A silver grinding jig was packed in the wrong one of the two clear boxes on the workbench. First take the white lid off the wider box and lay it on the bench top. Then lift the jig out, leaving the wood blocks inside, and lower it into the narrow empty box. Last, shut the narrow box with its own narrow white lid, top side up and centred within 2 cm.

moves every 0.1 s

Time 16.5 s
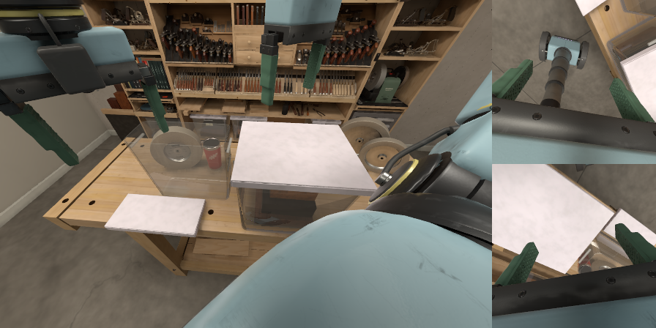C544 R516534331500600501424500435110e587486309 L450542301499600500577501564110e402501245

hold
hold
R501500500499501500500
R503500501498503500500
R504500501497506501500e503500497
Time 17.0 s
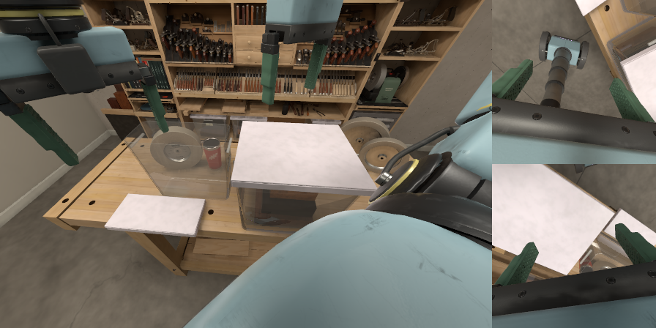C544 R517534331500600499422499438110e588486309 L450542301499600500577501564110e402501245

R506501501497508501500e504499494
R508501502496509501500e505500494
R509501502494511501500e505501494
R510500503493514502500e506501493
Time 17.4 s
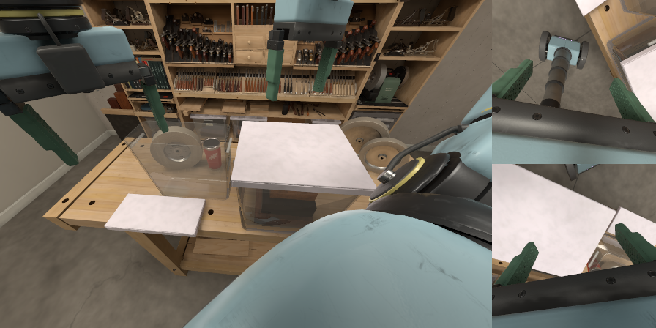C544 R520534332497600491413493451110e590486307 L450542301499600500577501564110e402501245

R512500503492516502500e508501492
R514500503491517502500e508501491
R515500503490519503500e509503490
R516500504489521504500e511504489
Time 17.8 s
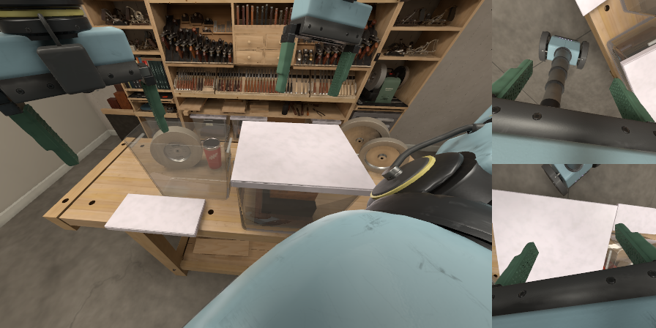C544 R526534333488597479404483479110e594487303 L450542301499600500577501564110e402501245

R517500505488522504500e511504489
R518500505487523504500e511505488
R519500505487524505500e512507487
R520500505486525506500e514508486
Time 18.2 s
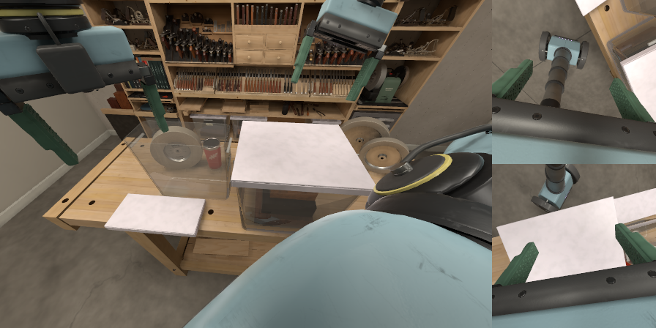C544 R535534335471590468405475518110e599490297 L450542301499600500577501564110e402501245

R521500506485525507500e514509486
R523500507484526508500e514510485
R524501507483526509500e514512485
R525502507482526509500e514513485
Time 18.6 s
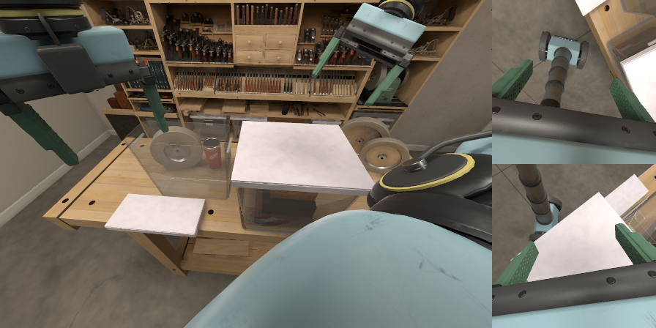C544 R545535338445575463424474560110e606495291 L450542301499600500577501564110e402501245

R526503507482526510500e514515485
R528505507481525511500e514516485
R529506507481525511500e513517485
R529508508481524512500e513519486
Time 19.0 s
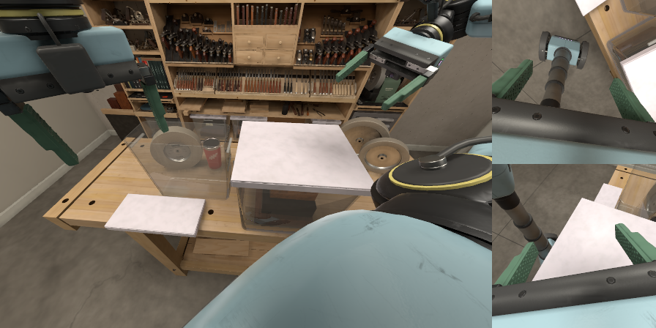C544 R557537341421554471457485589110e612502284 L450542301499600500577501564110e402501245

R529510507481523513500e512520487
R530512506480521513500e511520487
R531514505480520513500e510520487
R530516505481519513500e509520488
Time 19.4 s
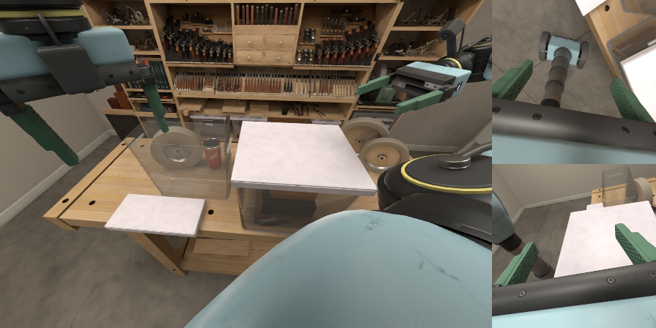C544 R571543344405529487489509599110e617511278 L450542301499600500577501564110e402501245

R528518504482518513500e508521488
R526520502483516513500e507521489
R525521501483515513500e506520490
R524522501484514513500e505519491
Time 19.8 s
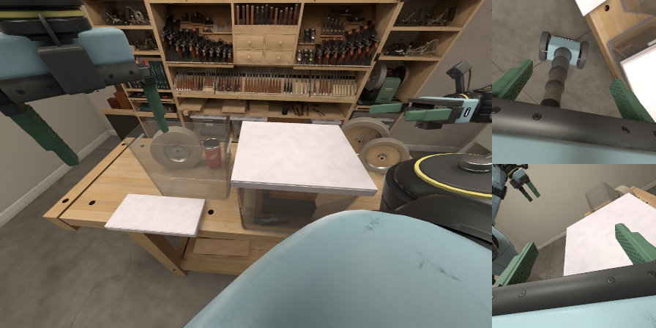C544 R582552345401508506509535593110e620520273 L450542301499600500577501564110e402501245

R522522500485512512500e504519492
R520521499486511511500e503516493
R517520498487510510500e502514492
R515520498489509509500e502514494
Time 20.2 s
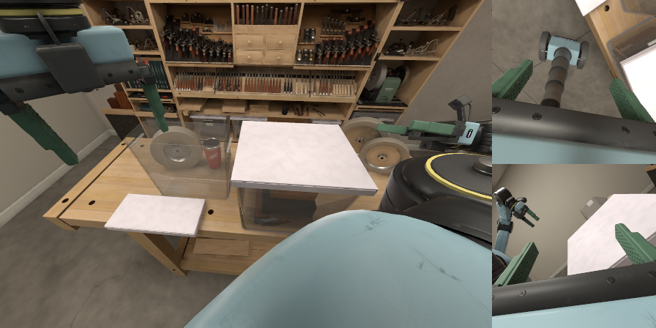C544 R591561344403494522516555582110e621527270 L450541301499600500577501564110e402501245

R513518498490507508500e502515495
R511516498491506507500e501511495
R509514498492505506500
R506512499494504505500
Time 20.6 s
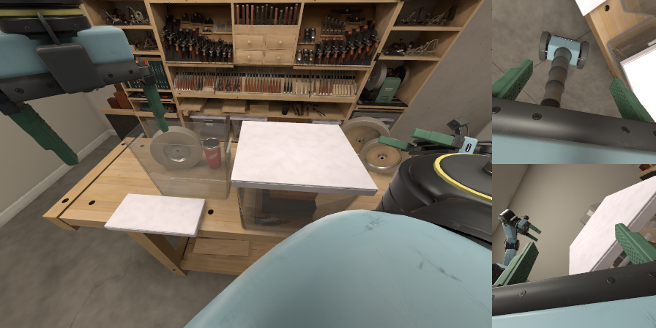C544 R595567343406488531516566573110e622532268 L450542301499600500577501564110e402501245

R504508499496503504500
R503506499
R502503499499500501500
R500501500499500500500
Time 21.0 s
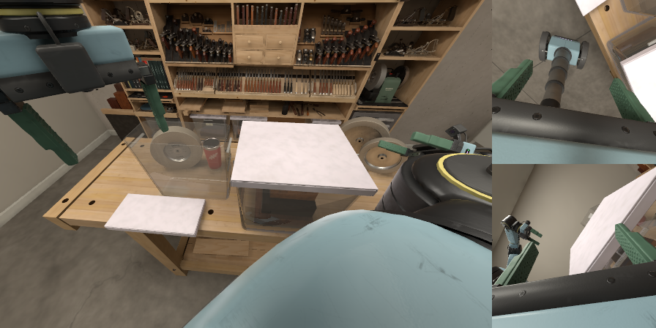C544 R596570343407486534515570570110e622534268 L450541301499600500577501564110e402501245

hold
hold
R499502501497500501496
R499505503493499502486
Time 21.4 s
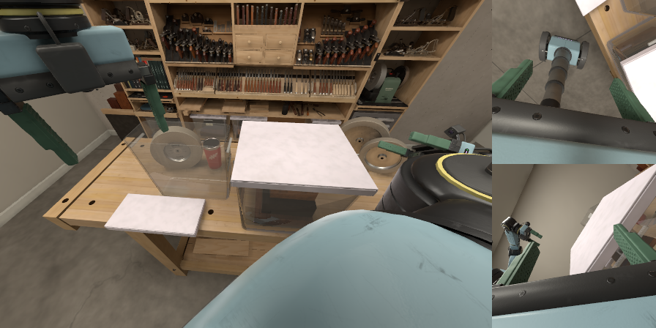C544 R596570343407486535515572568099e622534268 L450541301499600500577501564110e402501245

R498509504488499502500
R498513505484499502489
R497514506482498503500
R497515507480498504490
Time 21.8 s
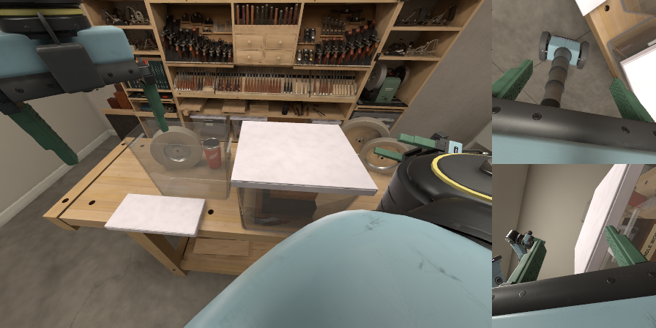C544 R595576345407491535510587548078e622533273 L450541301499600500577501564110e402501245

R496516507479499504500
R496516507480499504489
R497515506480498504500
R497515506480498503492
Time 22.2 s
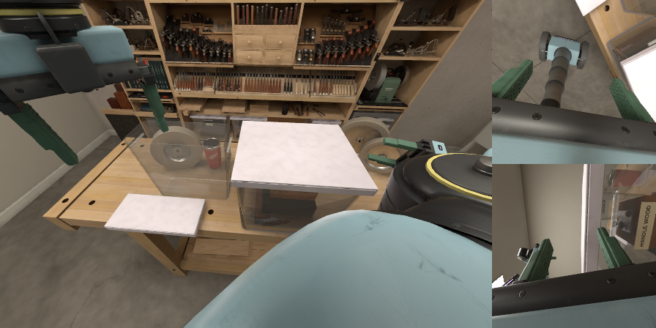C544 R594582348406496535503598519057e621532280 L450542301499600500577501564110e402501245

R494515506482499503500
R491515506485499503500
R488514505491499502500
R486511504496500500500
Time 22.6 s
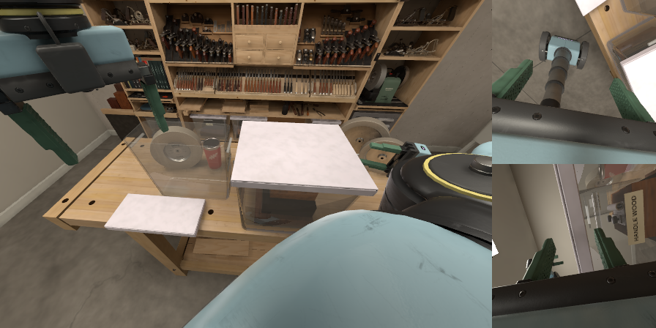C544 R589589351406500534500600500056e620533287 L450542301499600500577501564110e402501245

R490506502
hold
hold
hold
R500500501500500500484
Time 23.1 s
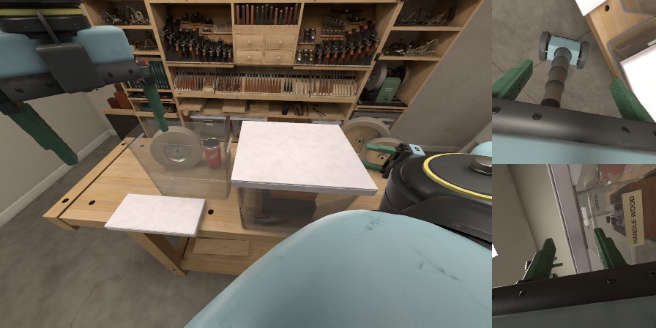C544 R587590351406500535500600500056e620533287 L450541301499600500577501564110e402501245

R498500501500502500500
R496499502500505500500
R496498502500507500500
R496498502500508500500
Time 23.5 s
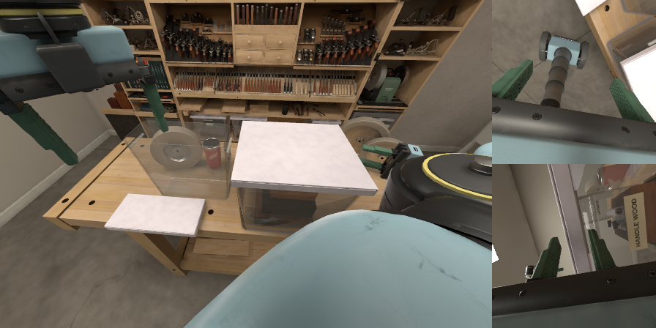C544 R586589352409500541500600500040e620532284 L450542301499600500577501564110e402501245

R496499502500508500500
R496499502500508500500
R496499502500507500500
R497499502500505500500
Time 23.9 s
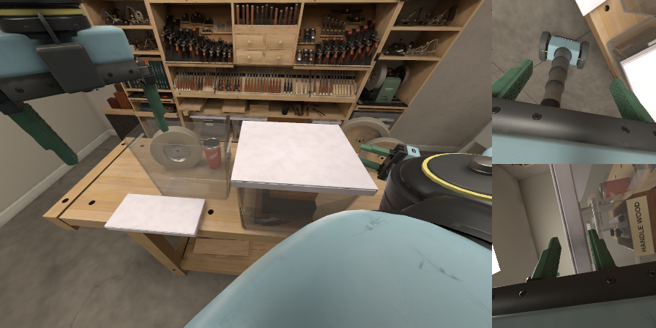C544 R584589353414500551500600500040e621530279 L450542301499600500577501564110e402501245

R496499501500503500500
R496500501500502500500
R496500500
R496500500
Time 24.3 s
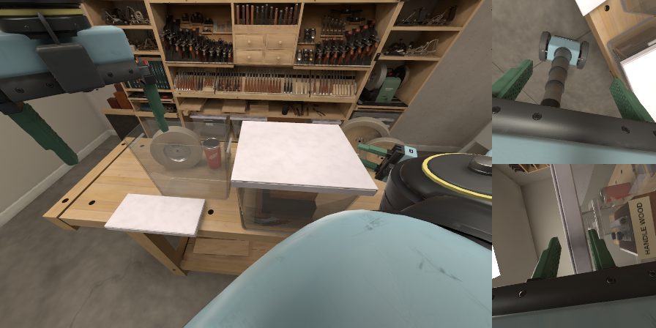C544 R583589353416500554500600500040e621530278 L450542301499600500577501564110e402501245

R495500500
R495500501
R496500501
R496500500
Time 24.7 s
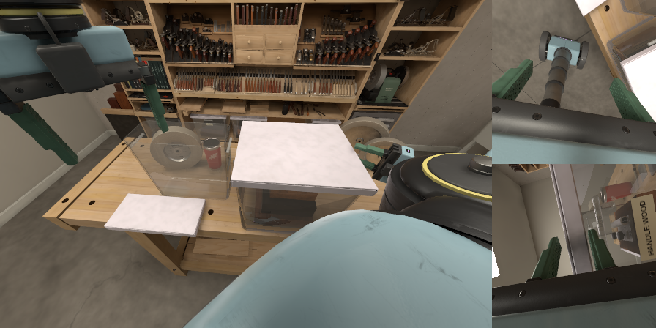C544 R581589353416500554500600500040e621530278 L450542301499600500577501564110e402501245

R500500500
hold
hold
hold
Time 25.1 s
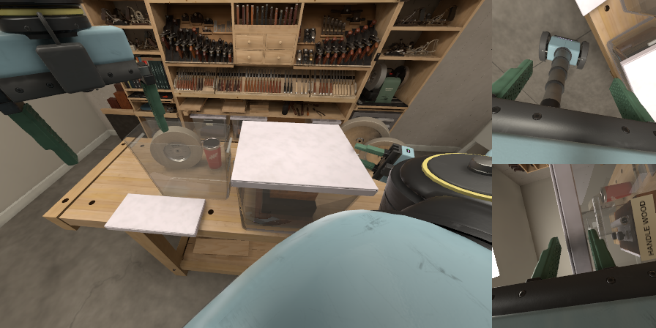C544 R581589353416500554500600500040e621530278 L450542301499600500577501564110e402501245

hold
hold
R499500500
R499501500
hold
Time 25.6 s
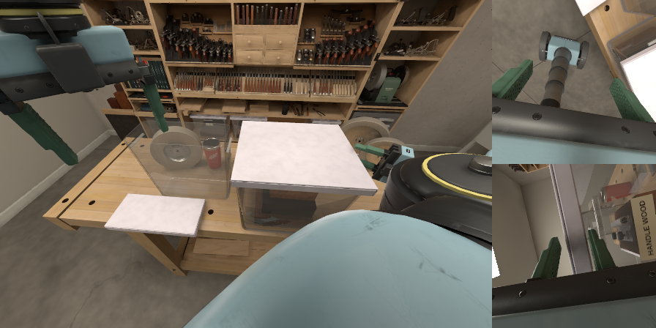C544 R581589353416500554500600500039e621530278 L450541301499600500577501564110e402501245

hold
R498500500500500500460
hold
hold
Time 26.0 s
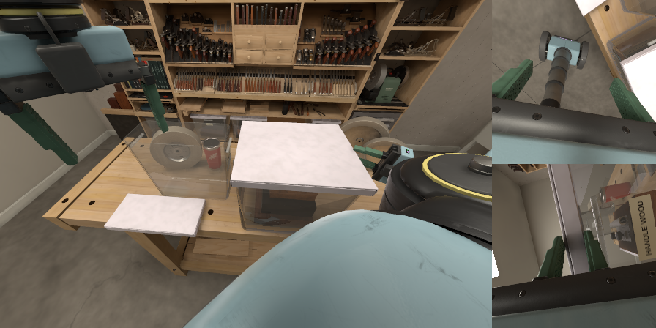C544 R581589353416501554501600500028e621530278 L450541301499600500577501564110e401501245

hold
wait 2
R499498500
R499493500
R499488500
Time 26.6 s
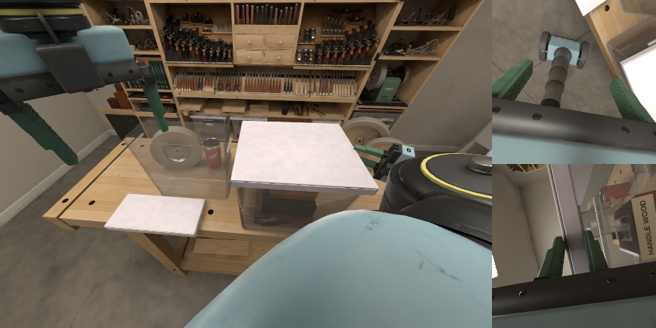C544 R581588353416501554501600500028e621529277 L450541301499600500577501564110e402501245

R500484500
R500481500501500503500
R500479500
R499477500501500504500
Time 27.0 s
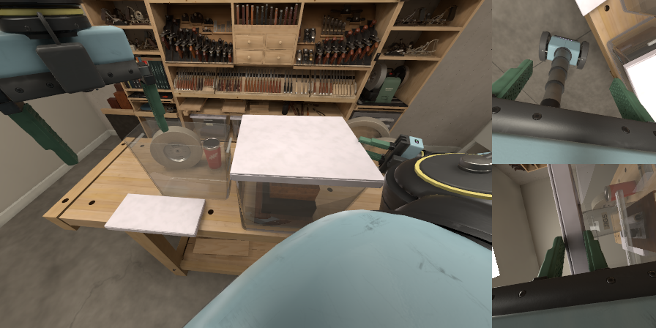C544 R581581353416501554501600500028e620524275 L450542301499600500577501564110e402501245

R499477500
R500478500
R501482500500500502500
R500486500
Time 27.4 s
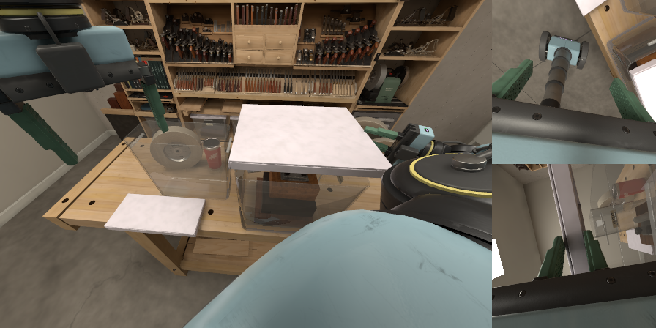C544 R581571353416500554499600500028e620519271 L450542301499600500577501564110e402501245

R500492500
hold
hold
R502498498500502502500
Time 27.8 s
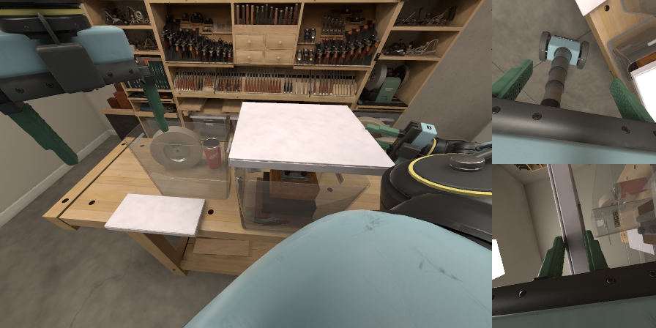C544 R581570353416499554499600500028e619518271 L450542301499600500577501564110e402501245

R506497497500505502500
R509495495500507502500
R512494494499509501500
R515493492499511500500e495485482
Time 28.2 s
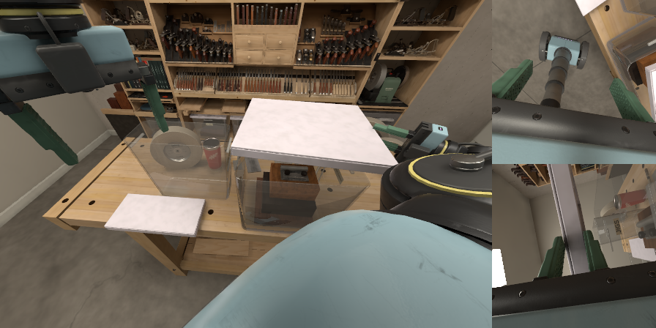C544 R585568351423501564500600499028e619516265 L450542301499600500577501564110e402501245

R517492491499513500500e493481485
R519491490499515500500e490476485
R522491489498516500500e486468494
R524490488498517500500e482460510
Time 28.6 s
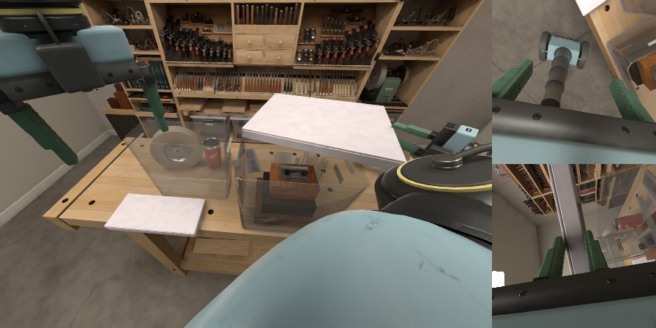C544 R594565347441504581501600496028e614504259 L450541301499600500577501564110e402501245

R525489488499518499500e478456522
R525490488499518498500e477461527
R525490488498517498500e478468527
R525489487499517499500e480474525
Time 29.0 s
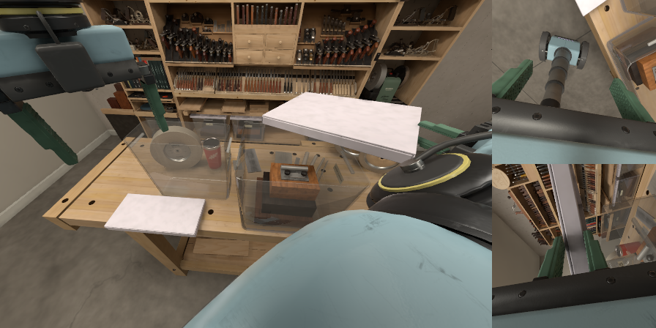C544 R606560341466509594504600491028e604487270 L450541301499600500577501564110e402501245

R525489487499518499500e481480523
R525490487499518499500e482483521
R525490486499518499500e483486520
R525490485499517499500e484489520
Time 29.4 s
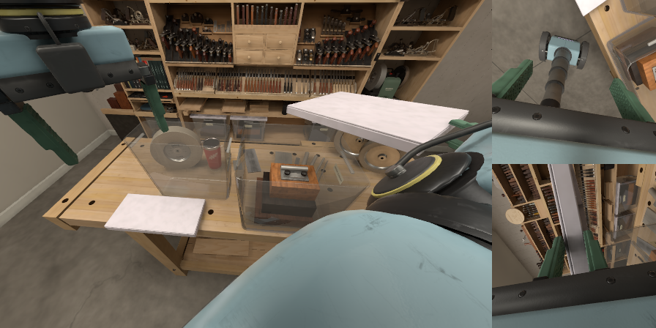C544 R617556335495513599503599487028e595479280 L450542301499600500577501564110e402501245

R525490485499517498500e484491521
R525490484499518498500e485493524
R524492483498518499500e486497527
R524497482496517499500e487501530
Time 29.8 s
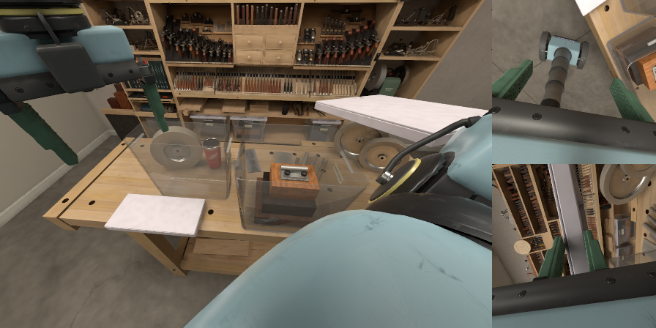C544 R628553328523517596502598482028e588476291 L450541301499600500577501564110e402501245

R523502480494516499500e489506532
R522506478493515499500e493511534
R521511477491514499500e497517535
R521521476490513499500e505523529
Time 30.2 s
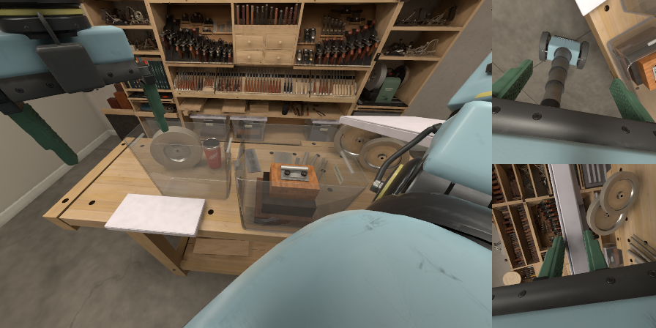C544 R638557318544530584498595467028e584481306 L450542301499600500577501564110e402501245

R522531476491512499500
R520541480493509500500
R517547485496505500500
R514550491499501500500
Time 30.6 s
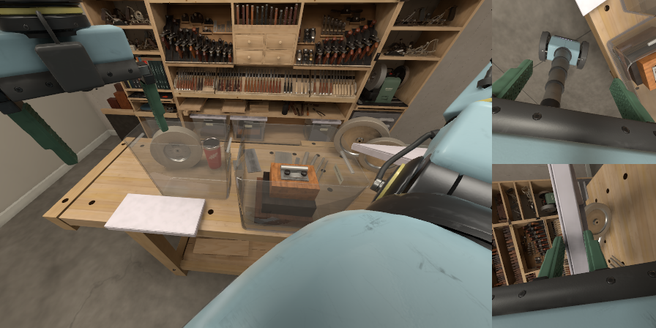C544 R646576310554538575495591458028e594494311 L450541301499600500577501564110e402501245

R511549494500499500500
R509545496
R508538496500499500500
R507532496e510543509
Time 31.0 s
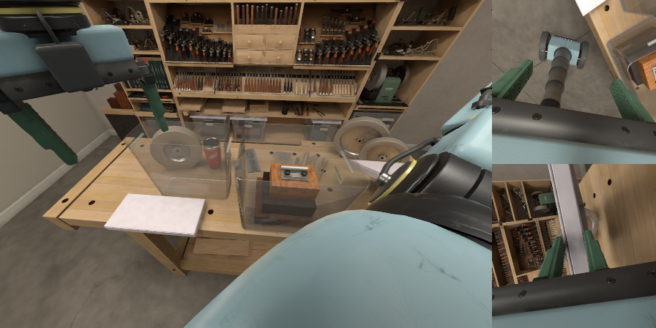C544 R650595308553539576495590457028e605514312 L450541301499600500577501564110e402501245

R505526497e505540510
R504519498e502530508
R503513499501499500500e501521505
R501506499e500513503
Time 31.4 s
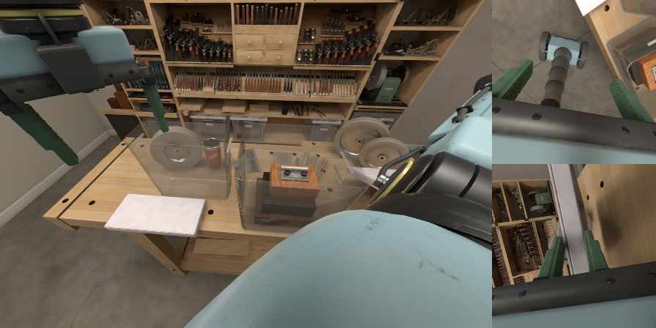C544 R652603307552540576495590456028e606527315 L450542301499600500577501564110e402501245

Re500505501
hold
R500499501502501499500
R500499500
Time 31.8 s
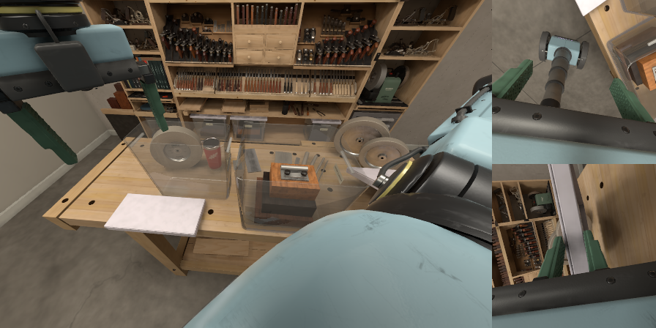C544 R652603307553539575495590456028e606528315 L450541301499600500577501564110e402501245

R499499500502500499500
hold
hold
R501505503
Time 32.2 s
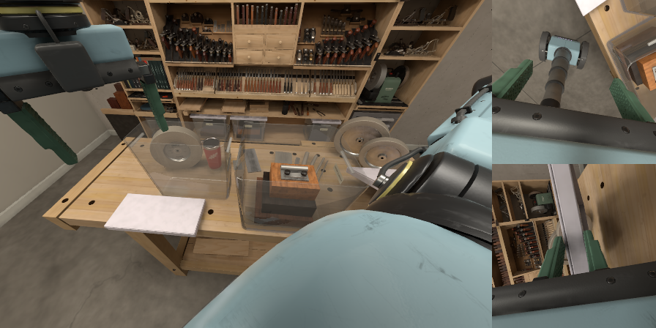C544 R652603307553539576496590457028e606528316 L450541301499600500577501564110e402501245

R501512506e499512504
R500519510e498517506
R501523511e499519504
R501525510
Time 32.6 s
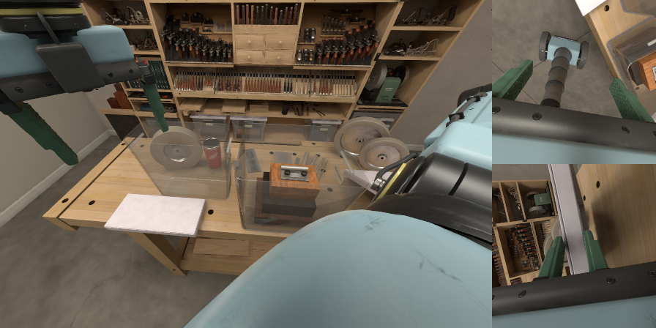C544 R652612311553539575496590457028e606534317 L450541301499600500577501564110e402501245

R500525507503500500500
R499523503
R499522499503499500500
R499521496503499500500
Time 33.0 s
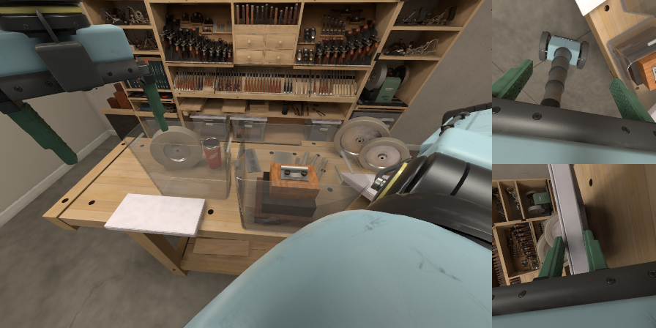C544 R652623312553536577496591459028e606545316 L450541301499600500577501564110e402501245

R499521495503500499500
R499522493505500499500e501527491
R499526491506500500500
R500531488505500500500
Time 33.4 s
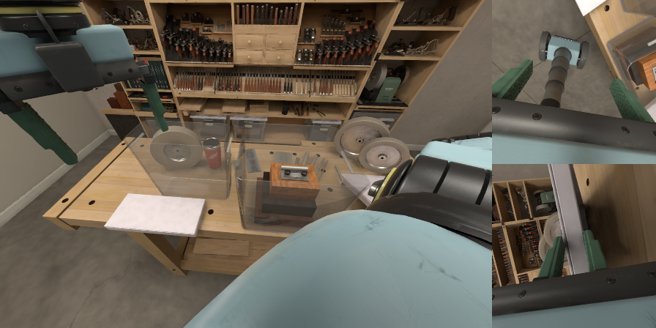C544 R652631309553529580497594467028e606559312 L450541301499600500577501564110e402501245

R497538488507500500500e500540474
R498541487510500500500e502540463
R499540487510500500500e500539458
R499536490509500500500e497534460
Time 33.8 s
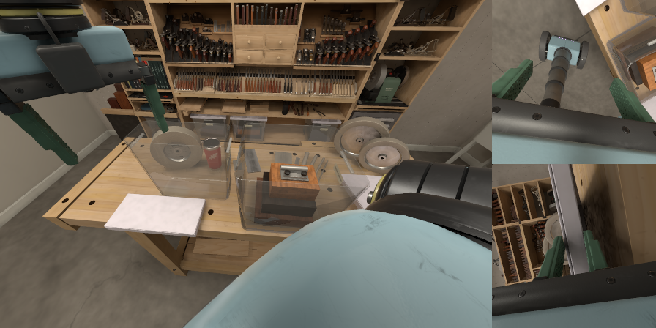C544 R651650303553513584499599485028e605578297 L450542301499600500577501564110e401501245

R498532494508500500500e494530462
R499526496506500500500e492524468
R499521498504500500500e491520474
R499518499503500500500e491516477
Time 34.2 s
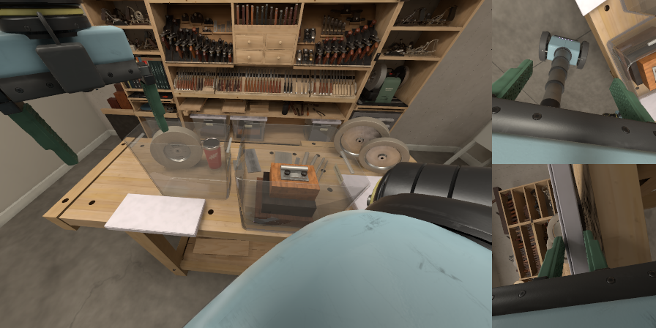C544 R651660302553503584500600496028e602590281 L450541301499600500577501564110e402501245

R499517499502500500500e489516478
R500515499502500501500e487516480
R499513499501500501500e486515483
R499509500e492508492
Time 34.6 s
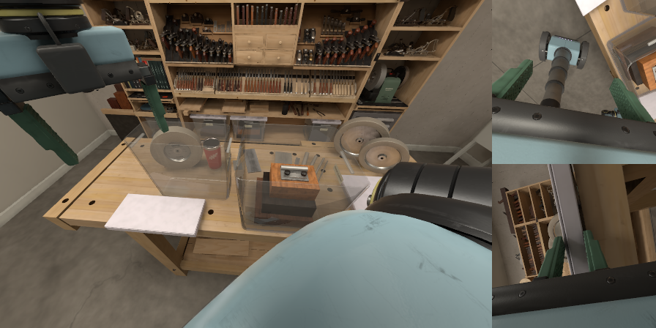C544 R651666301554499584501600501028e595598271 L450542301499600500577501564110e402501245

R500504500e500501499
Re504498503
hold
hold
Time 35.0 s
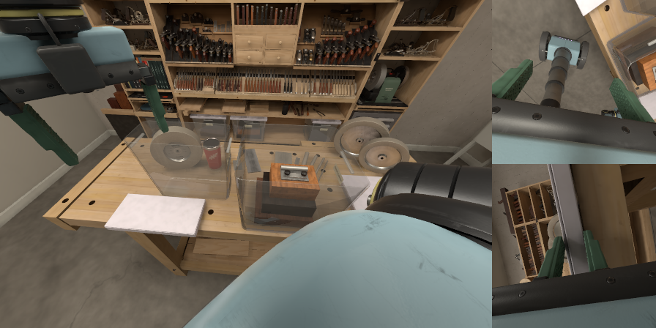C544 R651666301554499584500600501028e595599271 L450542301499600500577501564110e402501245

R500502500497500501500
hold
R501501500499500500527
hold
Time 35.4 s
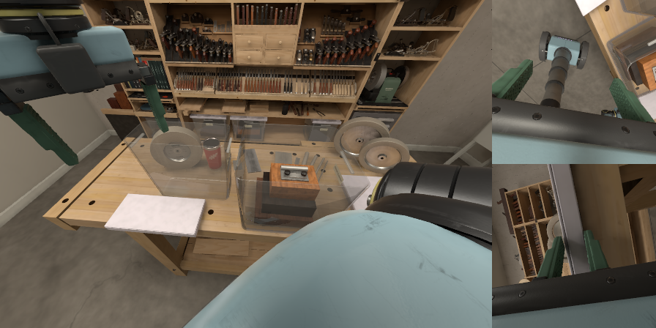C544 R651666301554499584500600501037e595599271 L450542301499600500577501564110e402501245

hold
hold
hold
hold
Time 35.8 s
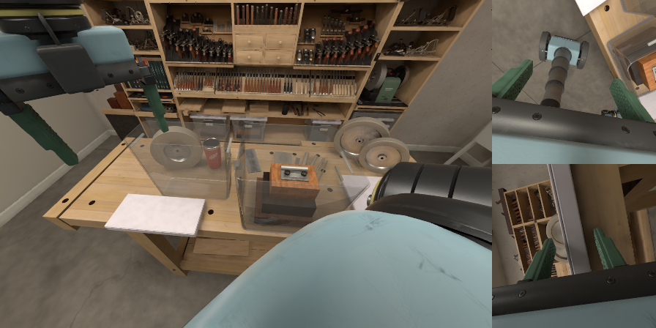C544 R651666301554500584500600500055e595599271 L450542301499600500577501564110e402501245

R498500495
R495500486
R493501478499501501500e506495490
R492501476497502503500e513488492
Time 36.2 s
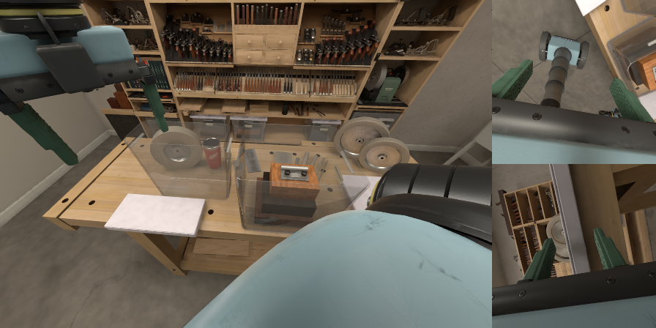C544 R649666294555502584499600498055e596597269 L450541301499600500577501564110e402501245

R493499481493504507500e523477504
R495498488489505511500e529466514
R495495494486507514503e531458523
R493490498484508516500
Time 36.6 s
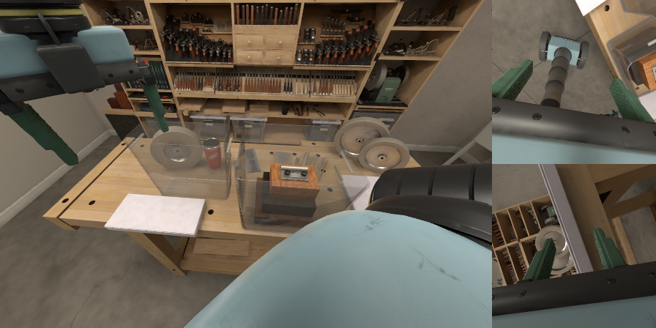C544 R646665289560526576481596482058e608584274 L450542301499600500577501564110e402501245

R491484502482508517504
R490480504481508517500
R489476506481508517500
R487472509482509517500e489449566
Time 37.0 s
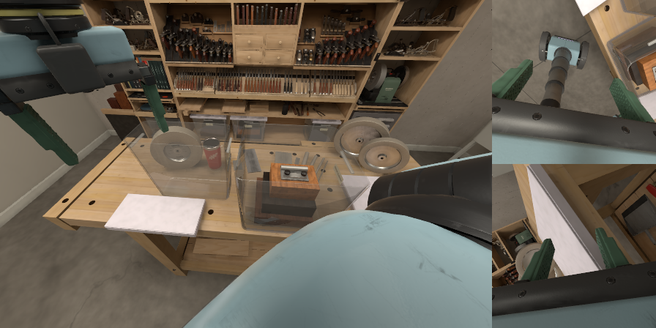C544 R641656292556560557454580461059e614561296 L450542301499600500577501564110e402501245

R486469510483510517504e476451569
R487464512484512517500
R487460513485515516500
R486459513487518515500e458439544
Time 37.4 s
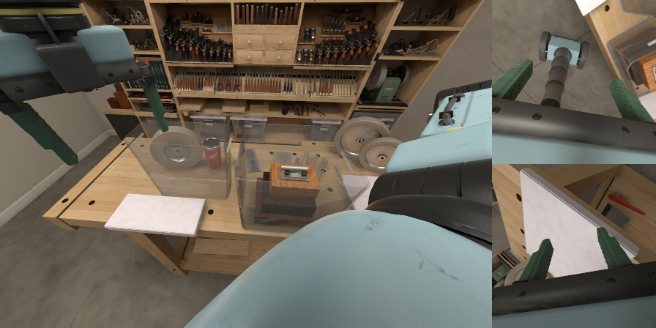C544 R635640297546584530428555457063e601538323 L450541301499600500577501564110e402501245

R485459513489520514504
R485461511492523512500
R486463510495525509500
R486466509498526507500
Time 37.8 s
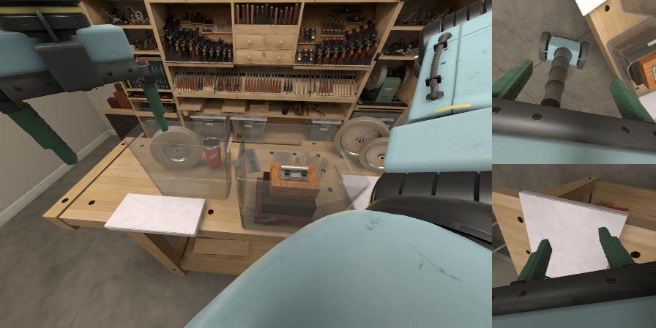C544 R628624302537593506409538480067e584514333 L450541301499600500577501564110e402501245

R487469508499527505503
R487471508499527503500
R486473507499526503500
R485474507499526502500
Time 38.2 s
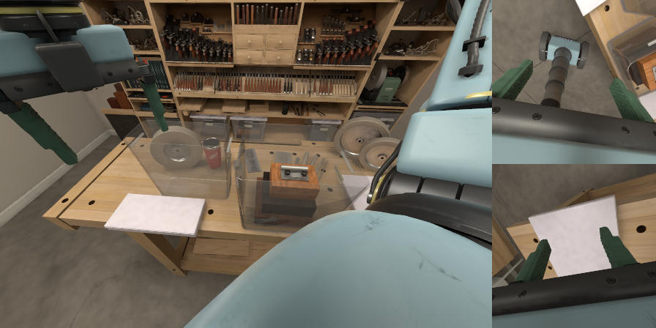C544 R622611305532594491407533517070e576493326 L450541301499600500577501564110e402501245

R483475508499526502504
R481475509499526503500
R480475510499526504500e505473464
R479475511498526505500e509478463
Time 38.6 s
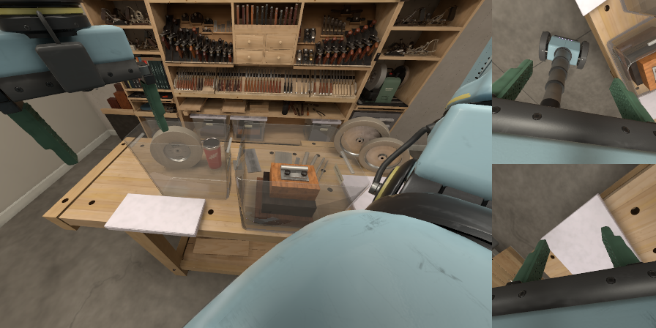C544 R613600310522595479420530552074e576479311 L450541301499600500577501564110e402501245

R480477511498523505504e514485463
R482482510498518505500e524493459
R485486508499514505500e540503449
R488487507499513504500e544512449
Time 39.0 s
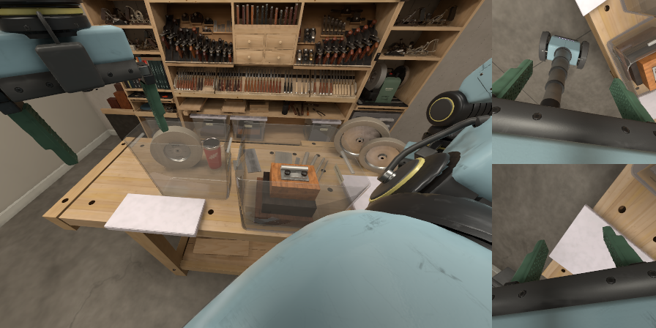C544 R606593313510596474433526569078e586475292 L450541301499600500577501564110e402501245

R486485509500515505500e542520452
R480482515502518508500e539527454
R475479519505520510505e537533457
R474480520508520512500e536542458
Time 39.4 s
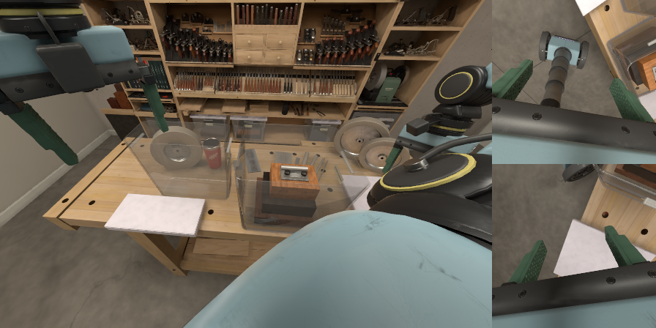C544 R597584321490597479454514588083e603487272 L450542301499600500577501564110e402501245

R475482522511519513500e535553459
R476485523514517513500e532565463
R474487525516516513500e527570469
R472488527518514513500e519568478
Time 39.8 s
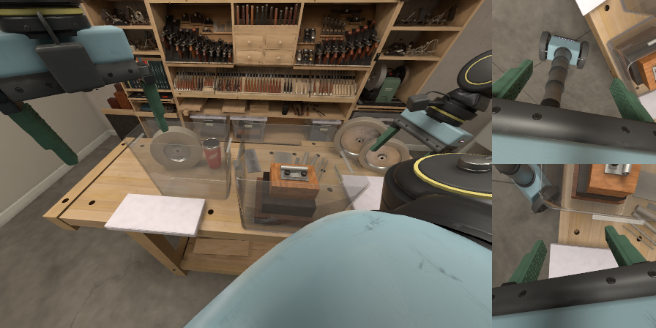C544 R586577331469595506478487597083e617513256 L450541301499600500577501564110e402501245

R468490530517513513500e512555490
R462491532514513512500e507533504
R457493533508511510500e505511522
R452496532499508508500e504496542
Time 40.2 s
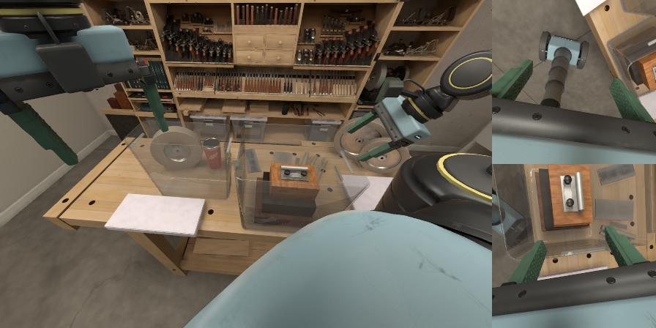C544 R569573345457586527499469595083e621528258 L450541301499600500577501564110e402501245

R450501529491506506500e501491558
R452507525484505505500
R460513519481504505500
R474522510484503504500
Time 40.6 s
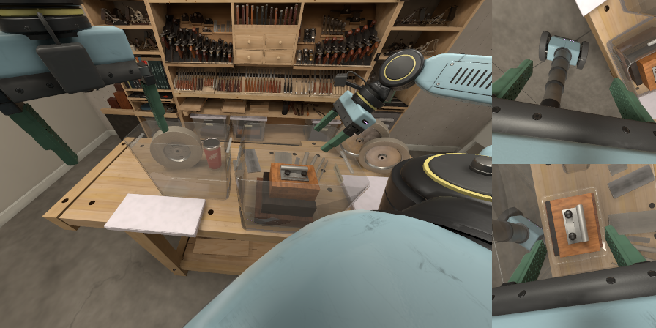C544 R550577355452587510507493599083e619525285 L450542301499600500577501564110e402501245

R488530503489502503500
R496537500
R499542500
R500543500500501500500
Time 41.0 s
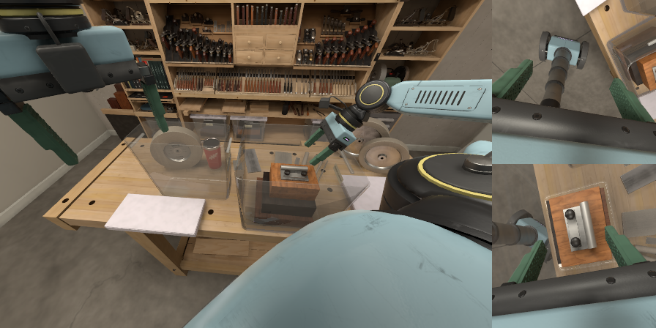C544 R548592355450587504509500600083e617527293 L450542301499600500577501564110e402501245

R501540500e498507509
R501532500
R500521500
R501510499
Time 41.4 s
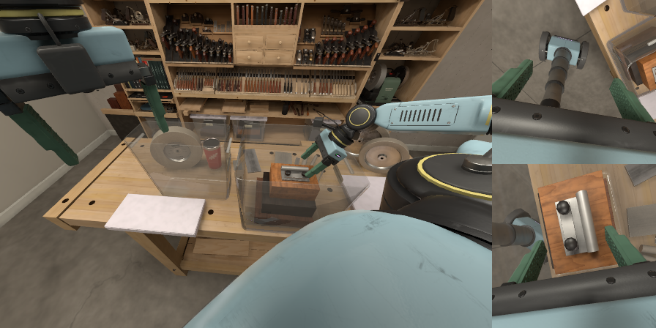C544 R548607355450587504509500600083e616529297 L450542301499600500577501564110e402501245

hold
R500500500
hold
R502501499500500499500
R507504496500500496500
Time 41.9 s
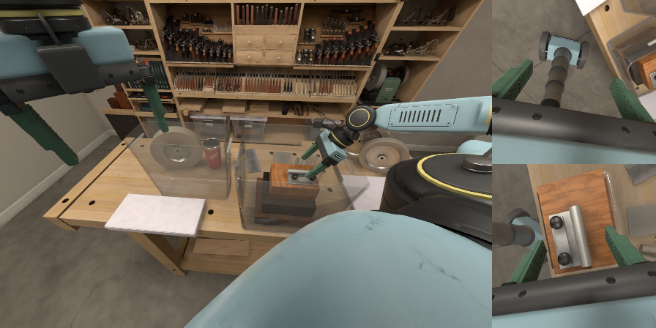C544 R548607355451587504509500600083e616529297 L450542301499600500577501564110e402501245

R511508493500500493500
R513513492499500492500
R512516494499499493500
R507517497
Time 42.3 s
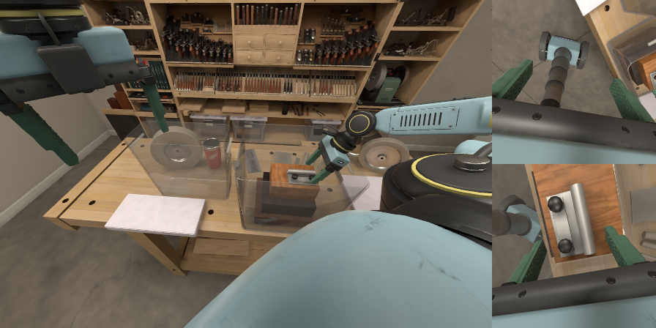C544 R553611352459591504509500600083e616527298 L450542301499600500577501564110e402501245

R502517499500500499500
R500514500
R500510500
R500505500
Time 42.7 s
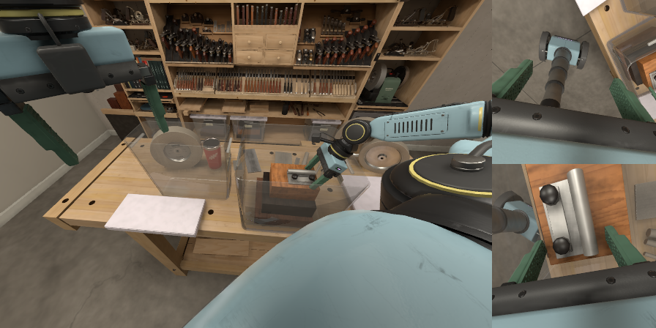C544 R554618352461592503509500600083e615528300 L450542301499600500577501564110e402501245

hold
hold
R500501500499500499460
R500501500499500500460
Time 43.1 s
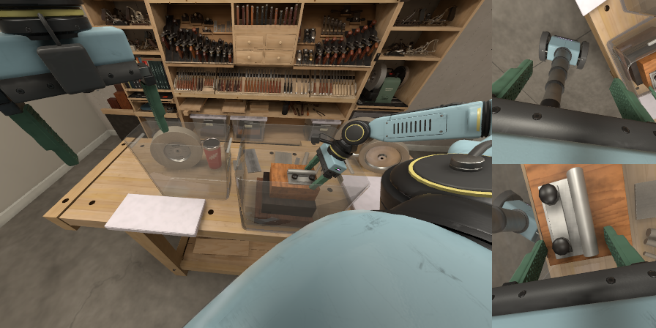C544 R554619352461592504509500600074e615528300 L450542301499600500577501564110e402501245

R500501500500500500460
R500501498500500500460
R500501498499500500490
R500501499499500500490
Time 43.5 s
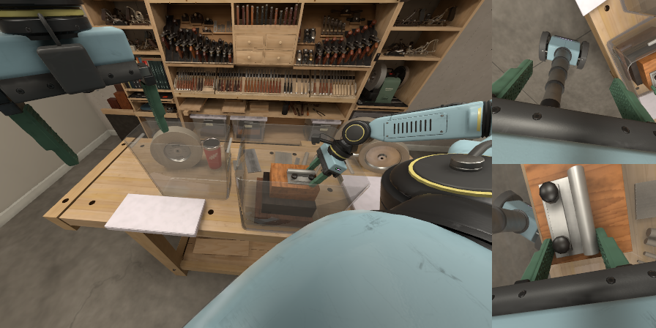C544 R554619352461592504509500600059e615528300 L450542301499600500577501564110e402501245

R500501500500500500490
hold
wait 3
R498489500
R495477501499499500500e502499494
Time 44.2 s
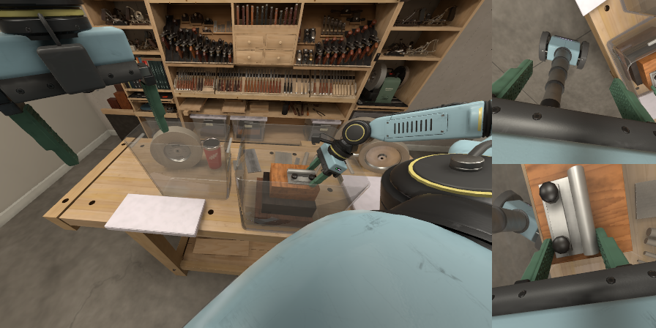C544 R554617352461592503509500600059e615527299 L450542301499600500577501564110e402501245

R488466504496497499500e500502500
R482460508492495498500
R475460515490494497500
R468463521489493497500
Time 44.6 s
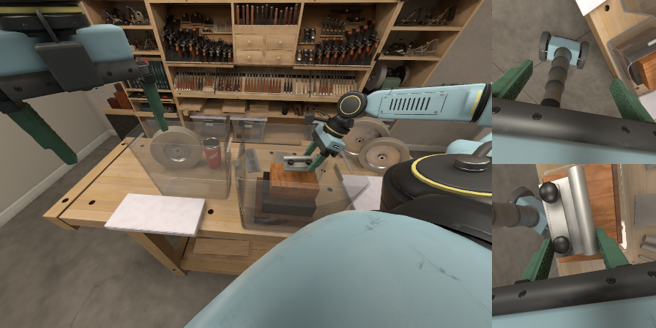C544 R547601355465593492503510599059e613529305 L450541301499600500577501564110e402501245

R465465523490493497500
R466464523492494497500
R467462521493493496500
R468461519493492494500
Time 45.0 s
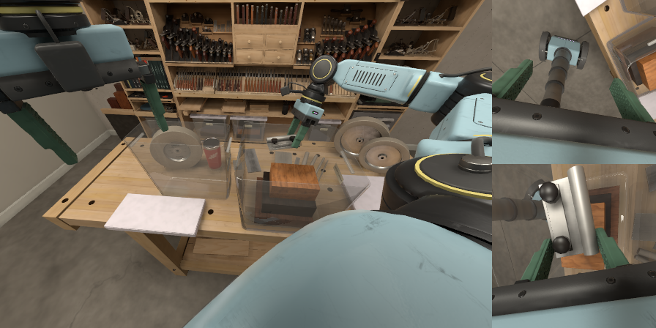C544 R532585365472593475493524597059e599537325 L450541301499600500577501564110e402501245

R468461517493492493500e452510542
R468462515494492492500e447502538
R469469512495494492500e448498531
R469478509495495492500e452489524 Le500500500
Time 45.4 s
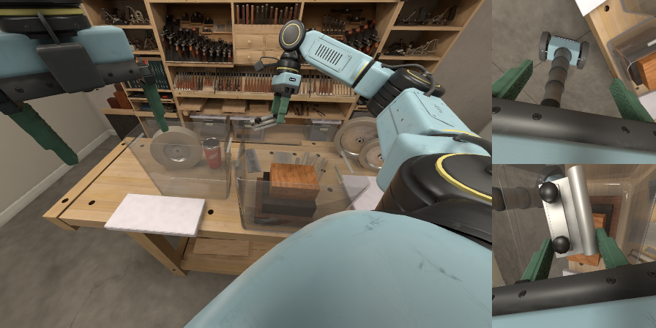C544 R518570371486592464486535593059e577540341 L450542301499600500577501564110e402501245

R468483509494495493500e454475518 Le500500500
R461484511494496492500e446465514
R453487512494497492500e434462510
R448492510496498493500e429469504
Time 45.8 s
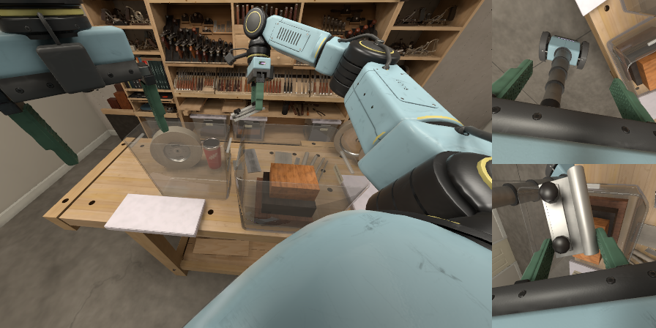C544 R501563376500589454486546588059e552526348 L450542301499600500577501564110e401501245

R447497508499499494500e427477497
R446502504505500495500e434485493
R447504501510500496500e448493489
R450507498514500496500e461496489
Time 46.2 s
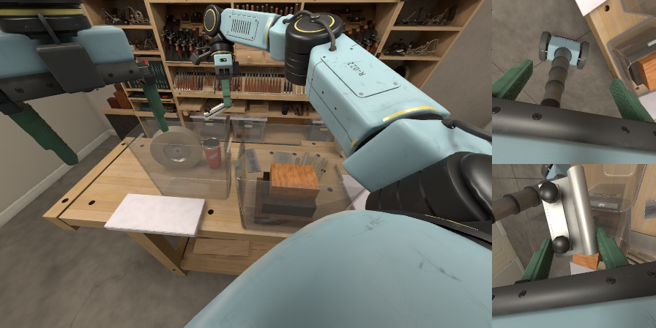C544 R478563378508591459489541590059e524519345 L450542301499600500577501564110e402501245

R454509497517501496500e470494490
R459509497519501495500
R465509499518501495500
R470510501517500496500
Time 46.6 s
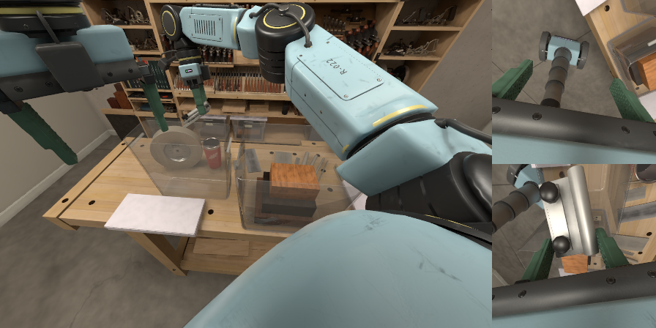C544 R460566377515598485493517598059e511517340 L450541301499600500577501564110e402501245

R474511504515500497500
R477512506509500498500
R481512505
R489507502501500500500
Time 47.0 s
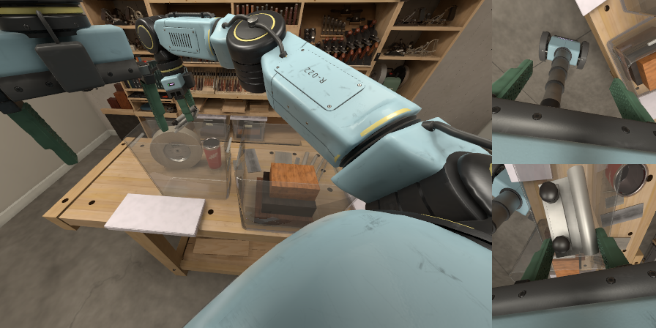C544 R449571379518598498493503600059e500520335 L450541301499600500577501564110e402501245

hold
R501499500
hold
R499502500
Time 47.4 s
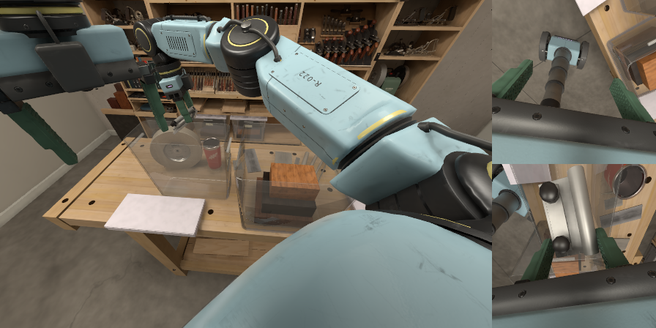C544 R449572379518598499493502600059e498521335 L450541301499600500577501564110e402501245

R499511500
R500522499
R501532499
R500538500
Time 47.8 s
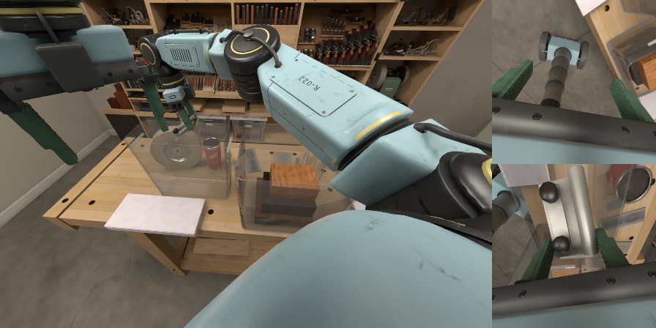C544 R449581379518598499493502600059e500525337 L450541301499600500577501564110e402501245

R500542500e501519504
R500542499e499518503
R500541499e498519501
R500541500e496522499
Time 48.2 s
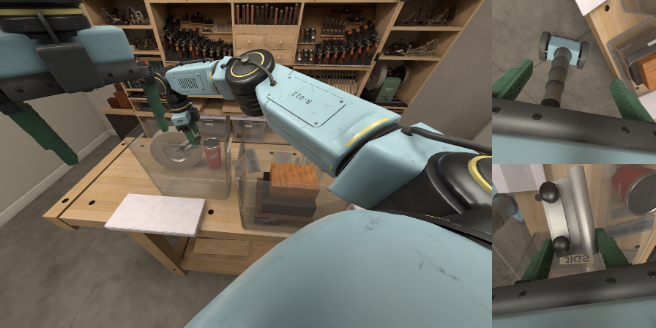C544 R449600379519598499493502600059e500534338 L450542301499600500577501564110e402501245

R500540500e494525497
R499538499e494524496
R499531496501500501500e498515499
R499525494502500500500
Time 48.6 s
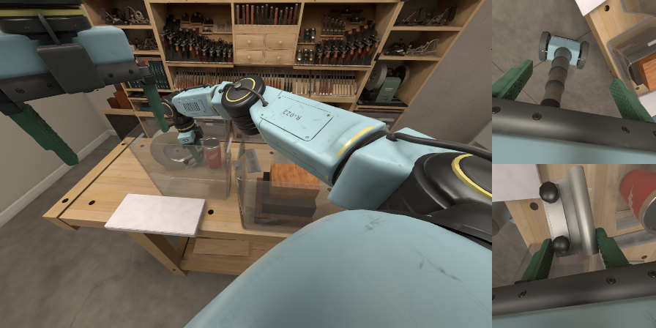C544 R449617378519598499493502600059e498544336 L450542301499600500577501564110e402501245

R500520492503500500500
R500521490503500500500
R500521492504500500500
R499524493504500500500
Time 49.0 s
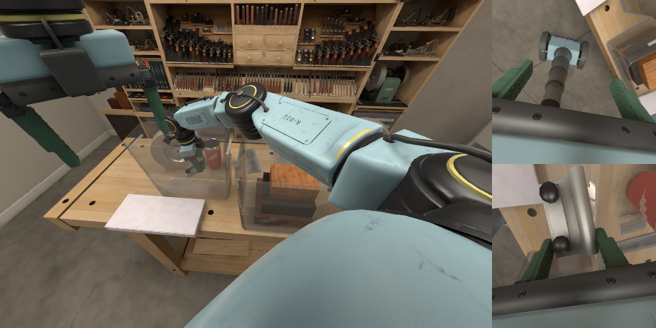C544 R449625375519598503493498600059e499547337 L450542301499600500577501564110e401501245

R499526495505500500500
R499526496506500500500
R499527497505500499500
R499526499506499499500
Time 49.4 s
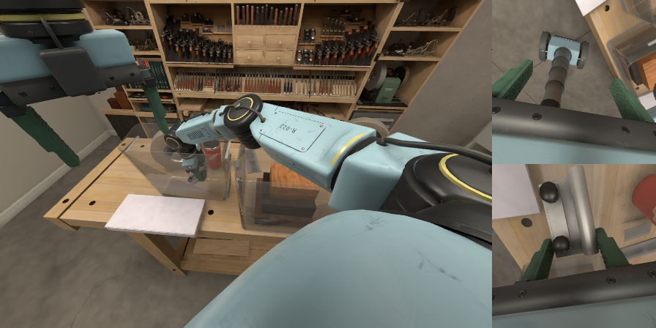C544 R448638373519597511494490599059e497553335 L450542301499600500577501564110e401501245

R499526499506499500500
R500525500506500500500
R500522501505500500500
R500519502505500500500
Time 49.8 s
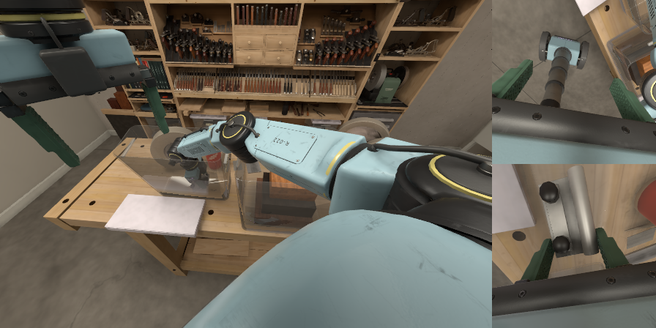C544 R448648373520596518493483598059e495561331 L450542301499600500577501564110e401501245

R500515502505500500500
R500511501504500499500
R499509502503500499500
R499508501502499500500
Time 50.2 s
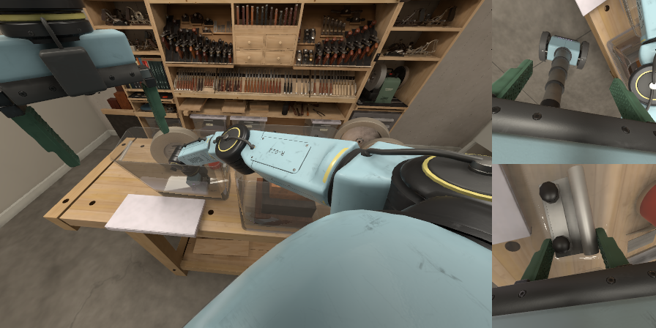C544 R448655374521595524493477597059e492566327 L450542301499600500577501564110e401501245

R500505500
R501504499501500499500
hold
hold
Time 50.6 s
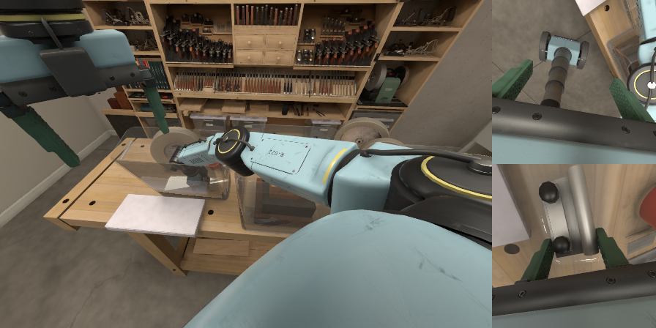C544 R448655375519595524493477597059e492566327 L450542301499600500577501564110e401501245

R500499500500500500500
hold
hold
hold
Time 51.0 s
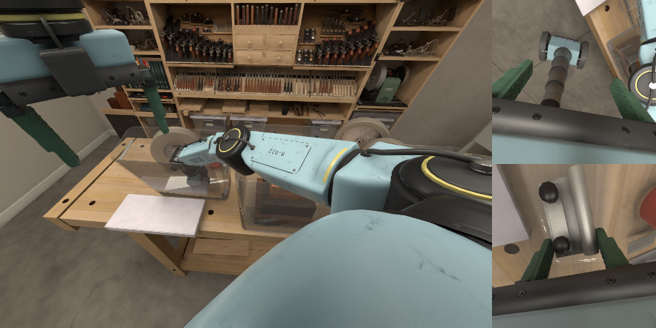C544 R448655374519595524493477597059e493566327 L450542301499600500577501564110e401501245

hold
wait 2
R500499500
hold
R500500500500500500515
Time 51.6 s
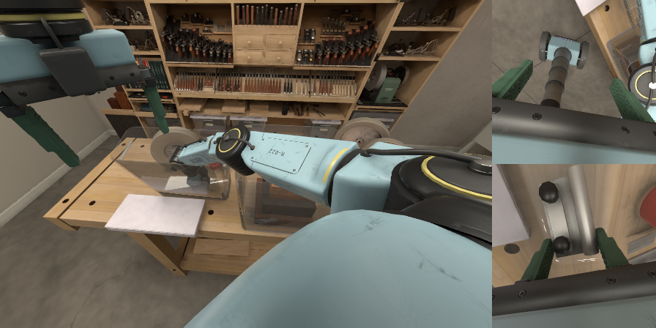C544 R448655374520595524493477597059e493566327 L450542301499600500577501564110e402501245

R500500500500500500511
hold
hold
hold
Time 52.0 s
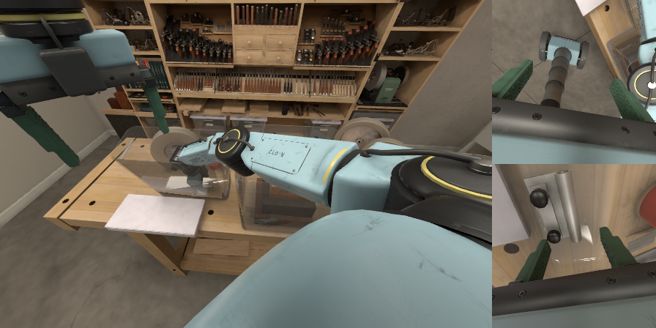C544 R448655375520595523494478597070e493566327 L450542301499600500577501564110e401501245

hold
R499499499
R500493497500499499500
R500486496497499499500
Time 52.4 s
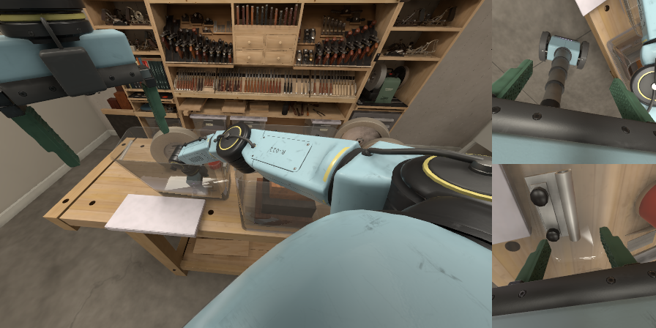C544 R448653374520595523493478597070e493565328 L450542301499600500577501564110e402501245

R500478497495500500500
R500473497494500501500
R499469498493500501500
R500469499493500500500
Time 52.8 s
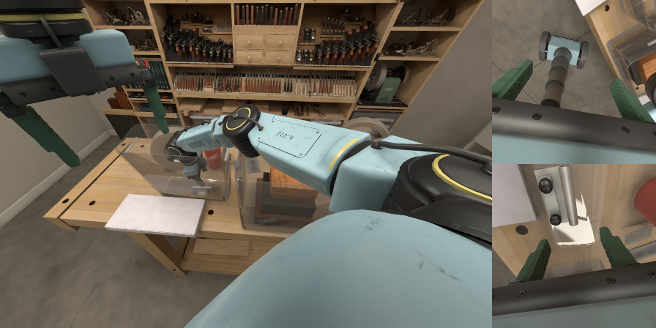C544 R448641373519597514493487599070e497557333 L450542301499600500577501564110e401501245

R500468500494500500500
R500469501494500501500
R500470503495500501500
R500472503495500500500e500484502
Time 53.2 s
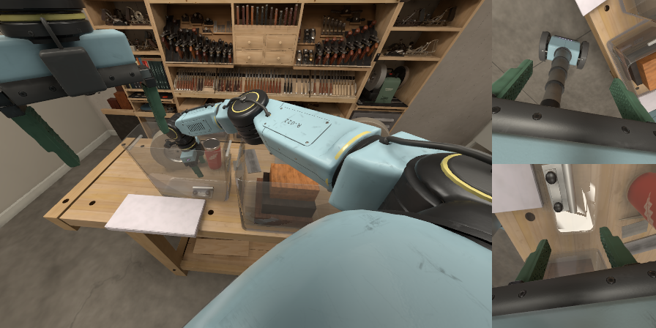C544 R448628374518598505493496600070e500550337 L450542301499600500577501564110e401501245

R500476505496500500500
R500480507497499500500
R500481507497499500500
R501481508498500500500
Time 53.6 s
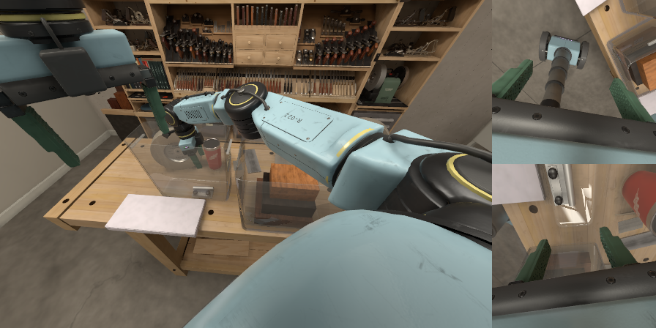C544 R448619378518598501493501600070e498546337 L450542301499600500577501564110e401501245

R501477507498500500500
R500470504
R500459502
R501451501
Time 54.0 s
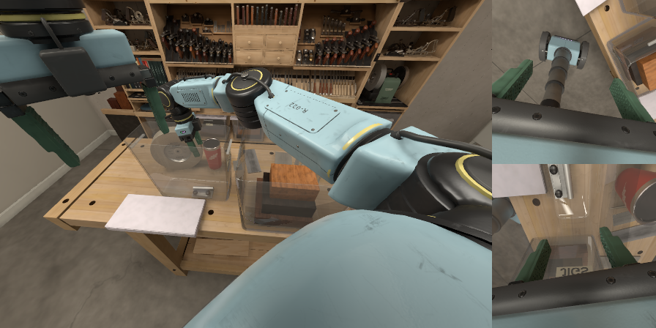C544 R449604379518598499493502600070e499539338 L450542301499600500577501564110e402501245

R501447500
R500447500e502471498
R501446500e501470496
R504447499e505472497
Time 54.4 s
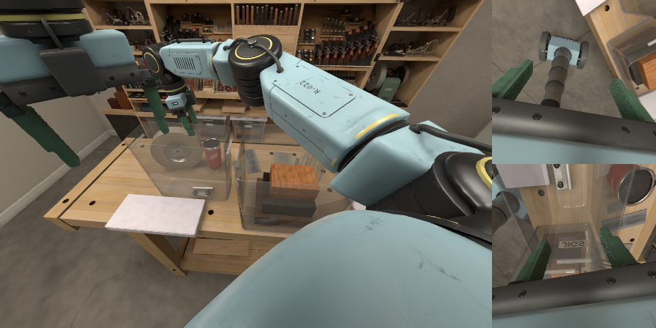C544 R449580379518598500493502600070e501527338 L450542301499600500577501564110e402501245

R512450498500500501500e517471503
R522453498500500503500
R532459496500500503500
R538464494500501504500
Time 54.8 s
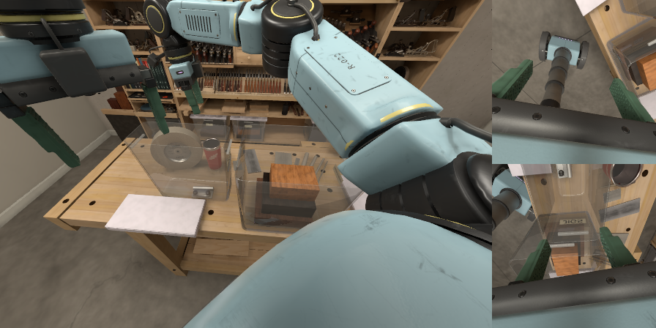C544 R457563378515599500493501600070e514514341 L450542301499600500577501564110e401501245

R542468493499501504500
R544470494499500504500
R545470494500500505500e553487501
R544471494500500505500e551489497
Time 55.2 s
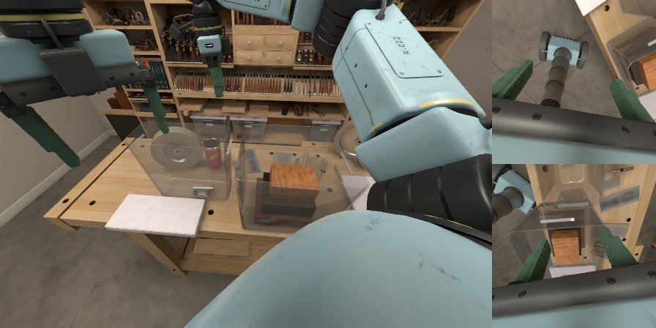C544 R479547375507600501493500600070e539507343 L450542301499600500577501564110e401501245

R543472494500500504500e546491494
R540474494500500504500e541490491
R531479496499500503500e530493492
R521486497499500502500e519497495
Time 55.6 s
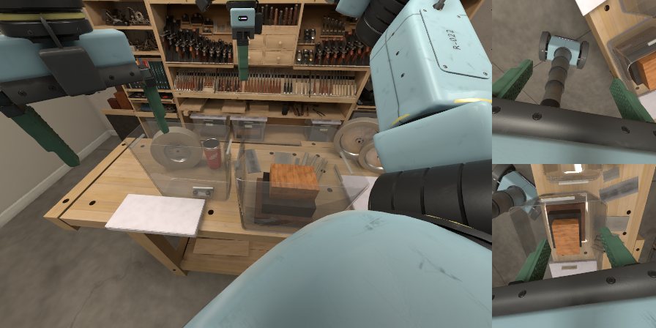C544 R494537373501600501493499600070e556504340 L450542301499600500577501564110e401501245

R510494499
hold
R500500500
hold
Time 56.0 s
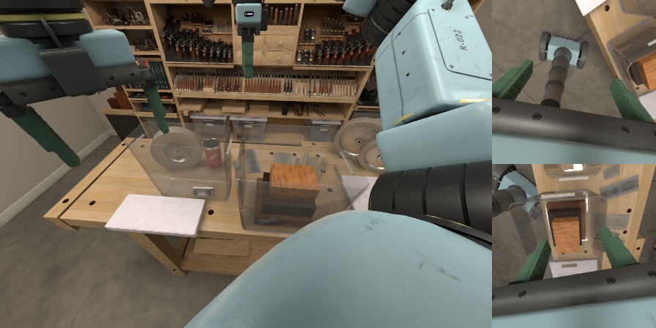C544 R496536373501600500493500600070e559503339 L450542301499600500577501564110e402501245

L499502500500500500496
L496511502502499499500
L491522504504498497493
L485536505507496495500
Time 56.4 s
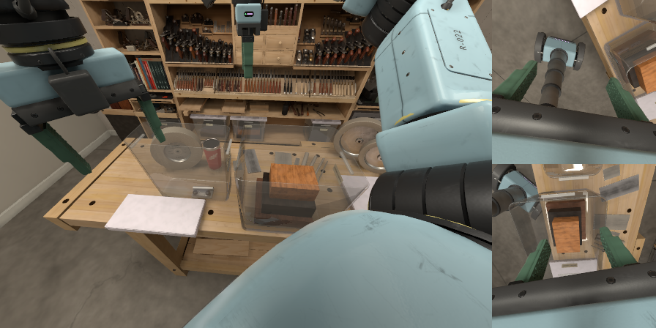C544 R496536373501600500493500600070e559503339 L447549302502600504575496566099e398504244

L480546506509495494491
L478551507511495493500
L478552507512495492491
L478552507514494491500e472537474
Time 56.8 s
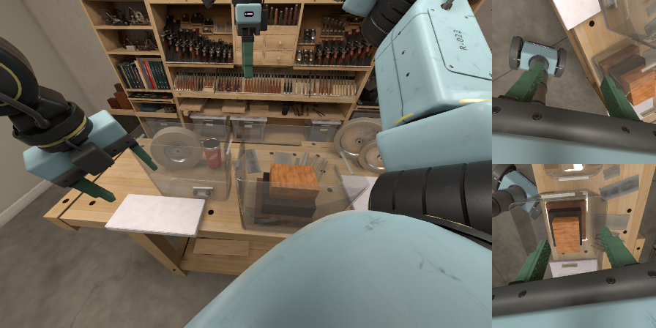C544 R496536373501600500493500600070e559503339 L438572305513597521568476569081e385519237

L478553507515494491492
L478552507517494491500
L477551507518493490492
L476550508519493490500
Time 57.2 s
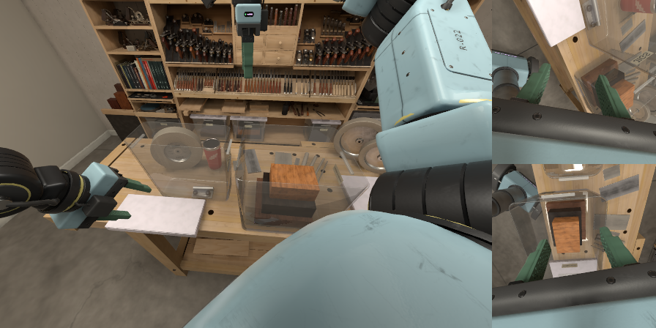C544 R496536373501600500493500600070e559503339 L428594308523585547556449565065e375538222

L476550509519493490492
L475549509520492490500
L474549509521491490500
L474549509521491490500
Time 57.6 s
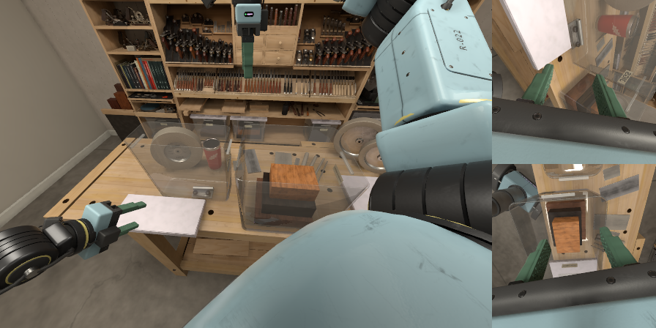C544 R496536373501600500493500600070e559503339 L419613311528566569541426554057e373559207

L474549509521491490500
L474548508521489490500
L475547507521489489497
L475548506521488489500
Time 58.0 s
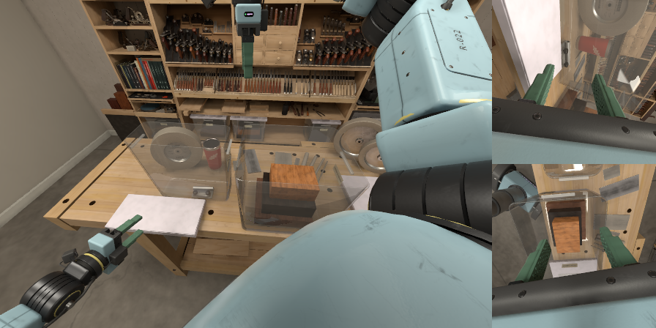C544 R496536373501600500493500600070e559503339 L408636315525532591518406529054e382583199

L475545505521487490500e537546508
L478541504519488491500
L481534504516489492500
L487525502511492494500
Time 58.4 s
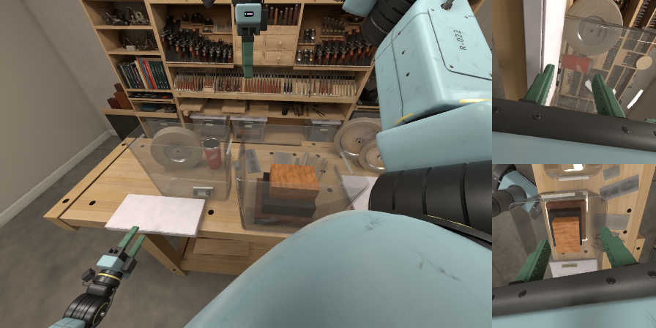C544 R496536373501600500493500600070e559503339 L400652316513505599502400505054e397598205

L491516501507494497500
L495508502504497498500
hold
hold
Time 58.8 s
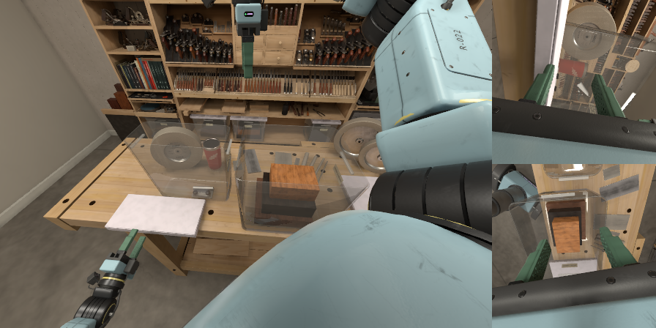C544 R496536373501600500493500600070e559503339 L398655317509499600500400500054e403602211

hold
R500501500 L500501500
R500506500e500506500 L500506500e500506498
R500514500e500514500 L500514500e499515498
R500521500e500521500 L500521500e500521499
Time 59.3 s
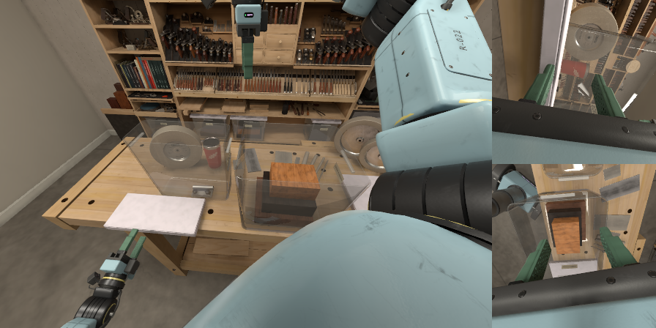C544 R496536373501600501493500600070e559505339 L398655317509500600500400500054e404603211

R500522500e500522500 L499522500e501522500
R500521500e500521500 L500521500e500521500
R500516500e499517500 L500516500e498517498
R500507500e499509500 Le498509498
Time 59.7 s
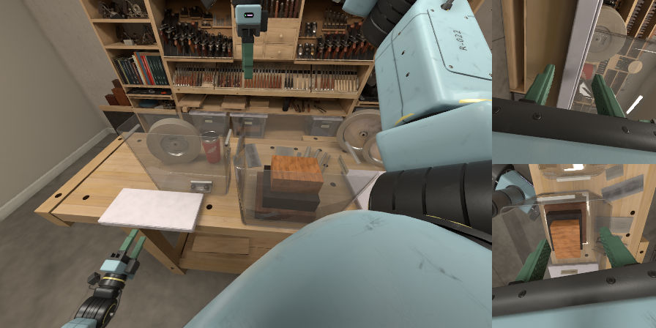C544 R496536373501600500493500600070e559503339 L398655317509500600500400500054e403602211

L499501500
hold
hold
hold
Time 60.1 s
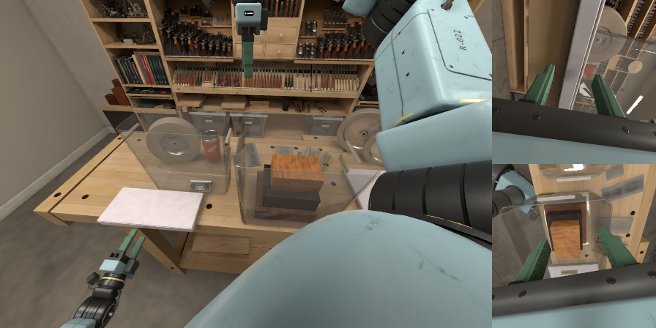C544 R496536373501600500493500600070e559503339 L398655317509500600500400500054e403602211

L502499507
L503498513
L504498514
L503499512
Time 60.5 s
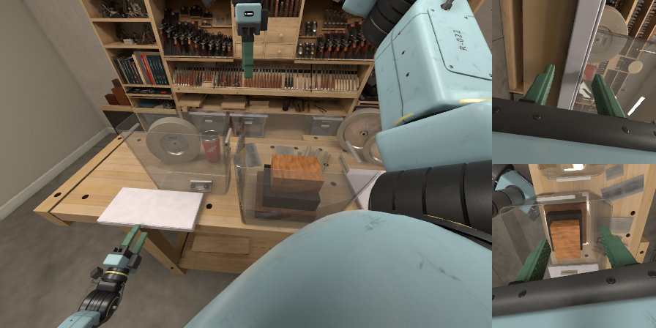C544 R496536373501600500493500600070e559504339 L399654321509500600500400500054e405602215

L502500510
L501500508
L500500505
L500500502
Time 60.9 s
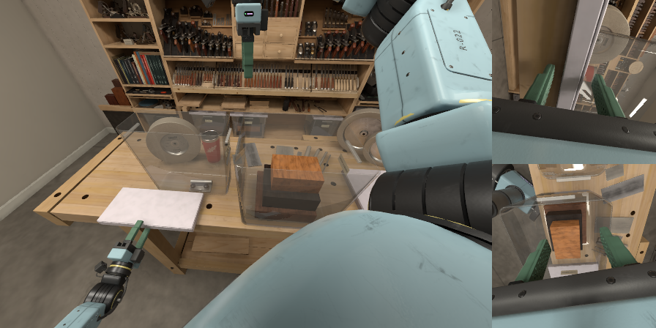C544 R496536373501600500493500600070e559503339 L399654325509500600500400500054e407601218

hold
L500500500500500500460
L500500500500500500460
L500500500500500500460
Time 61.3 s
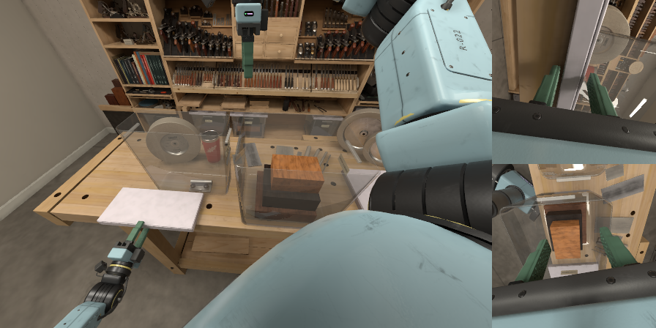C544 R496536373501600500493500600070e559503339 L400654325509500600500400500032e407601219

L500500500500500500467
hold
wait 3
L500499499
L500492498
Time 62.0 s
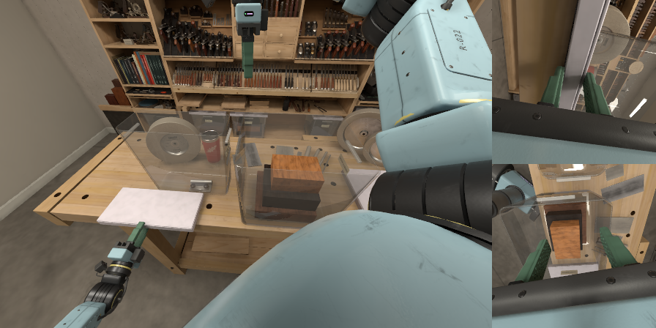C544 R496536373501600500493500600070e559503339 L400654325509500600500400500028e407601218

L500483496
L499473495
L501466494
L504460495
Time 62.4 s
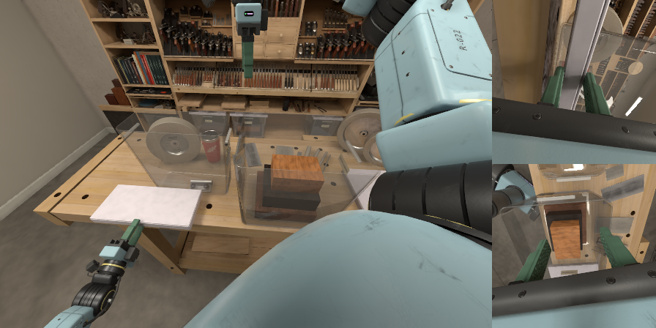C544 R496536373501600500493500600070e559503339 L400644323509501600500400501028e399599208

L507457496
L509452497
L511448497
L512448497
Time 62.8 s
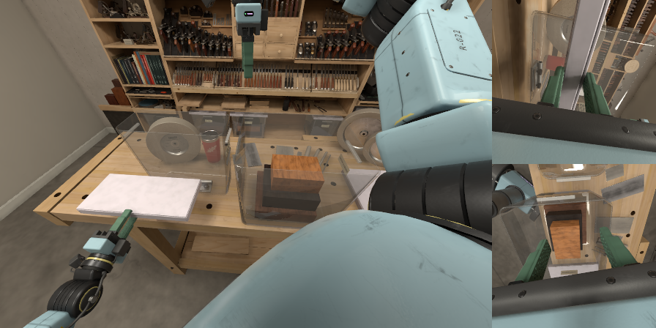C544 R496536373501600500493500600070e559503339 L402627321509501600500400501028e395598196

L512447498
L513447498502501500500
L513447498
L511448497e522516500
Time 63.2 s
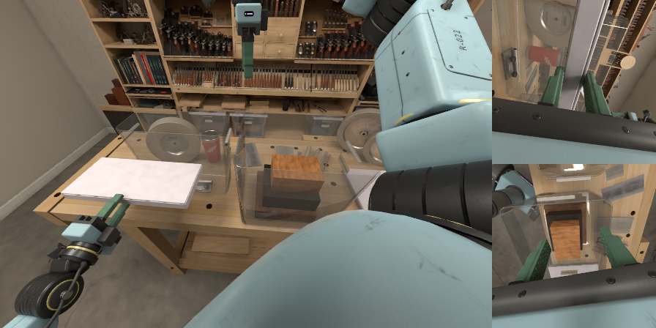C544 R496536373501600500493500600070e559504339 L408601320510501600500400501028e403604190

L511448497e518512506
L511447498e514509512
L511447498501501499500e510505517
L511448499e506502522
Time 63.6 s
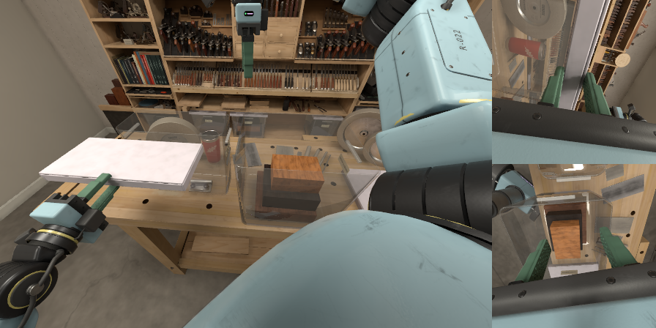C544 R496536373501600500493500600070e559503339 L413579318510502599500400502028e409608195

L512449502e503499528
L514455511501500500500
L516462522500500499500
L516476532499501499500
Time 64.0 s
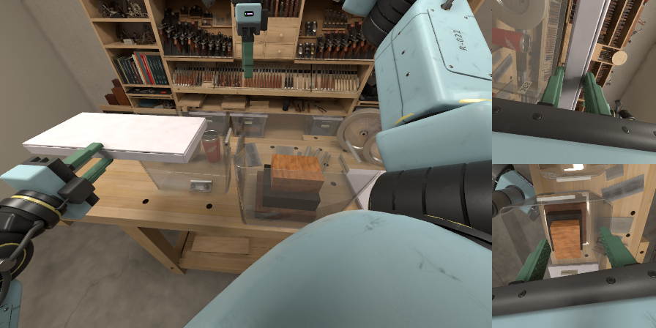C544 R496536373501600500493500600070e559503339 L419560323510503599499400503028e411607211

L515489538498501499500
L513499540498500499500
L512504541498500499500
L512506541498500499500
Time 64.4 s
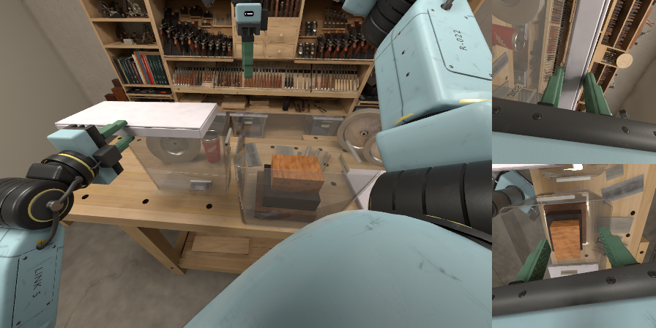C544 R496536373501600501493500600070e559503339 L425558340510507599498400507028e415602228

L512506541498500499500
L512506540498500499500
L510505538498500499500e515486527
L508505530498500499500
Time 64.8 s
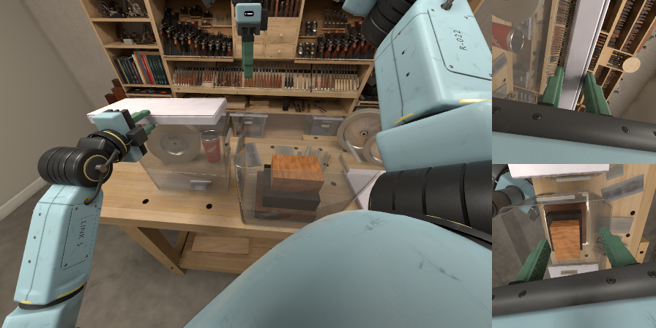C544 R496536373501600501493500600070e559503339 L430560358510511599497401512028e421595241

L506503520499500499500
L503501510
hold
hold
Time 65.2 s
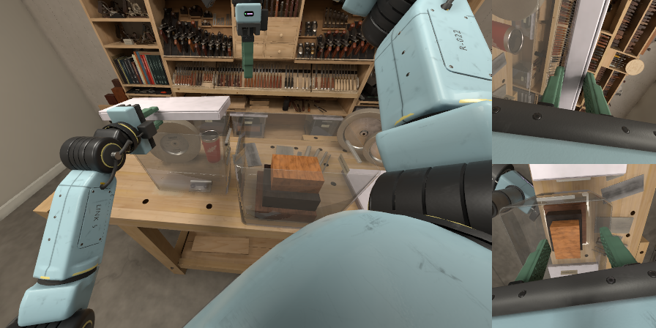C544 R496536373501600500493500600070e559503339 L431561364510513599496401513028e423592245

hold
L499506500502500500500
L499512499
L499515498
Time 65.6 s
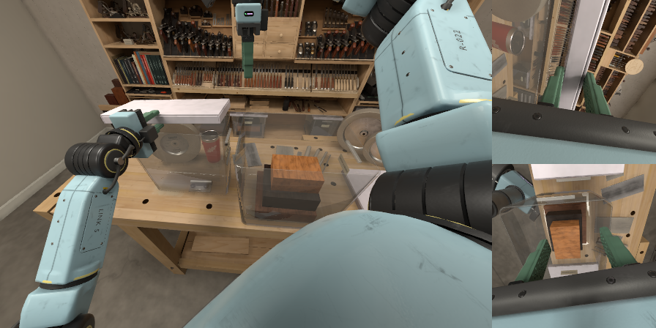C544 R496536373501600500493500600070e559504339 L431564364510512599496401512028e423594244

L500512497
L502507495
L504502492502500500500
L504501491
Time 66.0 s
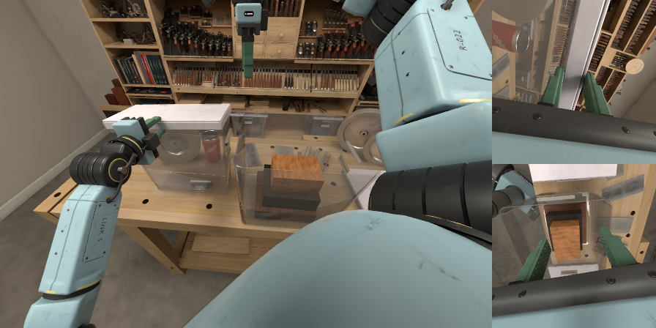C544 R496536373501600500493500600070e559504339 L432567361510511599496401512028e424597241

L504501492
L503504495503500500500
L502507497504500501500
L500508498504500501500
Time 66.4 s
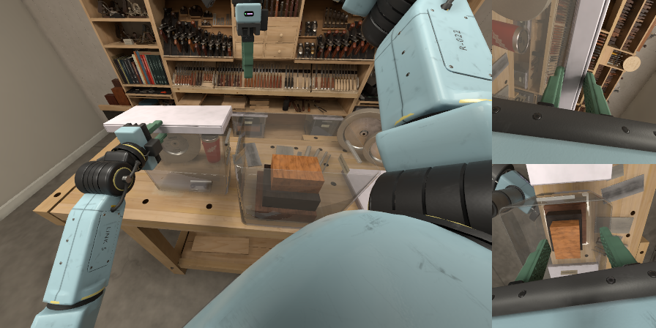C544 R496536373501600500493500600070e559503339 L433569359510507599497400508028e425599238

L499509499504500501500
L499509499504500501500
L499509500504500501500
L499509501503500501500
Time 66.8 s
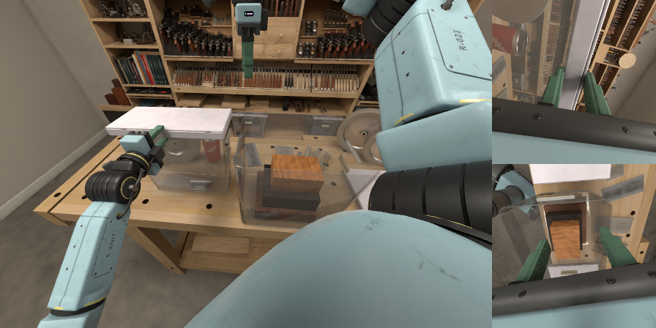C544 R496536373501600500493500600070e559504339 L433574360510502599499400502028e425601236

L499509501503500501500
L499507502503500501500
L499507502
L499504502501500500500
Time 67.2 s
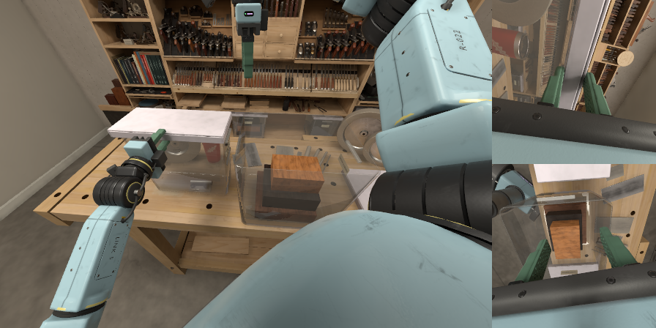C544 R496536373501600500493500600070e559503339 L432577360510499599500400499028e424602235

hold
L499502500
hold
L499502500499500500522
hold
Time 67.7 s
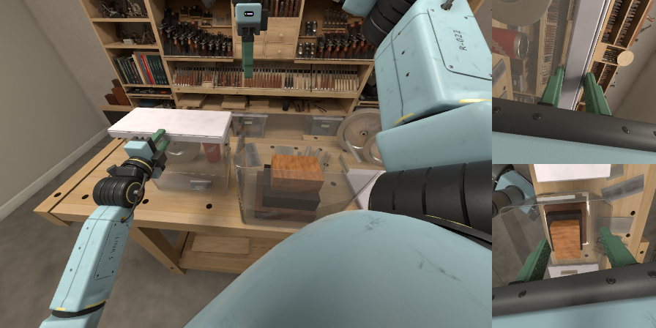C544 R496536373501600500493500600070e559504339 L432577361510499599500400499035e424602235

hold
hold
R500500500 L500500499
L500500493
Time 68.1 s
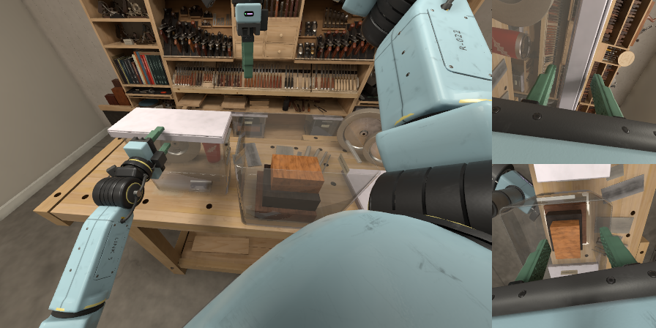C544 R496536373501600500493500600070e559504339 L432577360510499599500400499050e424602235

L499500485
L498499475
L497500469
L497500466
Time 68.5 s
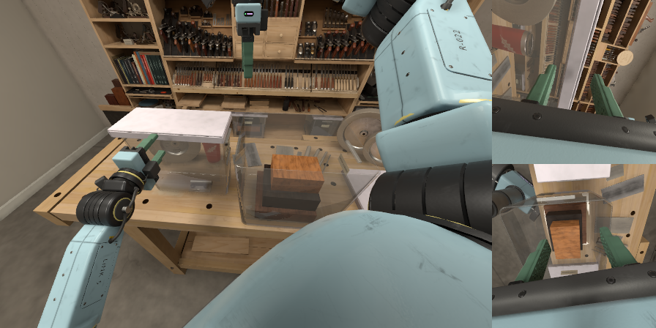C544 R496536373501600500493500600070e559504339 L431577349510499600500400499050e423606227

L497500468e502513473
L498501474e507511479
L499500482e505507485
L499500491e501503493
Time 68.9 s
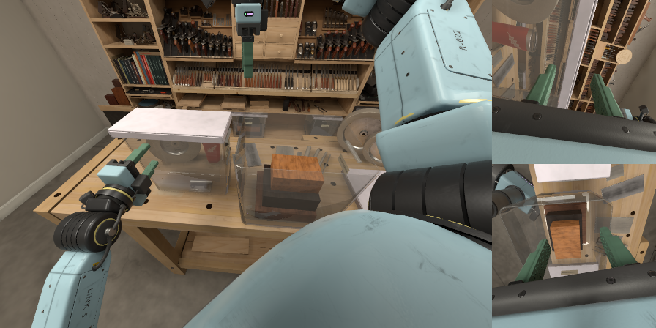C544 R496536373501600500493500600070e559504339 L430577338510499600500400499050e424611217

Le500501498
hold
hold
hold
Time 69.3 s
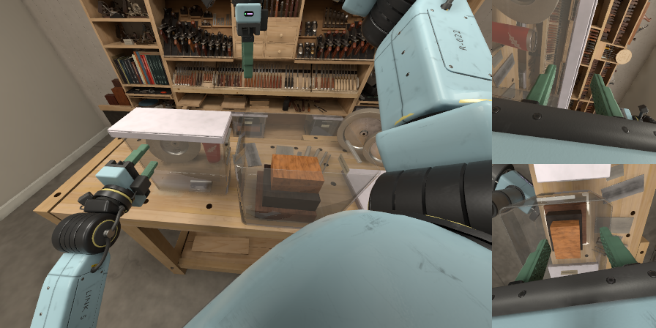C544 R496536373501600500493500600070e559503339 L430577338510499600500400499050e424611216

hold
hold
hold
hold
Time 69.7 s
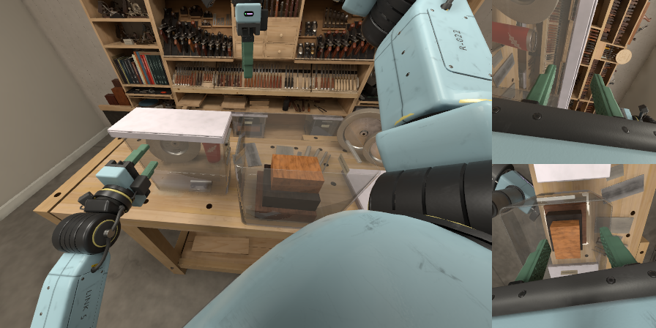C544 R496536373501600500493500600070e559503339 L430577338510499600500400499050e424611216

done
